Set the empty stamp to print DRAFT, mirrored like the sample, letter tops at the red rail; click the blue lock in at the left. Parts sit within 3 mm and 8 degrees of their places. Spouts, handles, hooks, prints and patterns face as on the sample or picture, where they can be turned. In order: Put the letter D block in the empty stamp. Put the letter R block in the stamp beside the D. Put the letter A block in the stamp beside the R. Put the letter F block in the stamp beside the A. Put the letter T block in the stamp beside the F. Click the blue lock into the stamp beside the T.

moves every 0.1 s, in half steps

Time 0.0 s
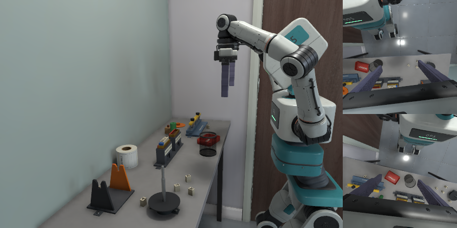C515 R581544569500600500477500403128e641506604 L555543487500600500477500403128e602511440

hold
R500496500 L500496500
R500482500e500482500 L500482500e500482500
R500466500e500464500 L500466500e500464500
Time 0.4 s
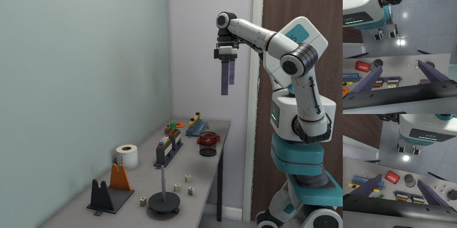C515 R581541569500600500477500403128e641505604 L555540487500600500477500403128e602509440

R500454500e498456499 L500454500e499456502
R500448500e497458497 L500448500e502456507
R500452500e497458497 L500452500e500456506
R500460500e500460500 L500460500e498460499
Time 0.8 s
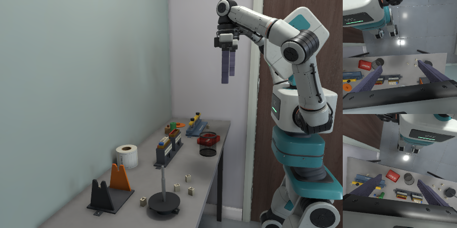C515 R581531569500600500477500403128e640495603 L555529487500600500477500403128e602500441

R500462500e500460500 L500462500e499462497
R500466500e501460503 L500466500e499462496
R500476500e504462506 L500476500e501464492
L500490500
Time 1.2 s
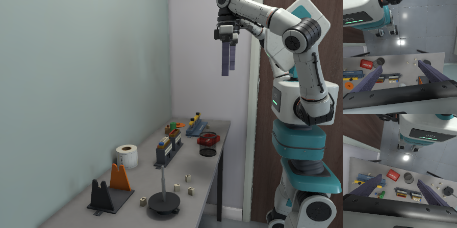C515 R581524569500600500477500403128e641487604 L555523487500600500477500403128e602491440

hold
R500500500
hold
hold
B502500499
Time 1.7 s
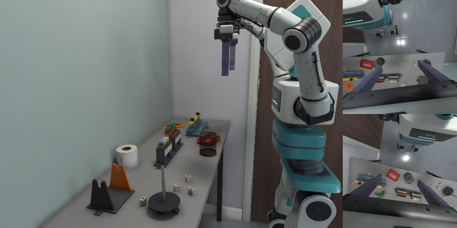C515 R581524569500600500477500403128e641486604 L555523487500600500477500403128e602491440

B512500494
B528500486
B542499478
R490504505 B548499475
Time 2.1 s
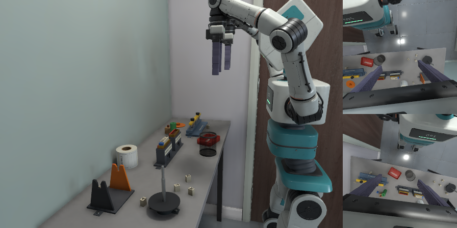C515 R574524574500600500474500404128e634486607 L544522493499600500474500404128e588491445

B544499477
B533499483
B517500491
hold
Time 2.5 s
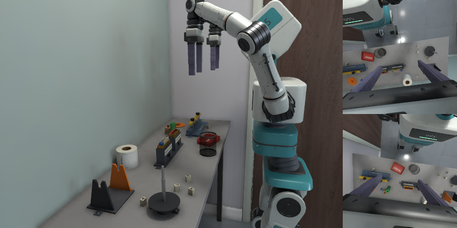C515 R561525584500600500468500405128e624486613 L527523504500600500468500405128e570491453

hold
R503498497
hold
hold
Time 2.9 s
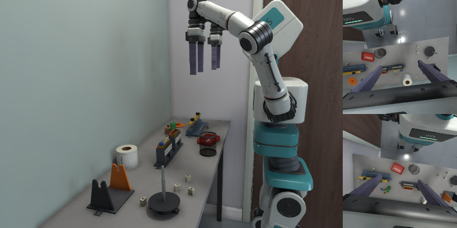C515 R562524583500600500469500405128e625486612 L528523503500600500469500405128e571491452

hold
hold
L498514495500498500460e492508487
L495534490500492500460e481520470
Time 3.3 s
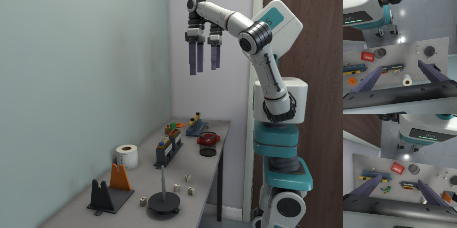C515 R562524583500600500468500405128e625486612 L528524503500600500469500405128e570491451

L490558480500476500460e476532454
L486574472500460500500e481536445
L486582472500446500500e483538445
L486582472500438500460e482542447
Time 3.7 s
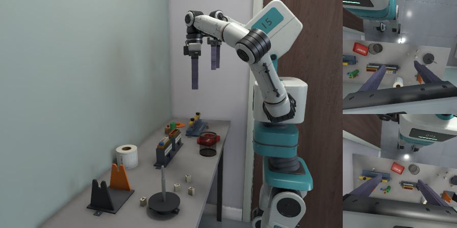C515 R562524583500600500468500405128e625486612 L525539498500600500497500400090e565499440

L486582472502434501460e481546449
L486584472502434501474e482548454
L486584472500434500500e481552457
L486582472500434500500e484550461
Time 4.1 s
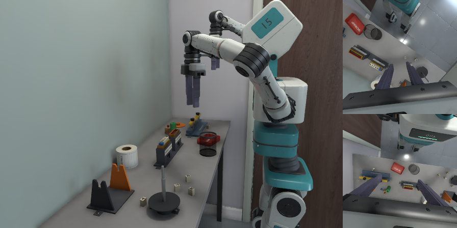C515 R562524583500600500468500405128e625486612 L522558491500600500545500411045e561510430

L488582473500434500500e487548464
L488584475501434498500e490548467
L488584475500434500500e493544470
L489584477500434500500e493548472
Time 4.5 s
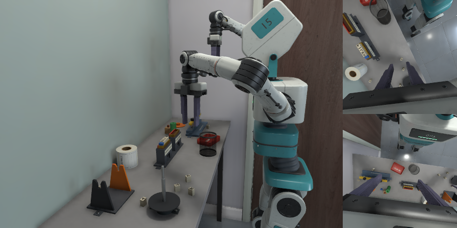C515 R562524583500600500468500405128e625486612 L519576486500600500583500444045e559520423

L491584478500434500500e492548474
L490586480500434500500e491552478
L489586482500434500500e494548479
L491586482500434500500e496548482
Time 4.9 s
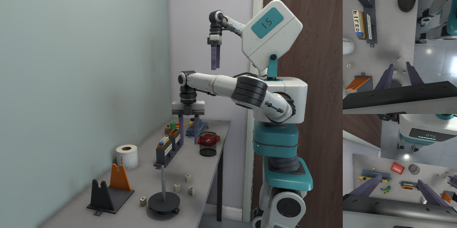C515 R562524583500600500468500405128e625486612 L517596481500600500600500491045e557531418

L494586485499434502500e498544482
L494586487499438502500e497546484
L496580492502452501500
L497570497502470501500
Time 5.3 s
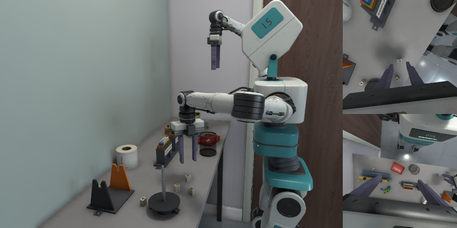C515 R562524583500600500468500405128e625486612 L516614478500600500594500535045e556540415

L499550497500486500500
L501532498500494500500
L500514500
hold
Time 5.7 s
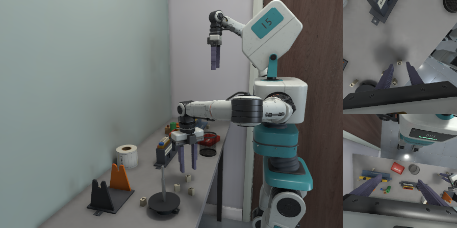C515 R562524583500600500468500405128e625486612 L516622478500600500591500542045e555543415

hold
hold
hold
L500510500500502500500
L500522500500502500490
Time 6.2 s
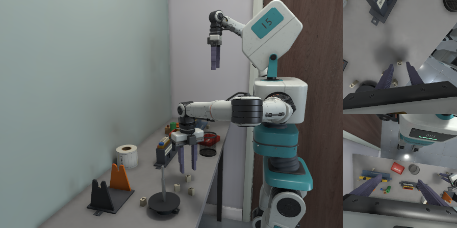C515 R562524583500600500468500405128e625486612 L516624478500600500591500541045e555543415

L500532500498502499500
L500536500
L500532500
L500524500e499518496
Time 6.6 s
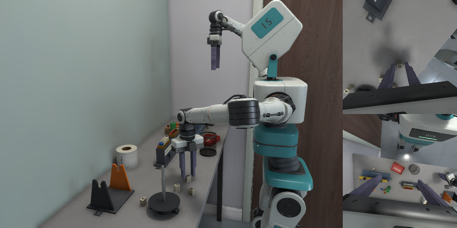C515 R562524583500600500468500405128e625486612 L516631478500600499591500540035e553545416

L500512500
L500504500
hold
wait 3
L500500500500502500464
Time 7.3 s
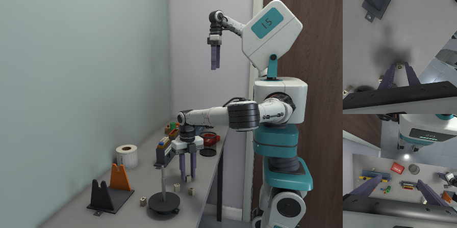C515 R562524583500600500468500405128e625486612 L516632478500600500591500540035e553547416

hold
hold
hold
hold
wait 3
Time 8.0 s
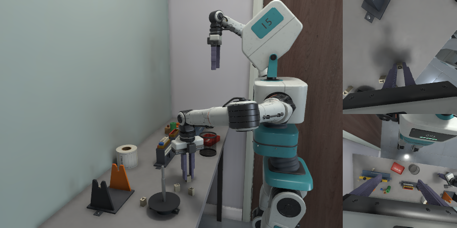C515 R562524583500600500468500405128e625486612 L516632478500600500592500540020e553547416

R502512511500502500460e500506519 L500482500
R504526525500504500460e500516544 L500460500500498500500
R508544545498516499460e506530568 L499428504500492500500
R512560559496530501500e514540583 L499406508500484500500
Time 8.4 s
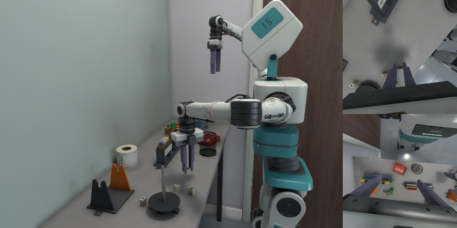C515 R563532590500600499460499408114e625490621 L515620479500600500590500544020e554544415

R513568566493542502460e523546586 L500398519500466500500
R513570568491550501460e528552584 L497404533500448500500
R513572568491554501461e529560582 L494418553498438499500
R512572570493554502500e532562572 L492434573498436499500
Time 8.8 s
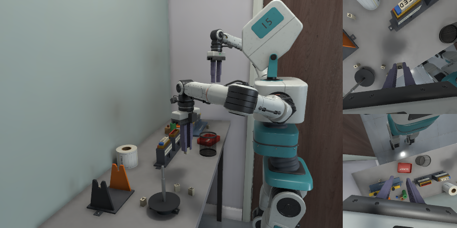C515 R566547604497600493429493430046e631502640 L515600488500600500566501575020e552536420

R510570569492554504500e537566565 L490458590500434500500
R511568567492554504500e538572562 L492480597502434501500
R510570569494554504500e536578557 L491494600502434501500
R510570569496554505500e541576548 L488500602502434501500
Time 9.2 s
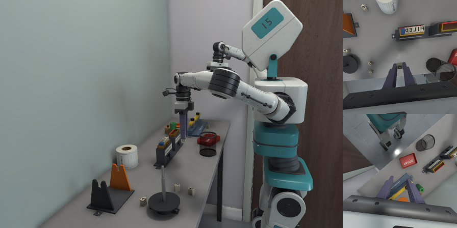C515 R569563620490599491407488465046e639518653 L513596509500600499521501598020e543526438

R510572569496554505500e543578540 L488500602502434501500
R508572568496554507500e543580534 L490500602502434501500
R504574567496554507500 L490502602502434501500
R505576565497554508500 L490500602499434502500
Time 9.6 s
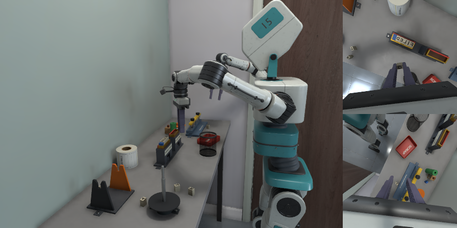C515 R570580635482598493402482507046e649535661 L511596532500600499471501596020e537521460

R502578562499554508500 L488500602499434502500
R500580561500554506500 L488500602502434501500
R499582559500554506500 L490500602502434501500
R496584554501554509500 L490502602501434503500
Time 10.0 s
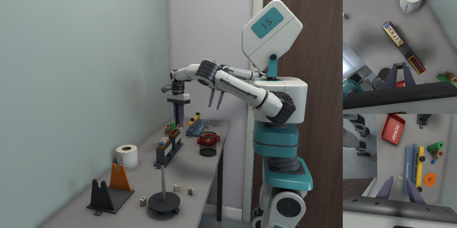C515 R570598648475597502414477546046e658549663 L509596555501600499429501570020e537521484

R491586550501552509500 L490500602501434503500
R490588543502548507500 L489500600501438503500
R487580532502534505500 L487506593501454503500
R485570520503520503500 L490512579502470501500
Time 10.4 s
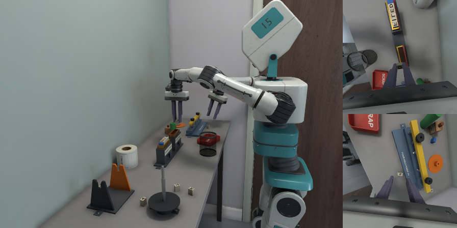C515 R568616656473596511433473569046e660555663 L507597576500600499407501536020e542528508

R487548513501510503500 L494518549502484501500
R492528506 L495520520
R496512501 L497512503
hold
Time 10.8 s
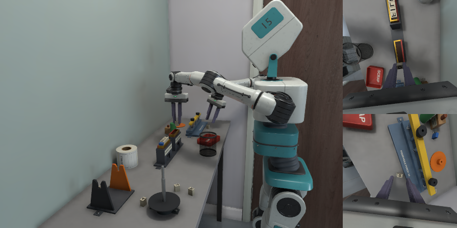C515 R566622658472595512435472571046e659555663 L506601580500600500405500532020e545534516

R500500500 L498500499
hold
hold
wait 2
L495508496
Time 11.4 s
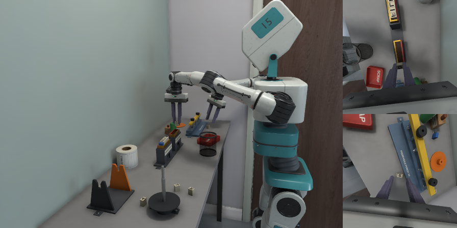C515 R566622658472595512435472571046e659555663 L506601580500600500405500532020e545534516

L490516492500498500500
L492522493
L496524499
L499522502
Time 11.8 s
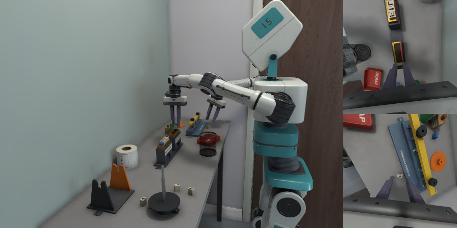C515 R566622658472595512435472571046e659555663 L505606579500600500405500531020e544536515

L500518500
L500516500
L499514502
L501510503
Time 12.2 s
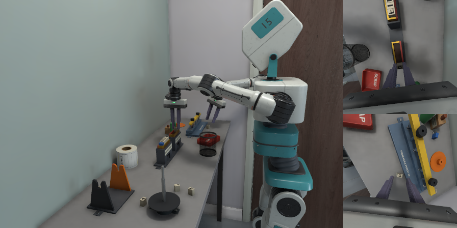C515 R566622658472595512435472571046e659555663 L505609580500600500405500531020e543537515

L501508504
L501508503
L502510501
hold
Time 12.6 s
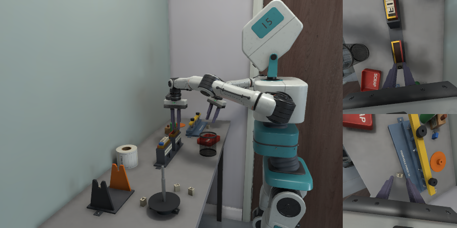C515 R566622657472595512435472571046e659555663 L505609580500600500405500531020e543538515

hold
L502510501498500499511
hold
hold
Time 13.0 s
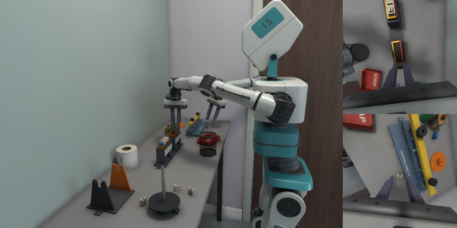C515 R566622658472595512435472571046e659555663 L505609580500600500405500531020e543538516

hold
hold
hold
L500494500500500500514
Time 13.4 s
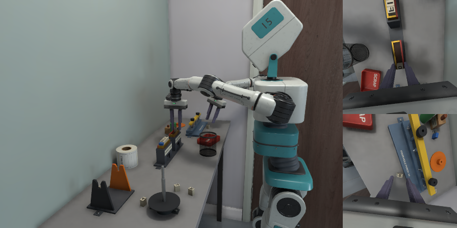C515 R566622658472595512435472571046e659555663 L505610580500600500405500531040e543538516

L500478500
L496454488500502500500
L492430468500508500500
L487434440500516500500
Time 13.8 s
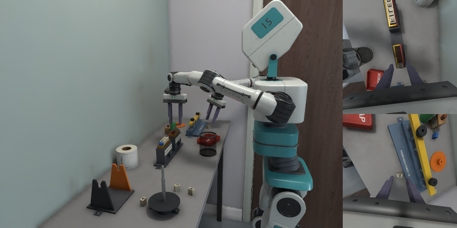C515 R566622658472595512435472571046e659555663 L504599575499600500406499535045e543533513

L481464413500524500500e476448409
L478488397501532498500e474458396
L476496390501536498500
L476498390500538500500
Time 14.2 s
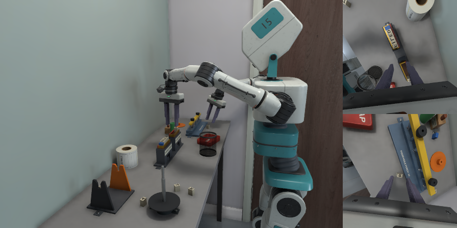C515 R566622658472595512435472571046e659555663 L499596553499600501418499557045e538523491

L478500393498538499500
L478500393498538499500
R500500500 L478502393498538499500
L478500393498536499500
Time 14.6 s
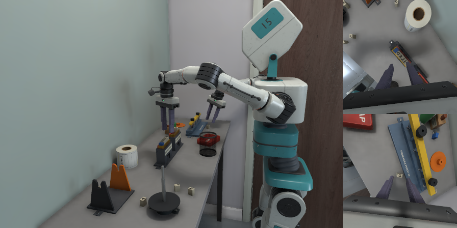C515 R566622658472595512435472571046e659555663 L494596529499600500438499579045e536522469

L478500393498536499500
L478500393498538499500
L478500393498538499500
L476500392500538500500
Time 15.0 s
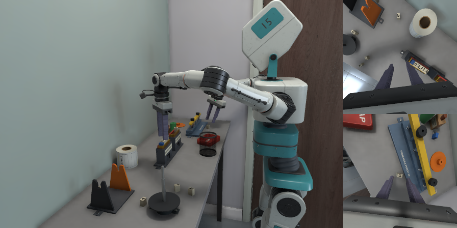C515 R566622658472595512435472571046e659555663 L488596505499600500463500593045e538525451

L475500394500538500500e520512435
L478500393498538499500
L478500393498538499500
L476500392498538499500
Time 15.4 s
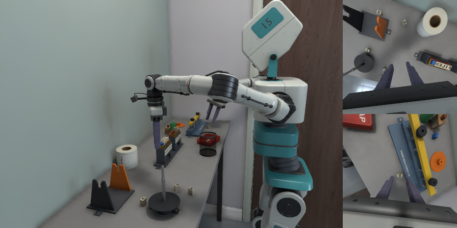C515 R566622658472595512435472571046e659555663 L483596482500600500491500600045e542529437

L476500392498538499500
L477500395500538500500
L477500395499538502500
L477508395497538501500e515512475
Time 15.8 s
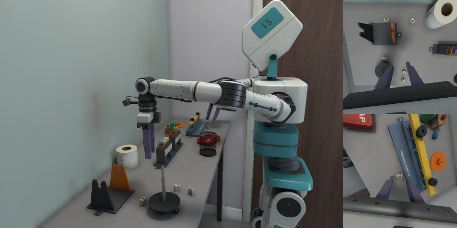C515 R566622658472595512435472571046e659555663 L478596458500600501520500598045e546534428

L478522397498538499500
L480546411500536500500
L484574431500534500500
L490588454497528501500
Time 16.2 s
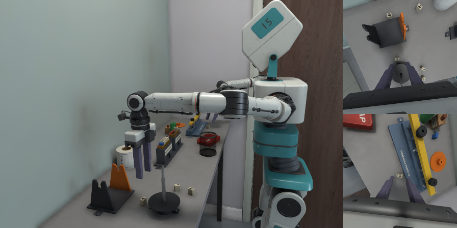C515 R566622657472595512435472571046e659555663 L474608440500600501545499589045e547540424

L495586477497518501500
L496568492499510502500
L499546497
L500526500
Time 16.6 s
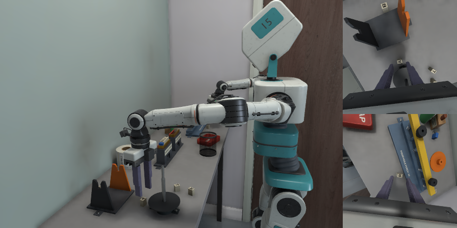C515 R566622658472595512435472571046e659555663 L473622438500600500551500586045e546545423

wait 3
L500500500
hold
hold
R499506502501500498487
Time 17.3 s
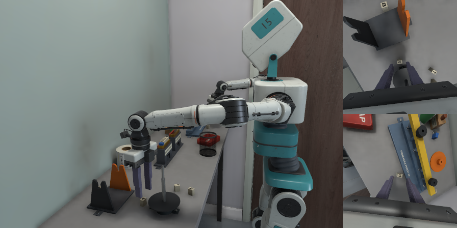C515 R566622658472595512435472571046e659555663 L473622438499600500550500586045e546546423

R499514502
R494526504500502500500
R492536506e490504503
R490536503e489506502 Le499492502
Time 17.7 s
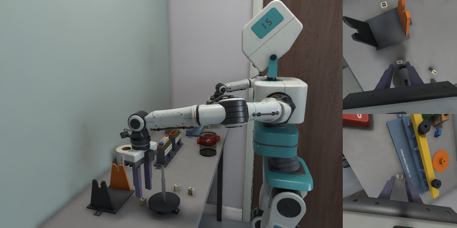C515 R565627658473596513436473571033e657554663 L473622438499600500550500586045e547546423

R490530503
R495518502
hold
hold
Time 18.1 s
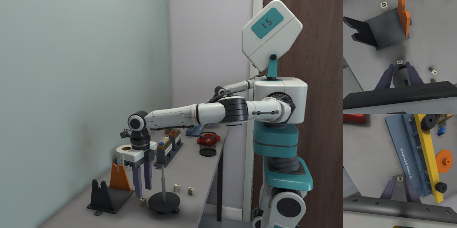C515 R564631659473595513436472571033e655555664 L473622438499600500550500586045e546545423

R503500499494500494493
R503502497487500487500
R504502495481500483500
R507502492477500480500
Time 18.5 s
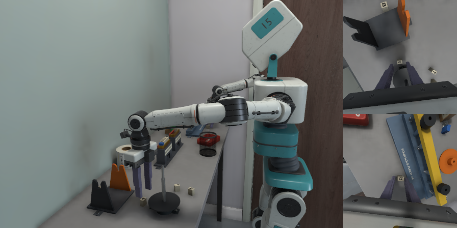C515 R565632658481598504434484573032e651553664 L473622438499600500550500586045e546545423

R506500494479500482500
R504500495486500487500
R501500496492500493500
hold
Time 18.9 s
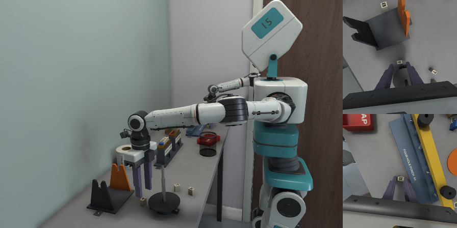C515 R565632657491599492433500574026e646551664 L473622438500600500550500586045e546545423

hold
R502500501500500500474
hold
R499500502
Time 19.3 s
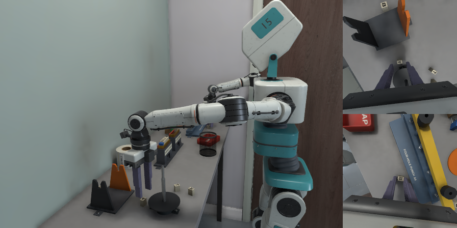C515 R566632657491599492433500574020e646551664 L473622438500600500550500586045e546545423

hold
hold
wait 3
R502484501
R504462501
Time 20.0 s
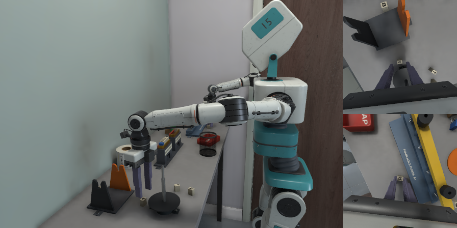C515 R566630657491599492433500574020e646551664 L473622438500600500550500586045e546545423

R505432504500506500500
R503410503501514498500
R498400495501532498500
R489404483500550500500
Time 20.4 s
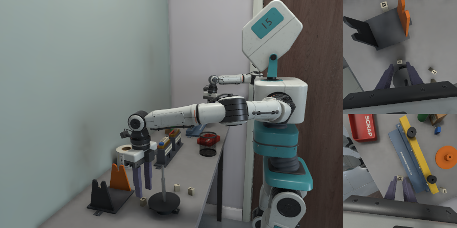C515 R566612657490599493443500582020e648549664 L473622438500600500550500586045e546545423

R474416466500560500500e474462495
R462432451501564498500
R451456439501566498500
R444478428500566500500
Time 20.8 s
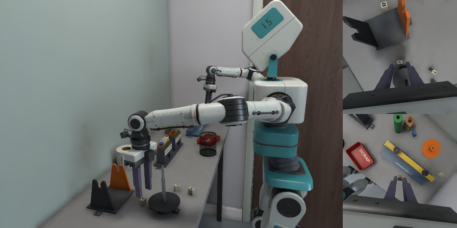C515 R558597647489599499488499599020e639540662 L473622438499600500550500586045e546545423

R439492424499568502500
R439498424499568502500e422458473
R441500425499566502500e421456465
R442500423499566502500e419460458
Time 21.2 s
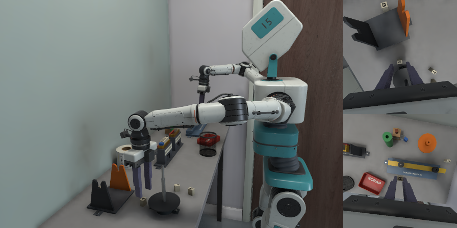C515 R545596631490599505537499593020e621530656 L473622438499600500550500586045e546545423

R442500423499566502500e416466450
R442500423499566502500e416470444
R441500425499568502500e418474436
R442500423499568502500
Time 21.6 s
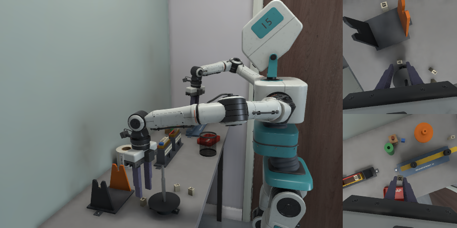C515 R532596614493599510578499563020e602523644 L473622438499600500550500586045e546545423

R442500423499566502500
R442500423499566502500
R442500423499566502500
R444502422499566502500
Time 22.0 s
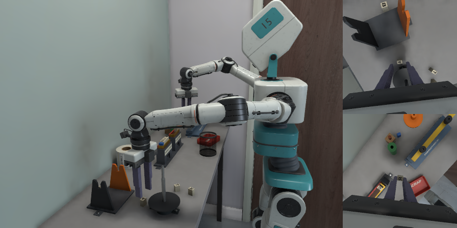C515 R519596597499599512599499517020e585522625 L473622438499600500550500586045e546545423

R442500421499564502500
R442500423500560500500
R446506431502544501500
R452512441501528503500
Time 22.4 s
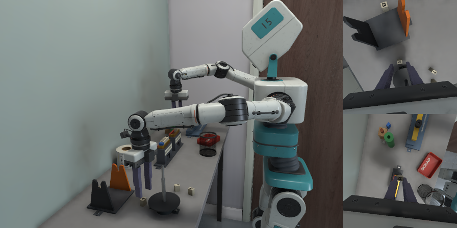C515 R507597580505599512597499474020e573528602 L473622438499600500550500586045e546545423

R472518465499514504500
R489520488
R497514501
R499504502500500500500
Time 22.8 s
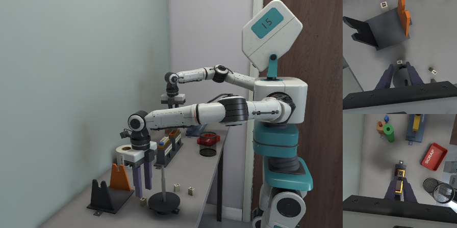C515 R503601575504599511595500468020e570532597 L473622438499600500550500586045e546545423

hold
hold
R500500500
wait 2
R499504496 L501506498501500498488
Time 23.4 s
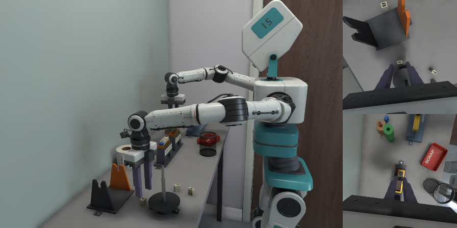C515 R503601575504599511595500468020e570532596 L473622438500600500550500586045e546545423

R499510491 L501512498
R498518493 L500526500
R499524497 L500536500
R499524502 L500538500
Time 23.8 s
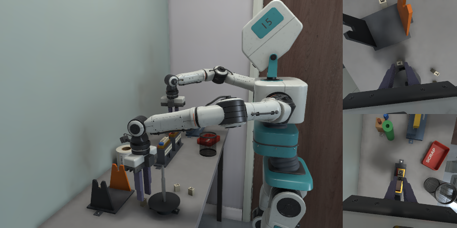C515 R503604574504599511595500468020e569534596 L473628438501600500550500586033e546547423

R499520502 L500530500
R501516503 L500518500
R501514503
R501510503
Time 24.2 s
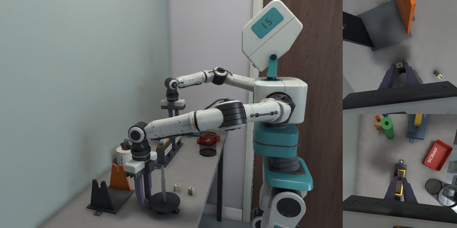C515 R503608574504599511595500468020e569535597 L473632438500600500550500586033e545548424

R501508504
R501508503
R502508501
R500506500
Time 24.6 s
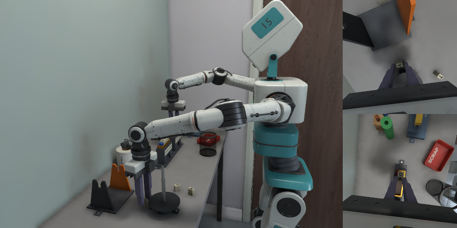C515 R503609575504599512595500468020e569536598 L473632438500600500550500586033e545548424

hold
L500500500500500500467
hold
hold
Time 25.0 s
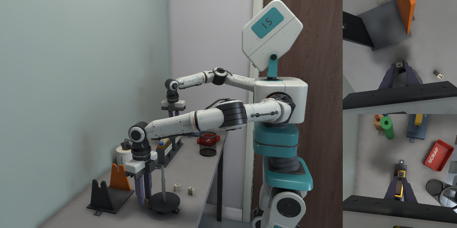C515 R503609575504599511595500468020e569536597 L474632438500600500550500586024e545548423

hold
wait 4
R500506500500500500511
hold
hold
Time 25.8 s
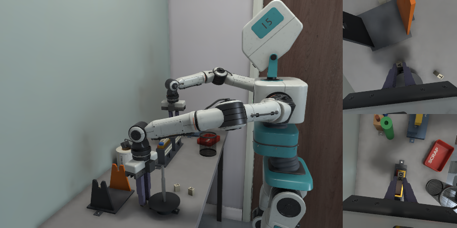C515 R503610575504599512595500468029e569536598 L474632438500600500550500586020e545548423

hold
hold
hold
R500492500500500500514 L500492500
R499476497 L500476500
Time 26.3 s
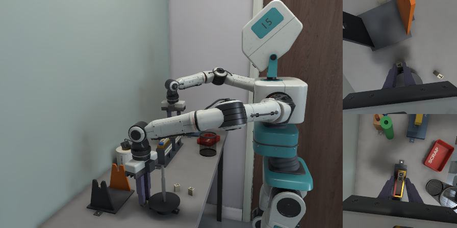C515 R503610575504599511595500468045e569536598 L473631438500600500550500586020e545548423

R497454508500496500500 L499450502
R500434525501490503500 L501422503500502500500
R502438556502482505500 L502406511498508499500
R506464587502472505500 L505400523498516499500
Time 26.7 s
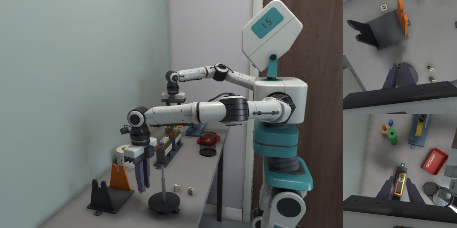C515 R503598581501599513597502476045e572529601 L474616439500600500553500585020e547543423

R507488604502466507500 L508408539500522500500
R505498608502464507500e542478586 L512420559501526498500
R506500606502464507500 L518440578499530497500
R506500606502464507500 L519464591500530500500e490474522
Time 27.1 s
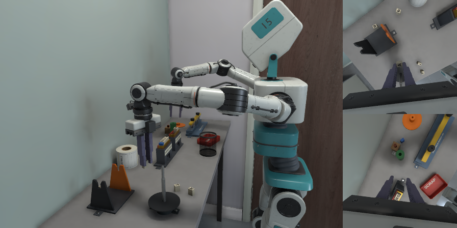C515 R505596604492599513600508502045e581525620 L476598451500600500568500573020e546537426

R506500606501464509500 L521484600500530500500e489476526
R509500604499466508500 L522496603501530498500
R509500604499466508500 L522500603503530499500
R507502604499464508500 L522500603503530499500
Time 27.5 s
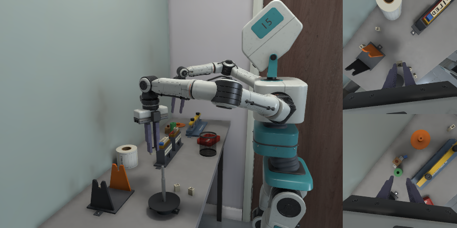C515 R506596627482598510595514529045e592527637 L481596474500600499583500555020e543533432

R502510600499464508500 L522500603502528501500
R499526597498464506500 L522500603502528501500
R491550582497464508500 L520502602500530500500e479486554
R481576557497464508500 L520502602501530498500e479486561
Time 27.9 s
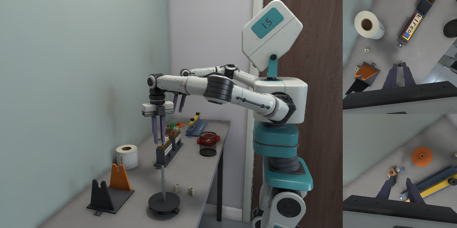C515 R506602648475597502582520553045e598535646 L486596496500600500594500535020e538530443

R476586534498470506500 L520500602500530500500e479492562
R476580515498480506500 L522500603502530501500e480494565
R482562504501488504500 L522500603502530501500e482496570
R487542500 L522500603502528501500e485498575
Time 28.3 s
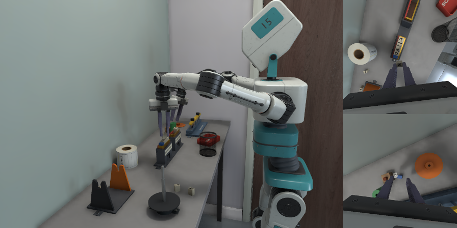C515 R502619652472596496571524566045e595546647 L491596519500600499599500513020e534529458

R492522497 L522500603502528501500e488500578
L520500602501530498500e495500583
R500502500 L520500602500530500500e498504586
L522500603502530501500e502508585
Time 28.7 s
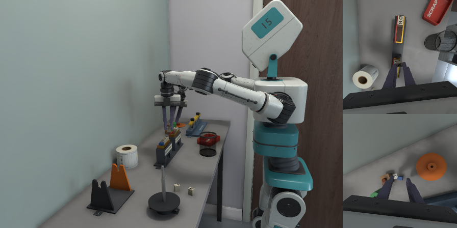C515 R501622652472596496571524566045e594547646 L496596542501600499600499490020e533529477

R500500500 L523500601502528501500
L521498600502526501500
L521504594502520501500
L516514582501514503500
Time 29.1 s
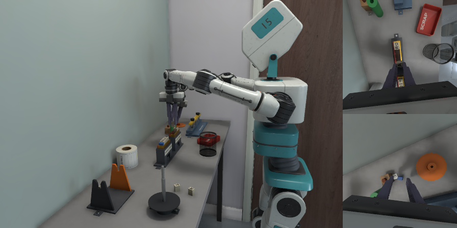C515 R501622652472596496571524566045e594547646 L501596564501600500596499471020e536532497

L510520556
L504522527500502500500
L500518506
L500510500
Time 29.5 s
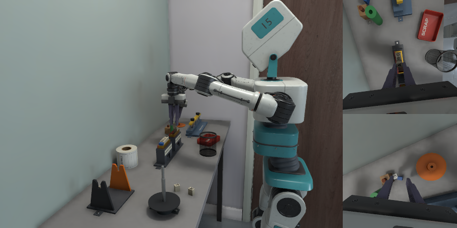C515 R501622652472596496571524566045e594547646 L503601571501600500595499468020e538536506

hold
hold
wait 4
L498502499
L495506496
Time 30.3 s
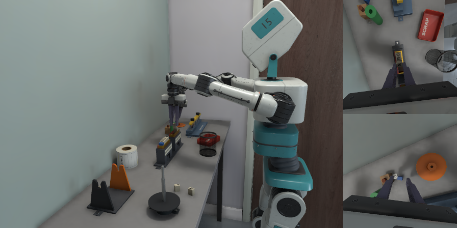C515 R501622652472596496571524566045e594547646 L502601571500600500595499468020e538536505

L497516497
L500524500
L500524500
L500520500
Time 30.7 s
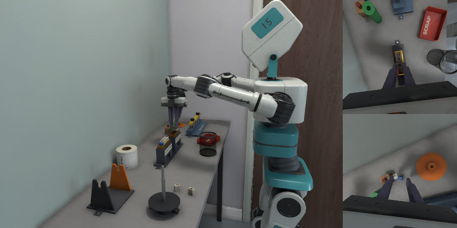C515 R501622652472596496571524566045e594547646 L502605571501600500595499468020e537538505

L500516500
L500514500
L499512502
L501510503
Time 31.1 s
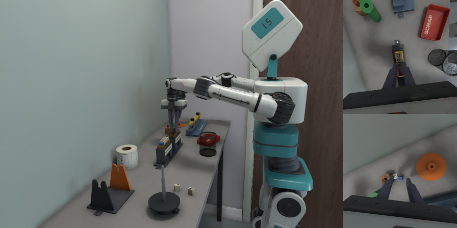C515 R501622652472596496571524566045e594547646 L502609571501600500595499468020e536540505

L501506503
L499504502
hold
hold
L500502500500500500511
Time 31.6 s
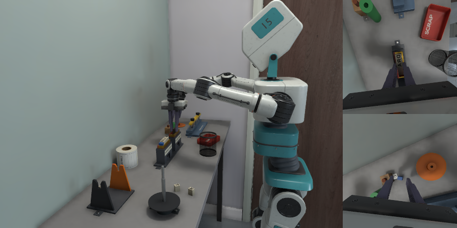C515 R501622652472596496571524566045e594547646 L502609571500600500595500468020e536540505

hold
hold
L500502500
L500498500500500500514
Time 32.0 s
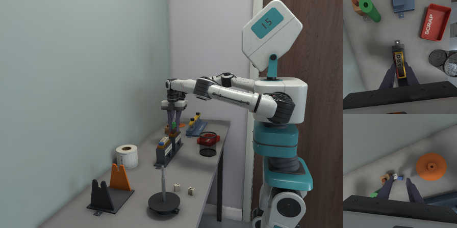C515 R501622652472596496571524566045e594547646 L502610571500600500595499468040e536540505

L500484500
L501464498
L505444480500492500500
L507434456500480500500
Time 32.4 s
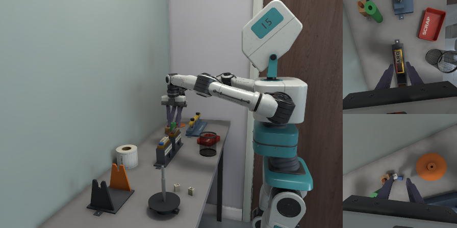C515 R501622652472596496571524566045e594547646 L502601568500600500596500473045e537536503

L510452427500462500500
L512480409500448500500e487458396
L513496401501440498500
L515500401501436498500
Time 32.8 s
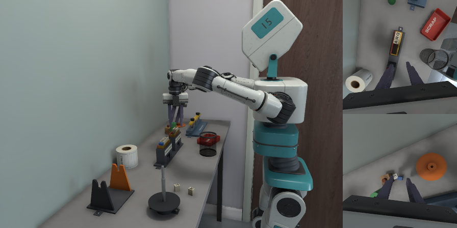C515 R501622652472596496571524566045e594547646 L505596549500600501599500513045e534527482

L514502403498436499500
L514500403498436499500
L514500403501436498500
L514500403501438498500e524486411
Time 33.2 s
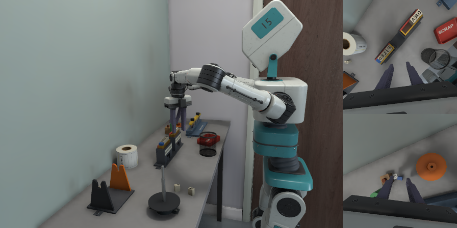C515 R501622652472596496571524566045e594547646 L508596527499600501582500558045e536524460

L514500403499438497500
L514500403499436497500
L514500403498436499500
L514500403498436499500
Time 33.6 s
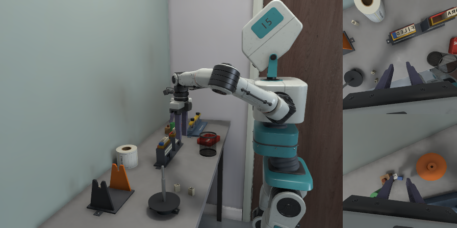C515 R501622652472596496571524566045e594547646 L511596506499600501545499589045e543523440

L514500403498438499500
L513500405498438499500
L514500403498436499500e544536426
L514500403499436497500
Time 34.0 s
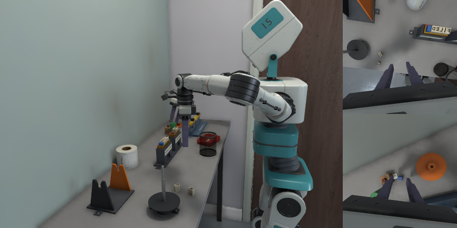C515 R501622652472596496571524566045e594547646 L514596484499600501498499600045e553528422

L512502403499438497500
L513506405498438499500
L514520410498436499500
L512540415498436499500
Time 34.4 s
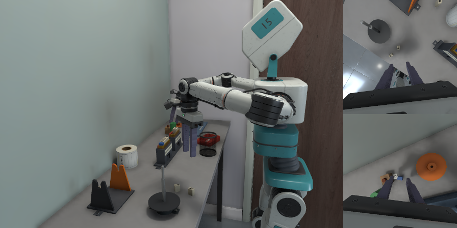C515 R501622652472596496571524566045e594547646 L517599464500600501452499588045e565540408

L508564433498440499500
L505580453498446499500
L503582473498460499500
L502574488498476499500
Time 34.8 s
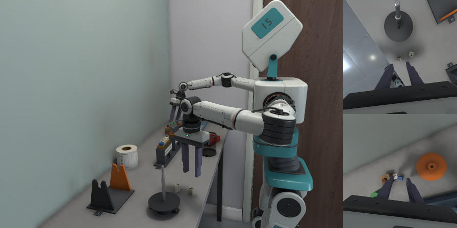C515 R501622652472596496571524566045e594547646 L518616455500600500424500565045e572552403

L499554496
L499532497500496500500
L500516500
hold
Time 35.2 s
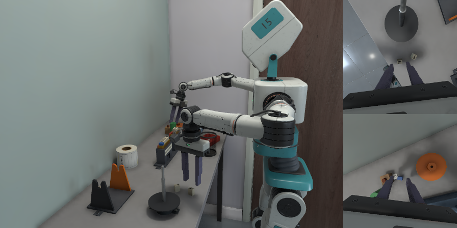C515 R501622652472596496571524566045e594547646 L518623455500600500422500562045e572554402

hold
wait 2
L500508500499502502500
L500518500499502502490
L502528501
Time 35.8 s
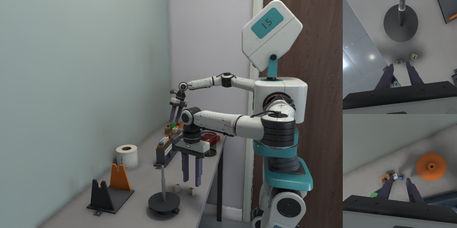C515 R501622652472596496571524566045e594547646 L518625455499600500422499563045e572554402

L499534502
L500532500
L500524500
L500512500
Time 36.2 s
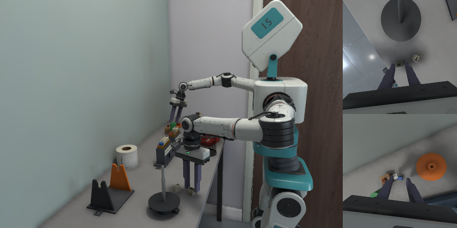C515 R501622652472596496571524566045e594547646 L518631455499600500422500563035e571555402

hold
L500500500
hold
L500500500500500500465
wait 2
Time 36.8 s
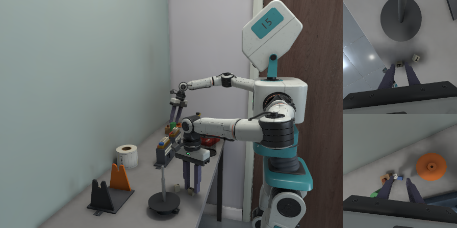C515 R501622652472596496571524566045e594547646 L518632455499600500422499563032e571555402

hold
hold
hold
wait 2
L500484500
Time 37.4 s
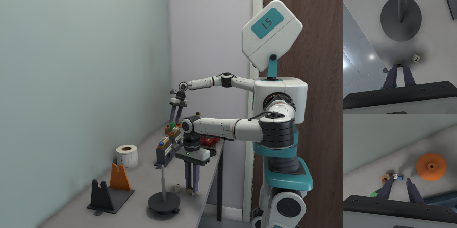C515 R501622652472596496571524566045e594547646 L518631455499600500422500563020e571555402

L500464500500502500500
L499436502500506500500
L500412506501512498500
L499404515499530497500
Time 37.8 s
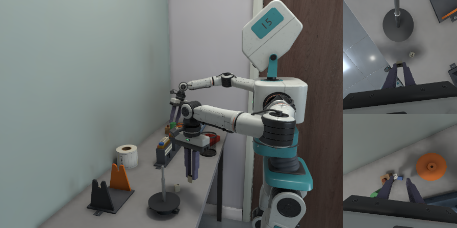C515 R501622652472596496571524566045e594547646 L518616456499600500428499569020e572554402

L497406527498546499500
L493416544500558500500e465464522
L490430560500562500500
L489454575498564499500
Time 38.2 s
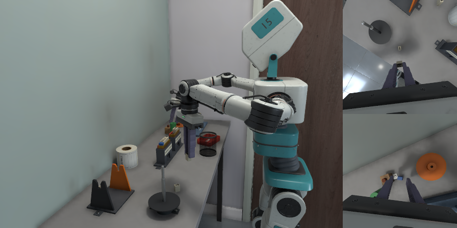C515 R501622652472596496571524566045e594547646 L516598467499600500464500593020e564545408

L487472587500564500500
L485486592503564499500
L485496594502564501500
L485500594502564501500e450466565
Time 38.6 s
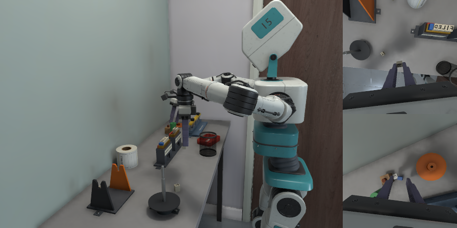C515 R501622652472596496571524566045e594547646 L514596487500600499514501599020e552536420

L487502595500564500500
L487500595500564500500
L487500595502564501500
L485500592502564501500
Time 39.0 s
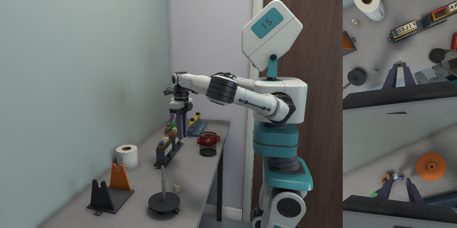C515 R501622652472596496571524566045e594547646 L511596508500600499559501581020e541531437

L485500594502564501500
L485500594502564501500
L485500594502564501500e475496585
L485500594501564503500
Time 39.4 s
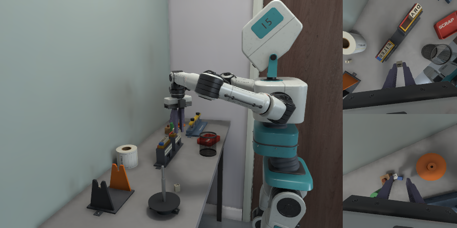C515 R501622652472596496571524566045e594547646 L507596529500600500590500543020e534530456

L487500595501564503500
L487500593500564500500e494502593
L485500594500564500500e501500596
L484500596501562503500
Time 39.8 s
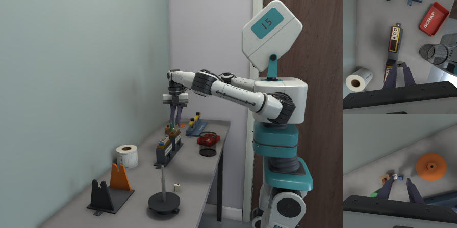C515 R501622652472596496571524566045e594547646 L505596550500600499600500496020e532531478

L485502594502558501500
L486506584502542501500
L489514570501526503500
L492520542501512503500
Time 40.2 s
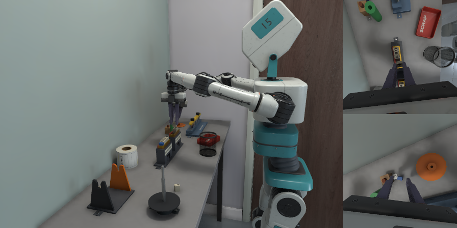C515 R501622652472596496571524566045e594547646 L502598567500600500595500468020e535535499

L497520516
L497514501
hold
hold
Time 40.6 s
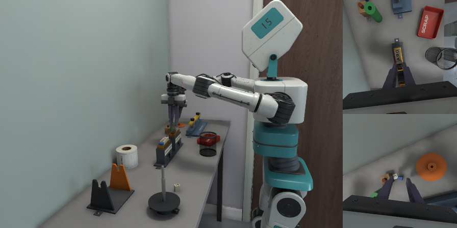C515 R501622652472596496571524566045e594547646 L502600568500600500595501468020e535537500

hold
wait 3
L496504499
L491510495
L493520496
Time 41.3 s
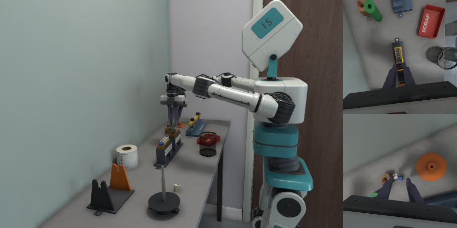C515 R501622652472596496571524566045e594547646 L501602567500600500595501468020e535538500

L498524499
L500524500
L500520500
L500516500
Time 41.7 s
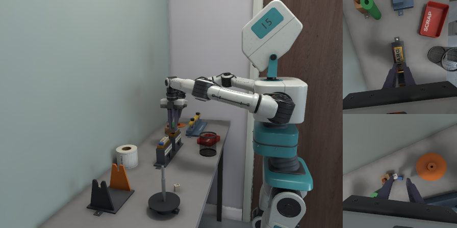C515 R501622652472596496571524566045e594547646 L501607567500600500595500468020e534540500

L500514500
L501512503
L501510503
L499506502
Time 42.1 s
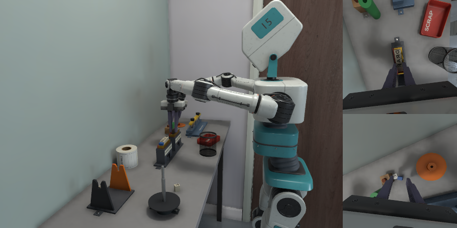C515 R501622652472596496571524566045e594547646 L501609568500600500595500468020e534541500

L500504500
L500504500
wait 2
L500504500500500500511
hold
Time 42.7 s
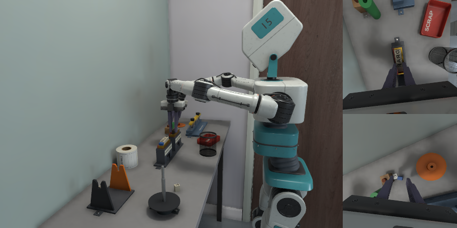C515 R501622652472596496571524566045e594547646 L501609568500600501595501468020e534542500

hold
hold
L500490500500500500514
L500474500
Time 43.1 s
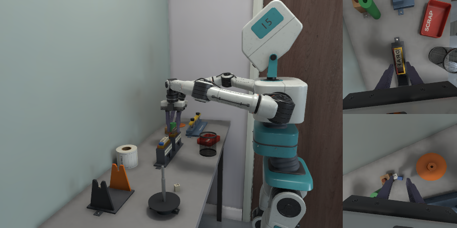C515 R501622652472596496571524566045e594547646 L501608568500600500595500468045e534541500

L500454487
L501436466500496500500
L502440437498492499500
L503466412498486499500
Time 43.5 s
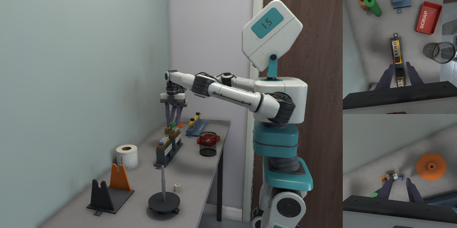C515 R501622652472596496571524566045e594547646 L501597558499600500596501472045e533535492

L502488397500484500500
L501498392500482500500
L503500391499482497500e502492395
L503502391499482497500e509494400
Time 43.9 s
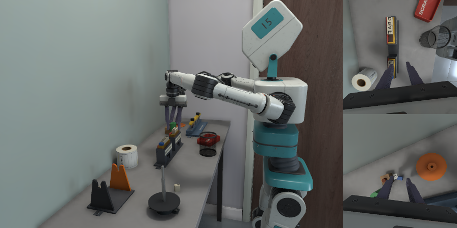C515 R501622652472596496571524566045e594547646 L501596534499600500599501486045e532532468

L503502393498482499500e517498402
L501500392498482499500e522504406
L501500392499482497500e525508409
L503500393499482497500e530510411
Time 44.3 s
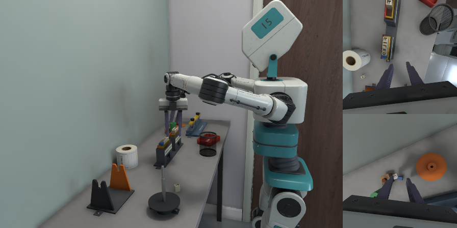C515 R501622652472596496571524566045e594547646 L502596511499600500600501499045e536533446

L503500393498482499500e535514417
L503500393498482499500e540516421
L503500393498482499500e542518426
L503500393500484500500e545520431
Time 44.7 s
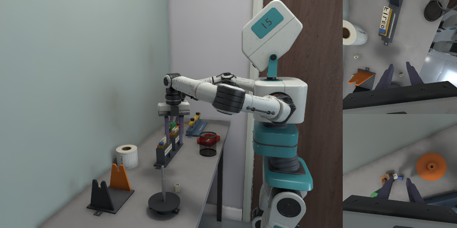C515 R501622652472596496571524566045e594547646 L502596487499600500599501513045e545536428

L502510395501484498500
L501526399498482499500
L502550414498482499500
L501574435498484499500
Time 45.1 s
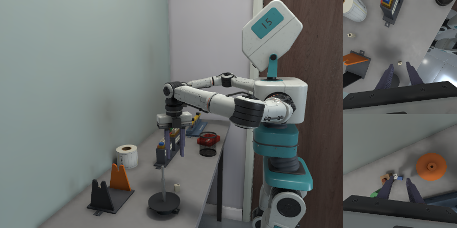C515 R501622652472596496571524566045e594547646 L502604466500600500597500526045e555544415

L500586458498486499500
L501584479498490499500
L501566492500494500500
L499544497
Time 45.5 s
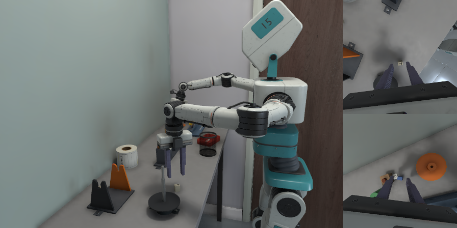C515 R501622652472596496571524566045e594547646 L503620462500600500595500532045e558550411

L500522500
L499508502
hold
hold
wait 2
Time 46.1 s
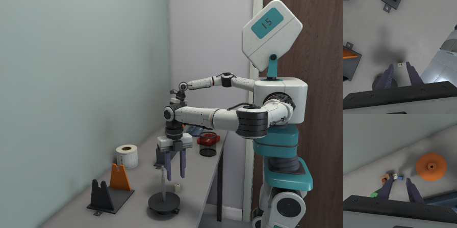C515 R501622652472596496571524566045e594547646 L502622462500600500595500532045e558550411

L500510500
L503522499500500500490
L503532499e500502500
L502536501
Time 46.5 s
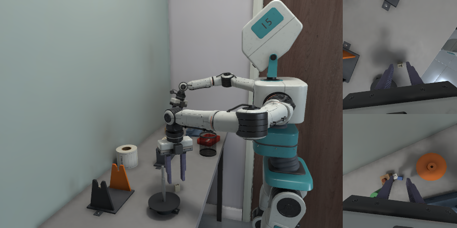C515 R501622652472596496571524566045e594547646 L503626462500600500595500532038e557551411

L500532500
L500524500
L500512500
L500504500
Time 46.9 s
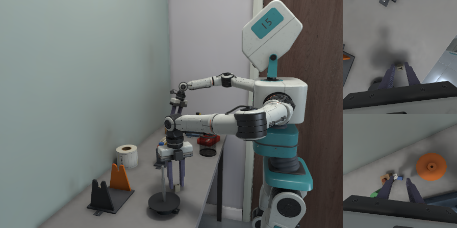C515 R501622652472596496571524566045e594547646 L503632462500600500595500532035e557552412

hold
hold
L500500500500500500465
hold
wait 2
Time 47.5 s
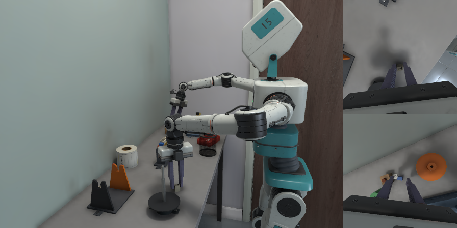C515 R501622652472596496571524566045e594547646 L503632462500600500595500532020e557552412

hold
hold
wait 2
L500482500
L500458500
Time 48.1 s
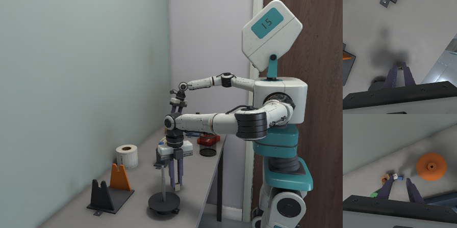C515 R501622652472596496571524566045e594547646 L503629462500600500595500532020e557552411

L501428503500492500500
L502406507500482500500
L500398519500464500500e492466512
L499404534500446500500
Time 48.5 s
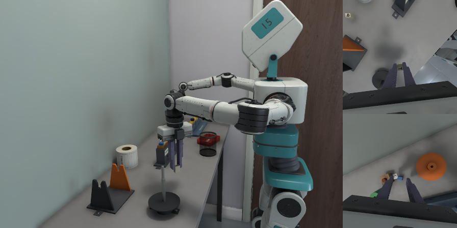C515 R501622652472596496571524566045e594548646 L503609465499600500586500551020e557547412

L498418554500436500500
L496436573500432500500
L495458587501432498500
L496478598500432500500
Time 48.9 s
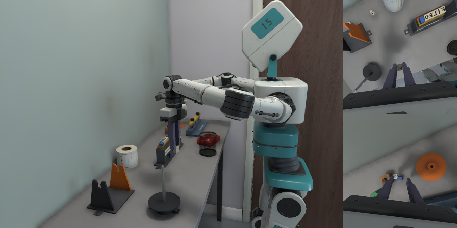C515 R501622652472596496571524566045e594548646 L502596482500600500550500587020e550539421

L497494601500432500500e458464566
L497500602502432501500
L497500602502432501500
L497500602502432501500
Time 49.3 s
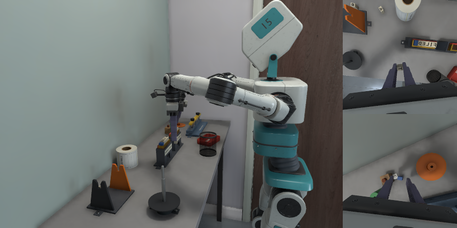C515 R501622652472596496571524566045e594547646 L502596504500600499501501600020e540532438

L497500602502432501500
L497500602502430501500
L497500601499430502500
L497500601501432503500e487480593
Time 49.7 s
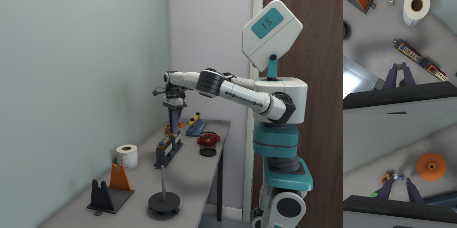C515 R501622652472596496571524566045e594547646 L501596527500600499450501587020e535528457

L497500602502432501500
L497500602502432501500
L497502602502434501500
L495500600501436503500
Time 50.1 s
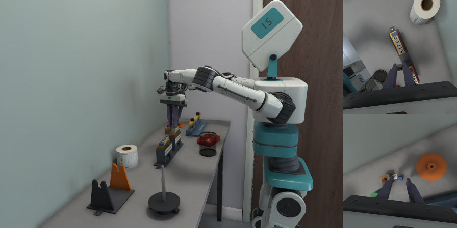C515 R501622652472596496571524566045e594547646 L501596550500600500414500551020e534527480

L496506592499450502500
L498512580502468501500
L498520550502484501500
L497522520
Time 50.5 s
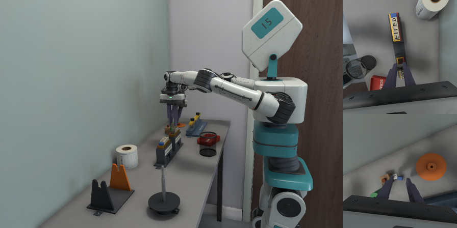C515 R501622652472596496571524566045e594547646 L500599564500600500405500532020e537530498

L499514504
L498504499
hold
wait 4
L498504499500498500500
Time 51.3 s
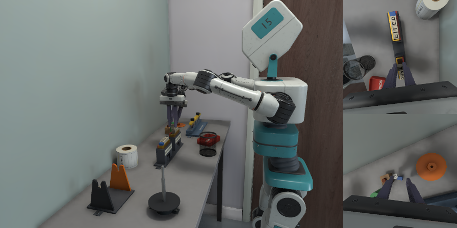C515 R501622652472596496571524566045e594547646 L500601564500600500405500532020e536531498

L496510499
L497518497
L501524498
L502524501
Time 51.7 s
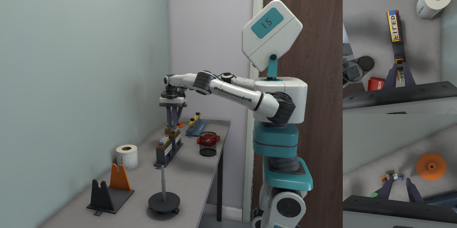C515 R501622652472596496571524566045e594547646 L500604564500600500405500531020e536533498

L499520502
L499516502
L500514500
L501512503
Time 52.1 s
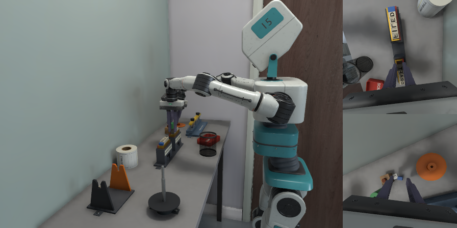C515 R501622652472596496571524566045e594547646 L500608564500600500405500531020e535535498

L501510503
L499508502
L500506500
hold
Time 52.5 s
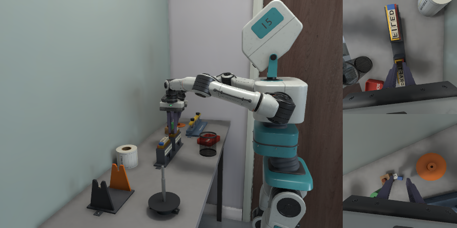C515 R501622652472596496571524566045e594547646 L500609564500600500405500531020e535535498

hold
L500504500500500500511
hold
hold
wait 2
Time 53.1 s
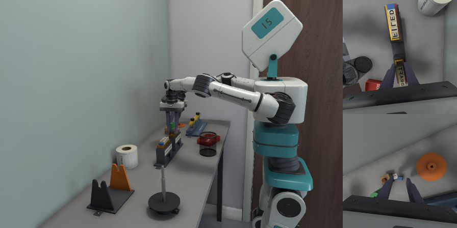C515 R501622652472596496571524566045e594547646 L500610564500600500405500531031e535536498

hold
L500490500500500500514
L500474500
L499454489
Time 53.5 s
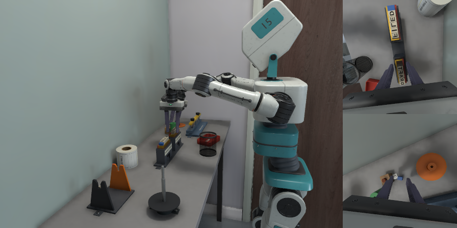C515 R501622652472596496571524566045e594547646 L500607564500600500405500531045e535534498

L500434468
L497438440
L496462414
L495484397
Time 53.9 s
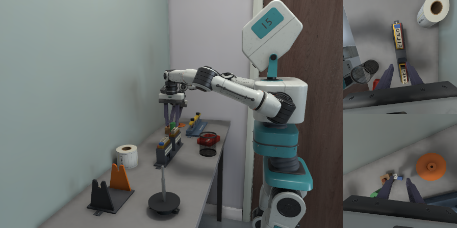C515 R501622652472596496571524566045e594547646 L499596552499600500405499531045e535527485

L495494392e500480401
L496496395
L498494396
L496494401
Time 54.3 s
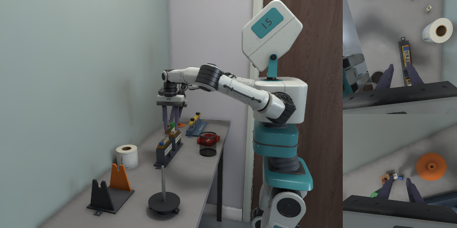C515 R501622652472596496571524566045e594547646 L498594529499600501405499531045e536524463

L496496414
L497498434
L498498455
L500498477
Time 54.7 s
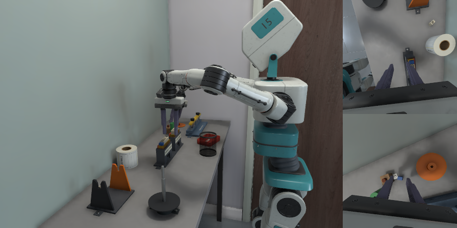C515 R501622652472596496571524566045e594547646 L497594514499600501405499531045e538525450

hold
hold
L498500499
hold
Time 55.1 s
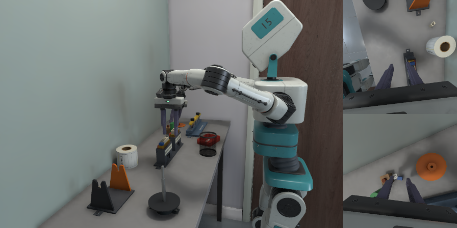C515 R501622652472596496571524566045e594547646 L497594513500600500405500531045e538525449

R500502500500500500488
R499508502
R497520501
R492532499
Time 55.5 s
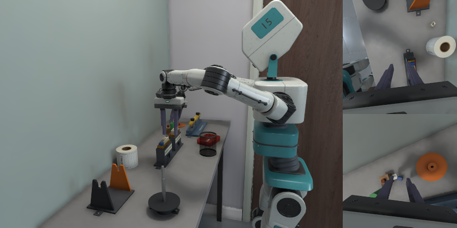C515 R500624652472596496571524566045e593549646 L497594512500600500405500531045e538525449

R488536498
R489534496
R492524497
hold
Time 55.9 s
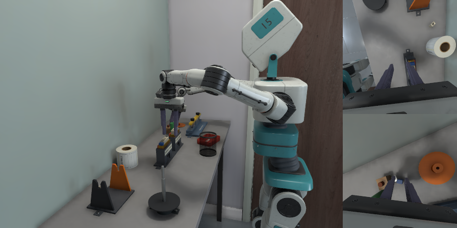C515 R498631652472596496571524566033e590553644 L497594512500600500405500531045e538525449

R500502500
hold
hold
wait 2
R500500500504500495493
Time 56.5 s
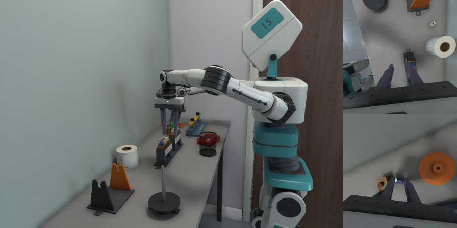C515 R498631652472596496571524566033e590553644 L497594512500600500405500531045e538525449

R502502501508500488500
R501502503514500484500
R503504503519500481500
R503502503518500483500
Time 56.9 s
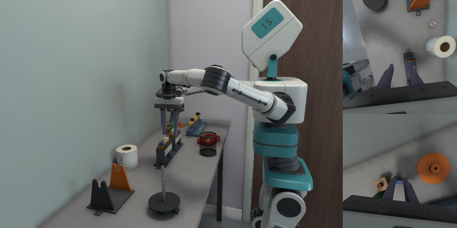C515 R499632652483598505573509568026e583553637 L497594512500600500405500531045e538525449

R503500503513500486500
R502500501507500492500
hold
hold
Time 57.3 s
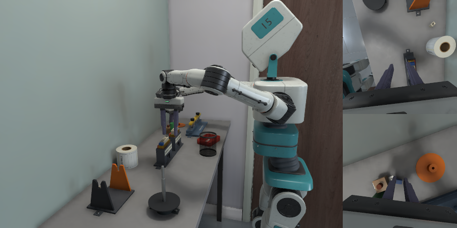C515 R499632653489599512573500568026e579554632 L497594512500600500405500531045e538525449

R499498502500500500474
hold
hold
hold
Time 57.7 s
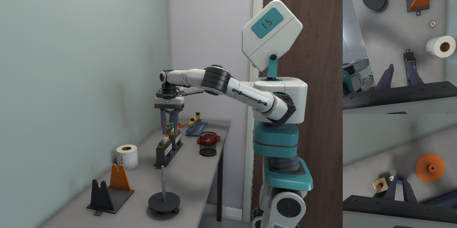C515 R499632653489599512573500568020e579554631 L497594512500600500405500531045e538525449

hold
hold
R501484496
R504464495500498500500
R508434490500494500500 L502500501
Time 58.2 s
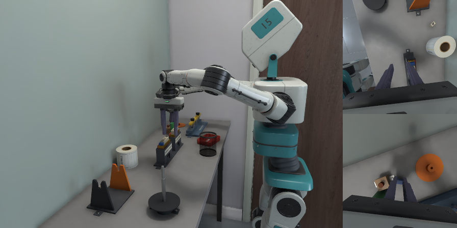C515 R499628652489599512573500569020e580551632 L497594512500600500405500531045e538525449

R510412484500486500500
R510402472500466500500
R509406461498448499500
R507418443498440499500
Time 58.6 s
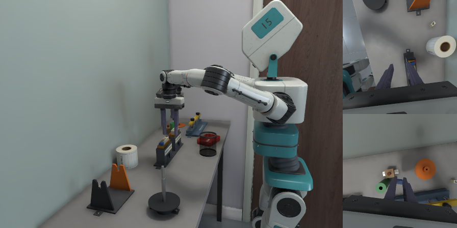C515 R501608646486599509554500584020e586540636 L497594513500600500405500531045e538525449

R504434427498438499500
R500454413501438498500
R497470404500438500500
R497486398500436500500
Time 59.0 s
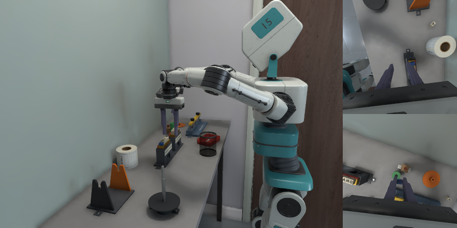C515 R501596628484599502509500600020e587534635 L497594513500600500405500531045e538525449

R497496398498436499500e484492478
R497502398498438499500
R495502397500438500500
R495502397500438500500
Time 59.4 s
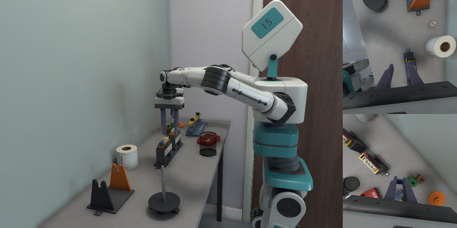C515 R500596605485599494461500592020e583533630 L497594513500600500405500531045e538525449

R497500398498438499500
R497500398498438499500
R497500398500438500500
R497500398500438500500
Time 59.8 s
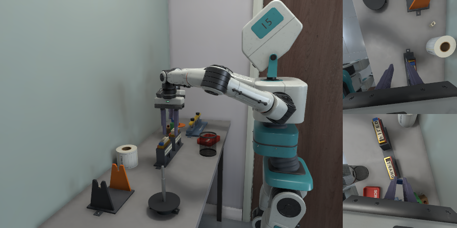C515 R500596582490599488423500564020e576535619 L497594513500600500405500531045e538525449

R496500399499440502500
R497506410499454502500
R498514425500470500500
R497520453500486500500
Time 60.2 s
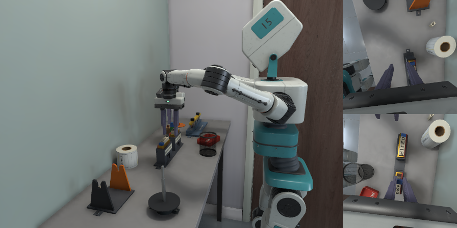C515 R499597563495599485406500533020e570538605 L497594513500600500405500531045e538525449

R496520480
R499514496
hold
hold
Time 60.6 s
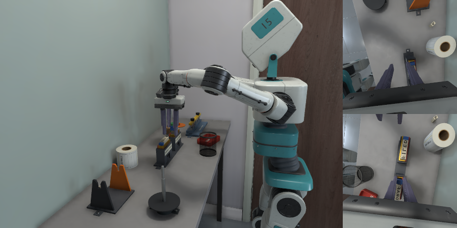C515 R499600560495599485405500532020e569539604 L497594513500600500405500531045e538525449

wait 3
R500500500500498500500
hold
R500500500
hold
hold
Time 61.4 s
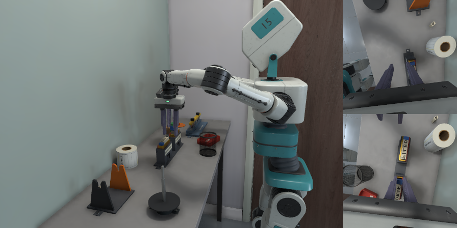C515 R499600560495599485405500531020e569539604 L497594513500600500405500531045e538525449

R497508501500502500500
R496516501
R496522501
R497522501
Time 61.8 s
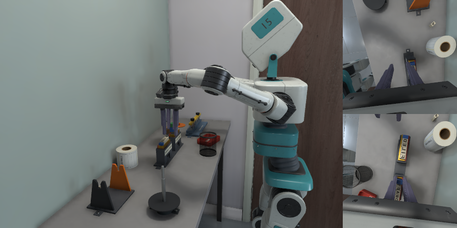C515 R498603560495599485405500532020e569541604 L497594513500600500405500531045e538525449

R499518502
R501514503
R502514501
R500518500
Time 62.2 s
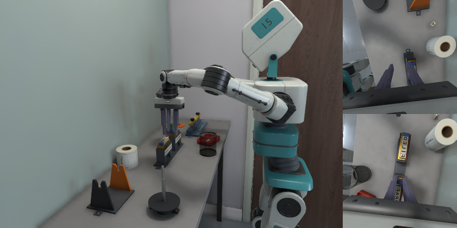C515 R498606560494599485405499532020e569542605 L498594513500600500405499531045e538525449

R500524500
R500530500
R499538502
R499544502
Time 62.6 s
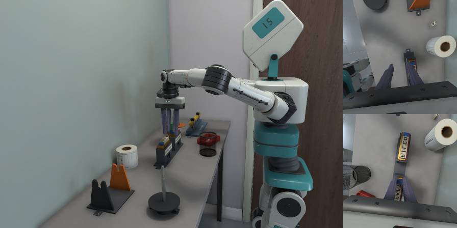C515 R498607560493599485405499532021e569542605 L498593512499600500405499531045e538525449

R499550502
R497550503
R494546504
hold
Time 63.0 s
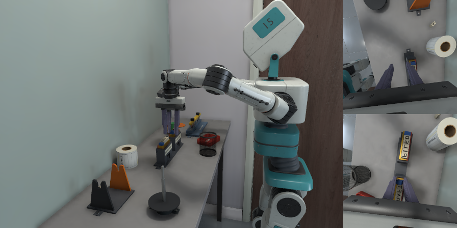C515 R499609560494599485405499532025e569543606 L498593512499600500405499531045e538525449

hold
R494528504
R497516503
R497508501500500500500
R500502500499500502512
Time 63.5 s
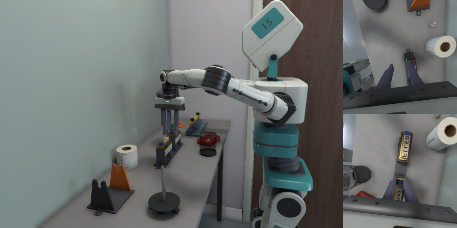C515 R499609560494599485405499531025e569543606 L498594512500600500405500531045e538525449

R500500500
hold
hold
hold
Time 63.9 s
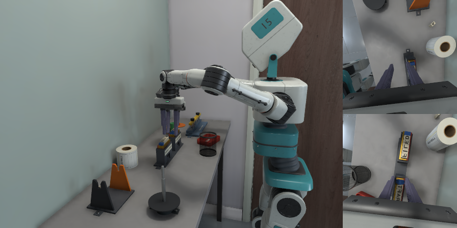C515 R499609560494599485405499532037e569543607 L497594513500600500405500531045e538525449

hold
hold
R500500500503502503500
R500500500506502506500e506484506
R499498502510502514500
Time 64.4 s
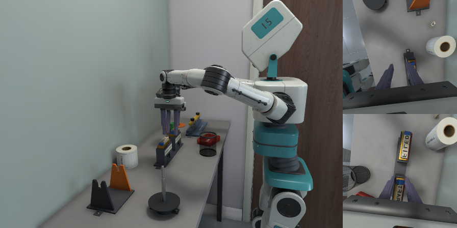C515 R499609560491599487405496532037e570541607 L497594513500600500405500531045e538525449

R499496502512500521500
R500496500515500524500
R502498501516502527500
R503498499514502526500
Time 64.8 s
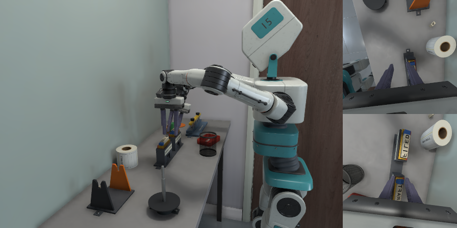C515 R499608560473596498408475531037e573535612 L497594513500600500405500531045e538525449

R502496501515502524500
R501498503512502519500
R500498500510500514500
hold
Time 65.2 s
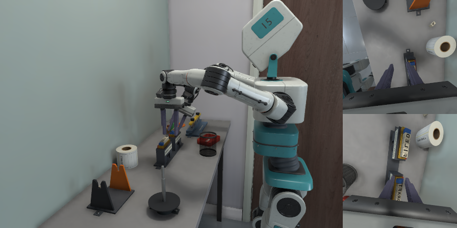C515 R499607560459591507414459529037e575530612 L497594513500600500405500531045e538525449

hold
R499502502500500500500
hold
hold
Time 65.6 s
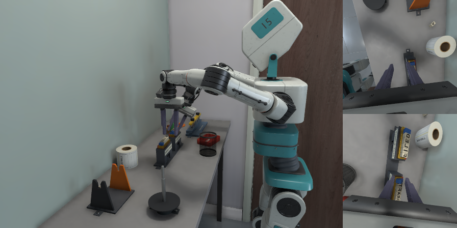C515 R499607560458590508414458529037e575530611 L497594513500600500405500531045e538525449

R503500499504502508500
R503500499507502517500
R503500499511502525500
R502500501513502530496e506474481
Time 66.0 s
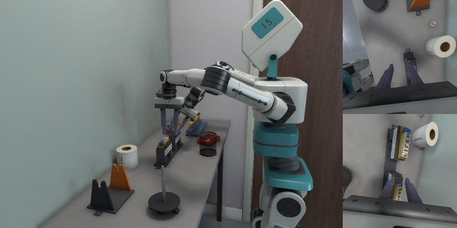C515 R500607560448585513420447527037e575527610 L497594513500600500405500531045e538525449

R503500499513502530500
R503500499512502527500
R502500501509502522500
R502502501507500517500
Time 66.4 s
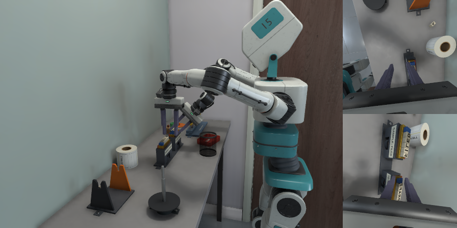C515 R500607560432571521433429523033e575524605 L497594513500600500405500531045e538525449

R500500500
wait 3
R500500500500500500491
hold
R500500500
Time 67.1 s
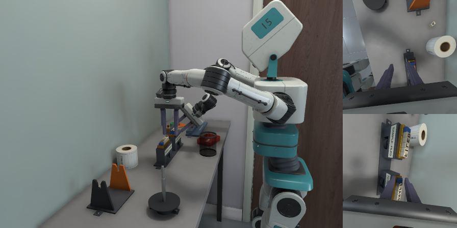C515 R500607560430568521436426522033e575524605 L497594513500600500405500531045e538525449

hold
hold
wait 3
R498500499
R496502501
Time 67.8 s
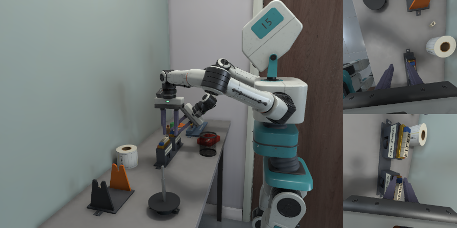C515 R500607560430568521436426522024e575524604 L497594513500600500405500531045e538525449

R497504501
hold
R499502502500500500476
hold
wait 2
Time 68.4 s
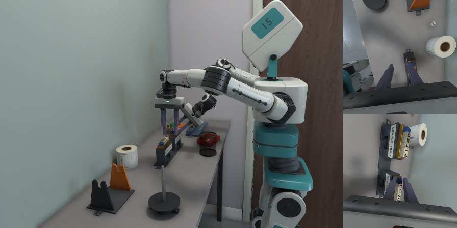C515 R500608560430568521436426522022e575524605 L497594512500600500405500531045e538525449

R497502501
hold
hold
hold
R500500500499500496500
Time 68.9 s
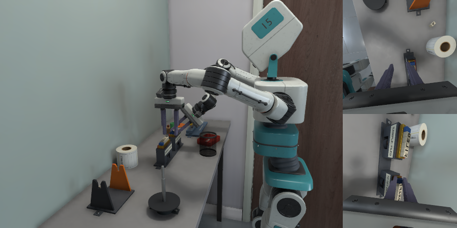C515 R500608560430568521436427522020e575524605 L498594513500600500405499531045e538525449

R503496499498500489500
R503494499494500481500
R503494499493500477500
R501494498492500474500
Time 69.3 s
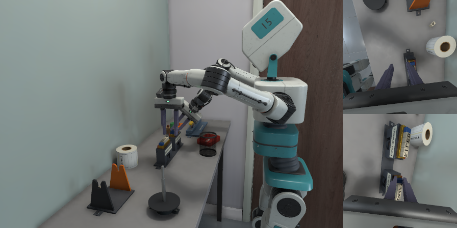C515 R501607560441579518425438524020e576524607 L497594513500600500405500531045e538525449

R500496500491500471500
R500496500490500469500
R498496499490500469500
R496498501490500469500
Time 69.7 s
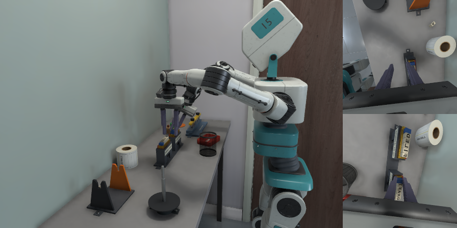C515 R500606560461591512413460529020e575527608 L497594513500600500405499531045e538525449

R495500502490500469500
R495502502490500469500
R496500501491500471500
R496500501492500474500
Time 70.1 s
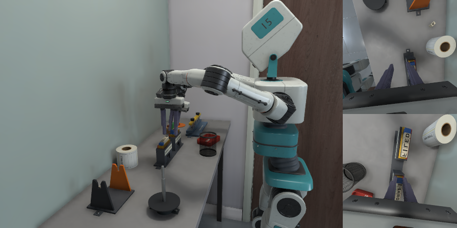C515 R499606560484599504407483531020e571534604 L497594513500600500405500531045e538525449

R496502501493500477500
R496502501494500481500
R497502501494500485500
R499502502497500490500
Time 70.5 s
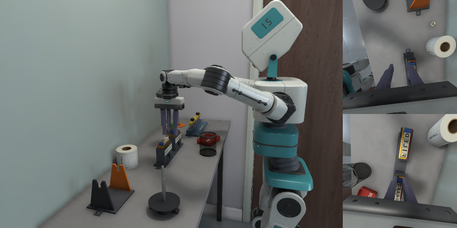C515 R499606560498600499405498532020e568540596 L497594513500600500405500531045e538525449

R499502502499500496500
hold
hold
R500500500500500500500
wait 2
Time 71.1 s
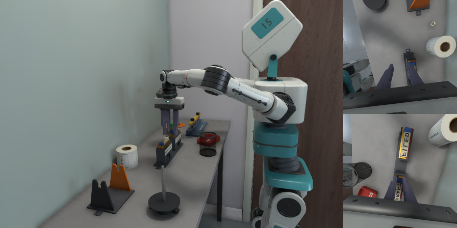C515 R499606561499600499405499531020e567541594 L497594513500600500405500531045e538525449

R499504497
R498508499
R500512500
R500514500
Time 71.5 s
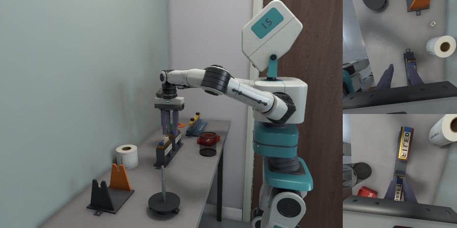C515 R499608560499600499405499531020e567542594 L497594513500600500405500531045e538525449

R500516500
R500520500
R500528500
R500534500499500497500
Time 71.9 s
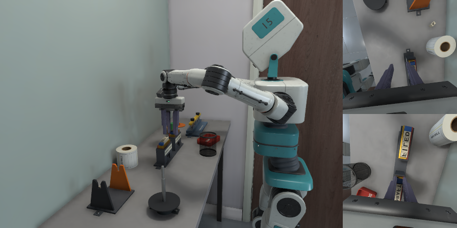C515 R499608560498600499405498532020e567542594 L498593512499600500405499531045e538525449

R500534500
hold
R500532500
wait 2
R500522500
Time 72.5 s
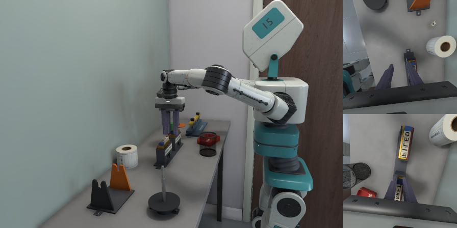C515 R499609560498600498405499532020e567542594 L498593512499600500405499531045e538525449

R500512500
R500506500501500498500
R500500500
R500496500
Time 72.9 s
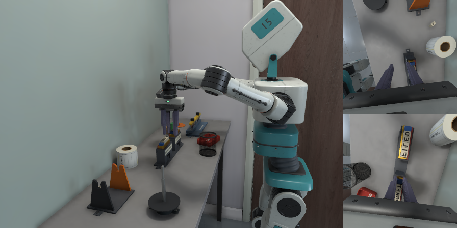C515 R499609560499600498405500532020e567542594 L497594513500600500405500531045e538525449

R500494500
R500494500
hold
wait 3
R500502500
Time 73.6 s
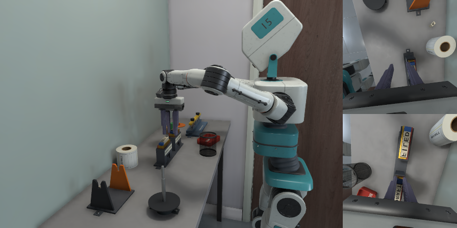C515 R499608560499600498405500532020e567542594 L497594513500600500405500531045e538525449

R500506500
R500506500
R500502500500500500511
hold
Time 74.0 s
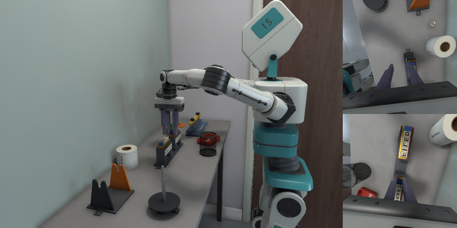C515 R499609560499600498405500532020e567542594 L497594513500600500405500531045e538525449

hold
hold
hold
hold
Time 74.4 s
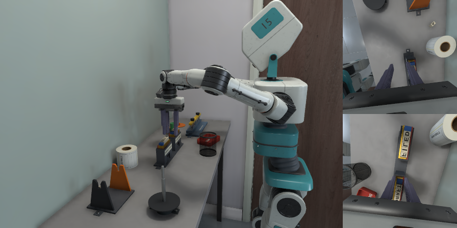C515 R499609560499600498405500532031e567542594 L497594513500600500405500531045e538525449

R500500500500500500514
R500496500
R500488500
R501474503
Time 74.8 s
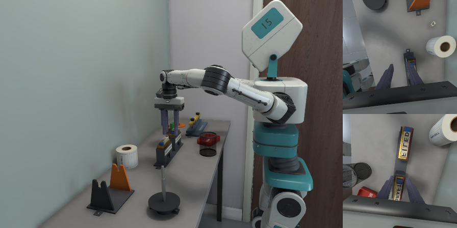C515 R499607560499600498405500532045e567542594 L497594513500600500405500531045e538525449

R501462503
R503450510
R505442516
R508438526
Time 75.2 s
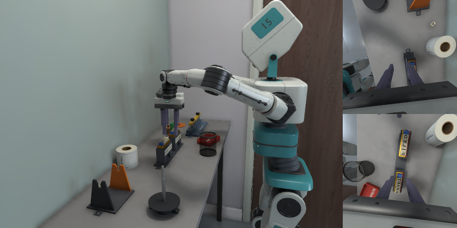C515 R499595563499600498405500532045e568537594 L497594513500600500405500531045e538525449

R509442529
R508454526
R507466522
R506480515
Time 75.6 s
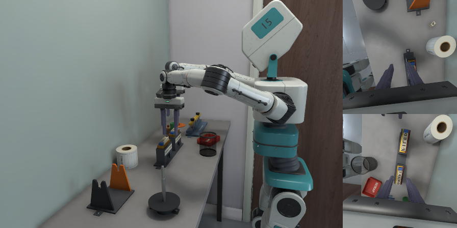C515 R501586569499600498405500532045e570532597 L497594513500600500405500531045e538525449

R504490508
hold
hold
hold
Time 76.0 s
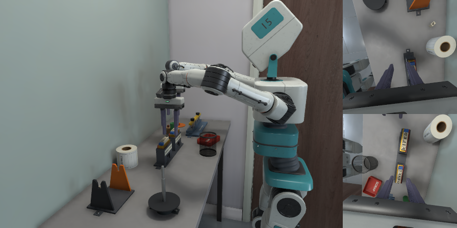C515 R501585569499600498405500532045e571531598 L497594513500600500405500531045e538525449

hold
hold
hold
hold
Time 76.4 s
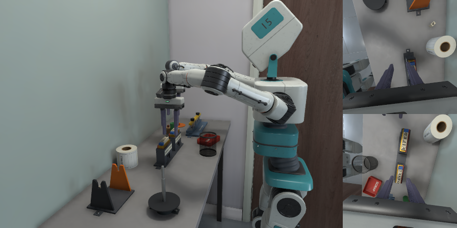C515 R501585569499600498405500532045e571531598 L497594513500600500405500531045e538525449

hold
hold
hold
hold
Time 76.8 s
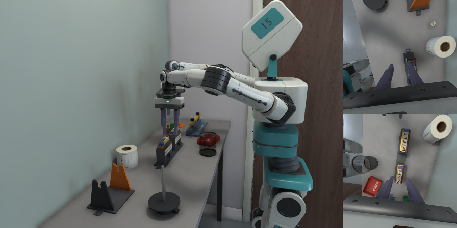C515 R501585569499600498405500532045e571531598 L497594513500600500405500531045e538525449

done
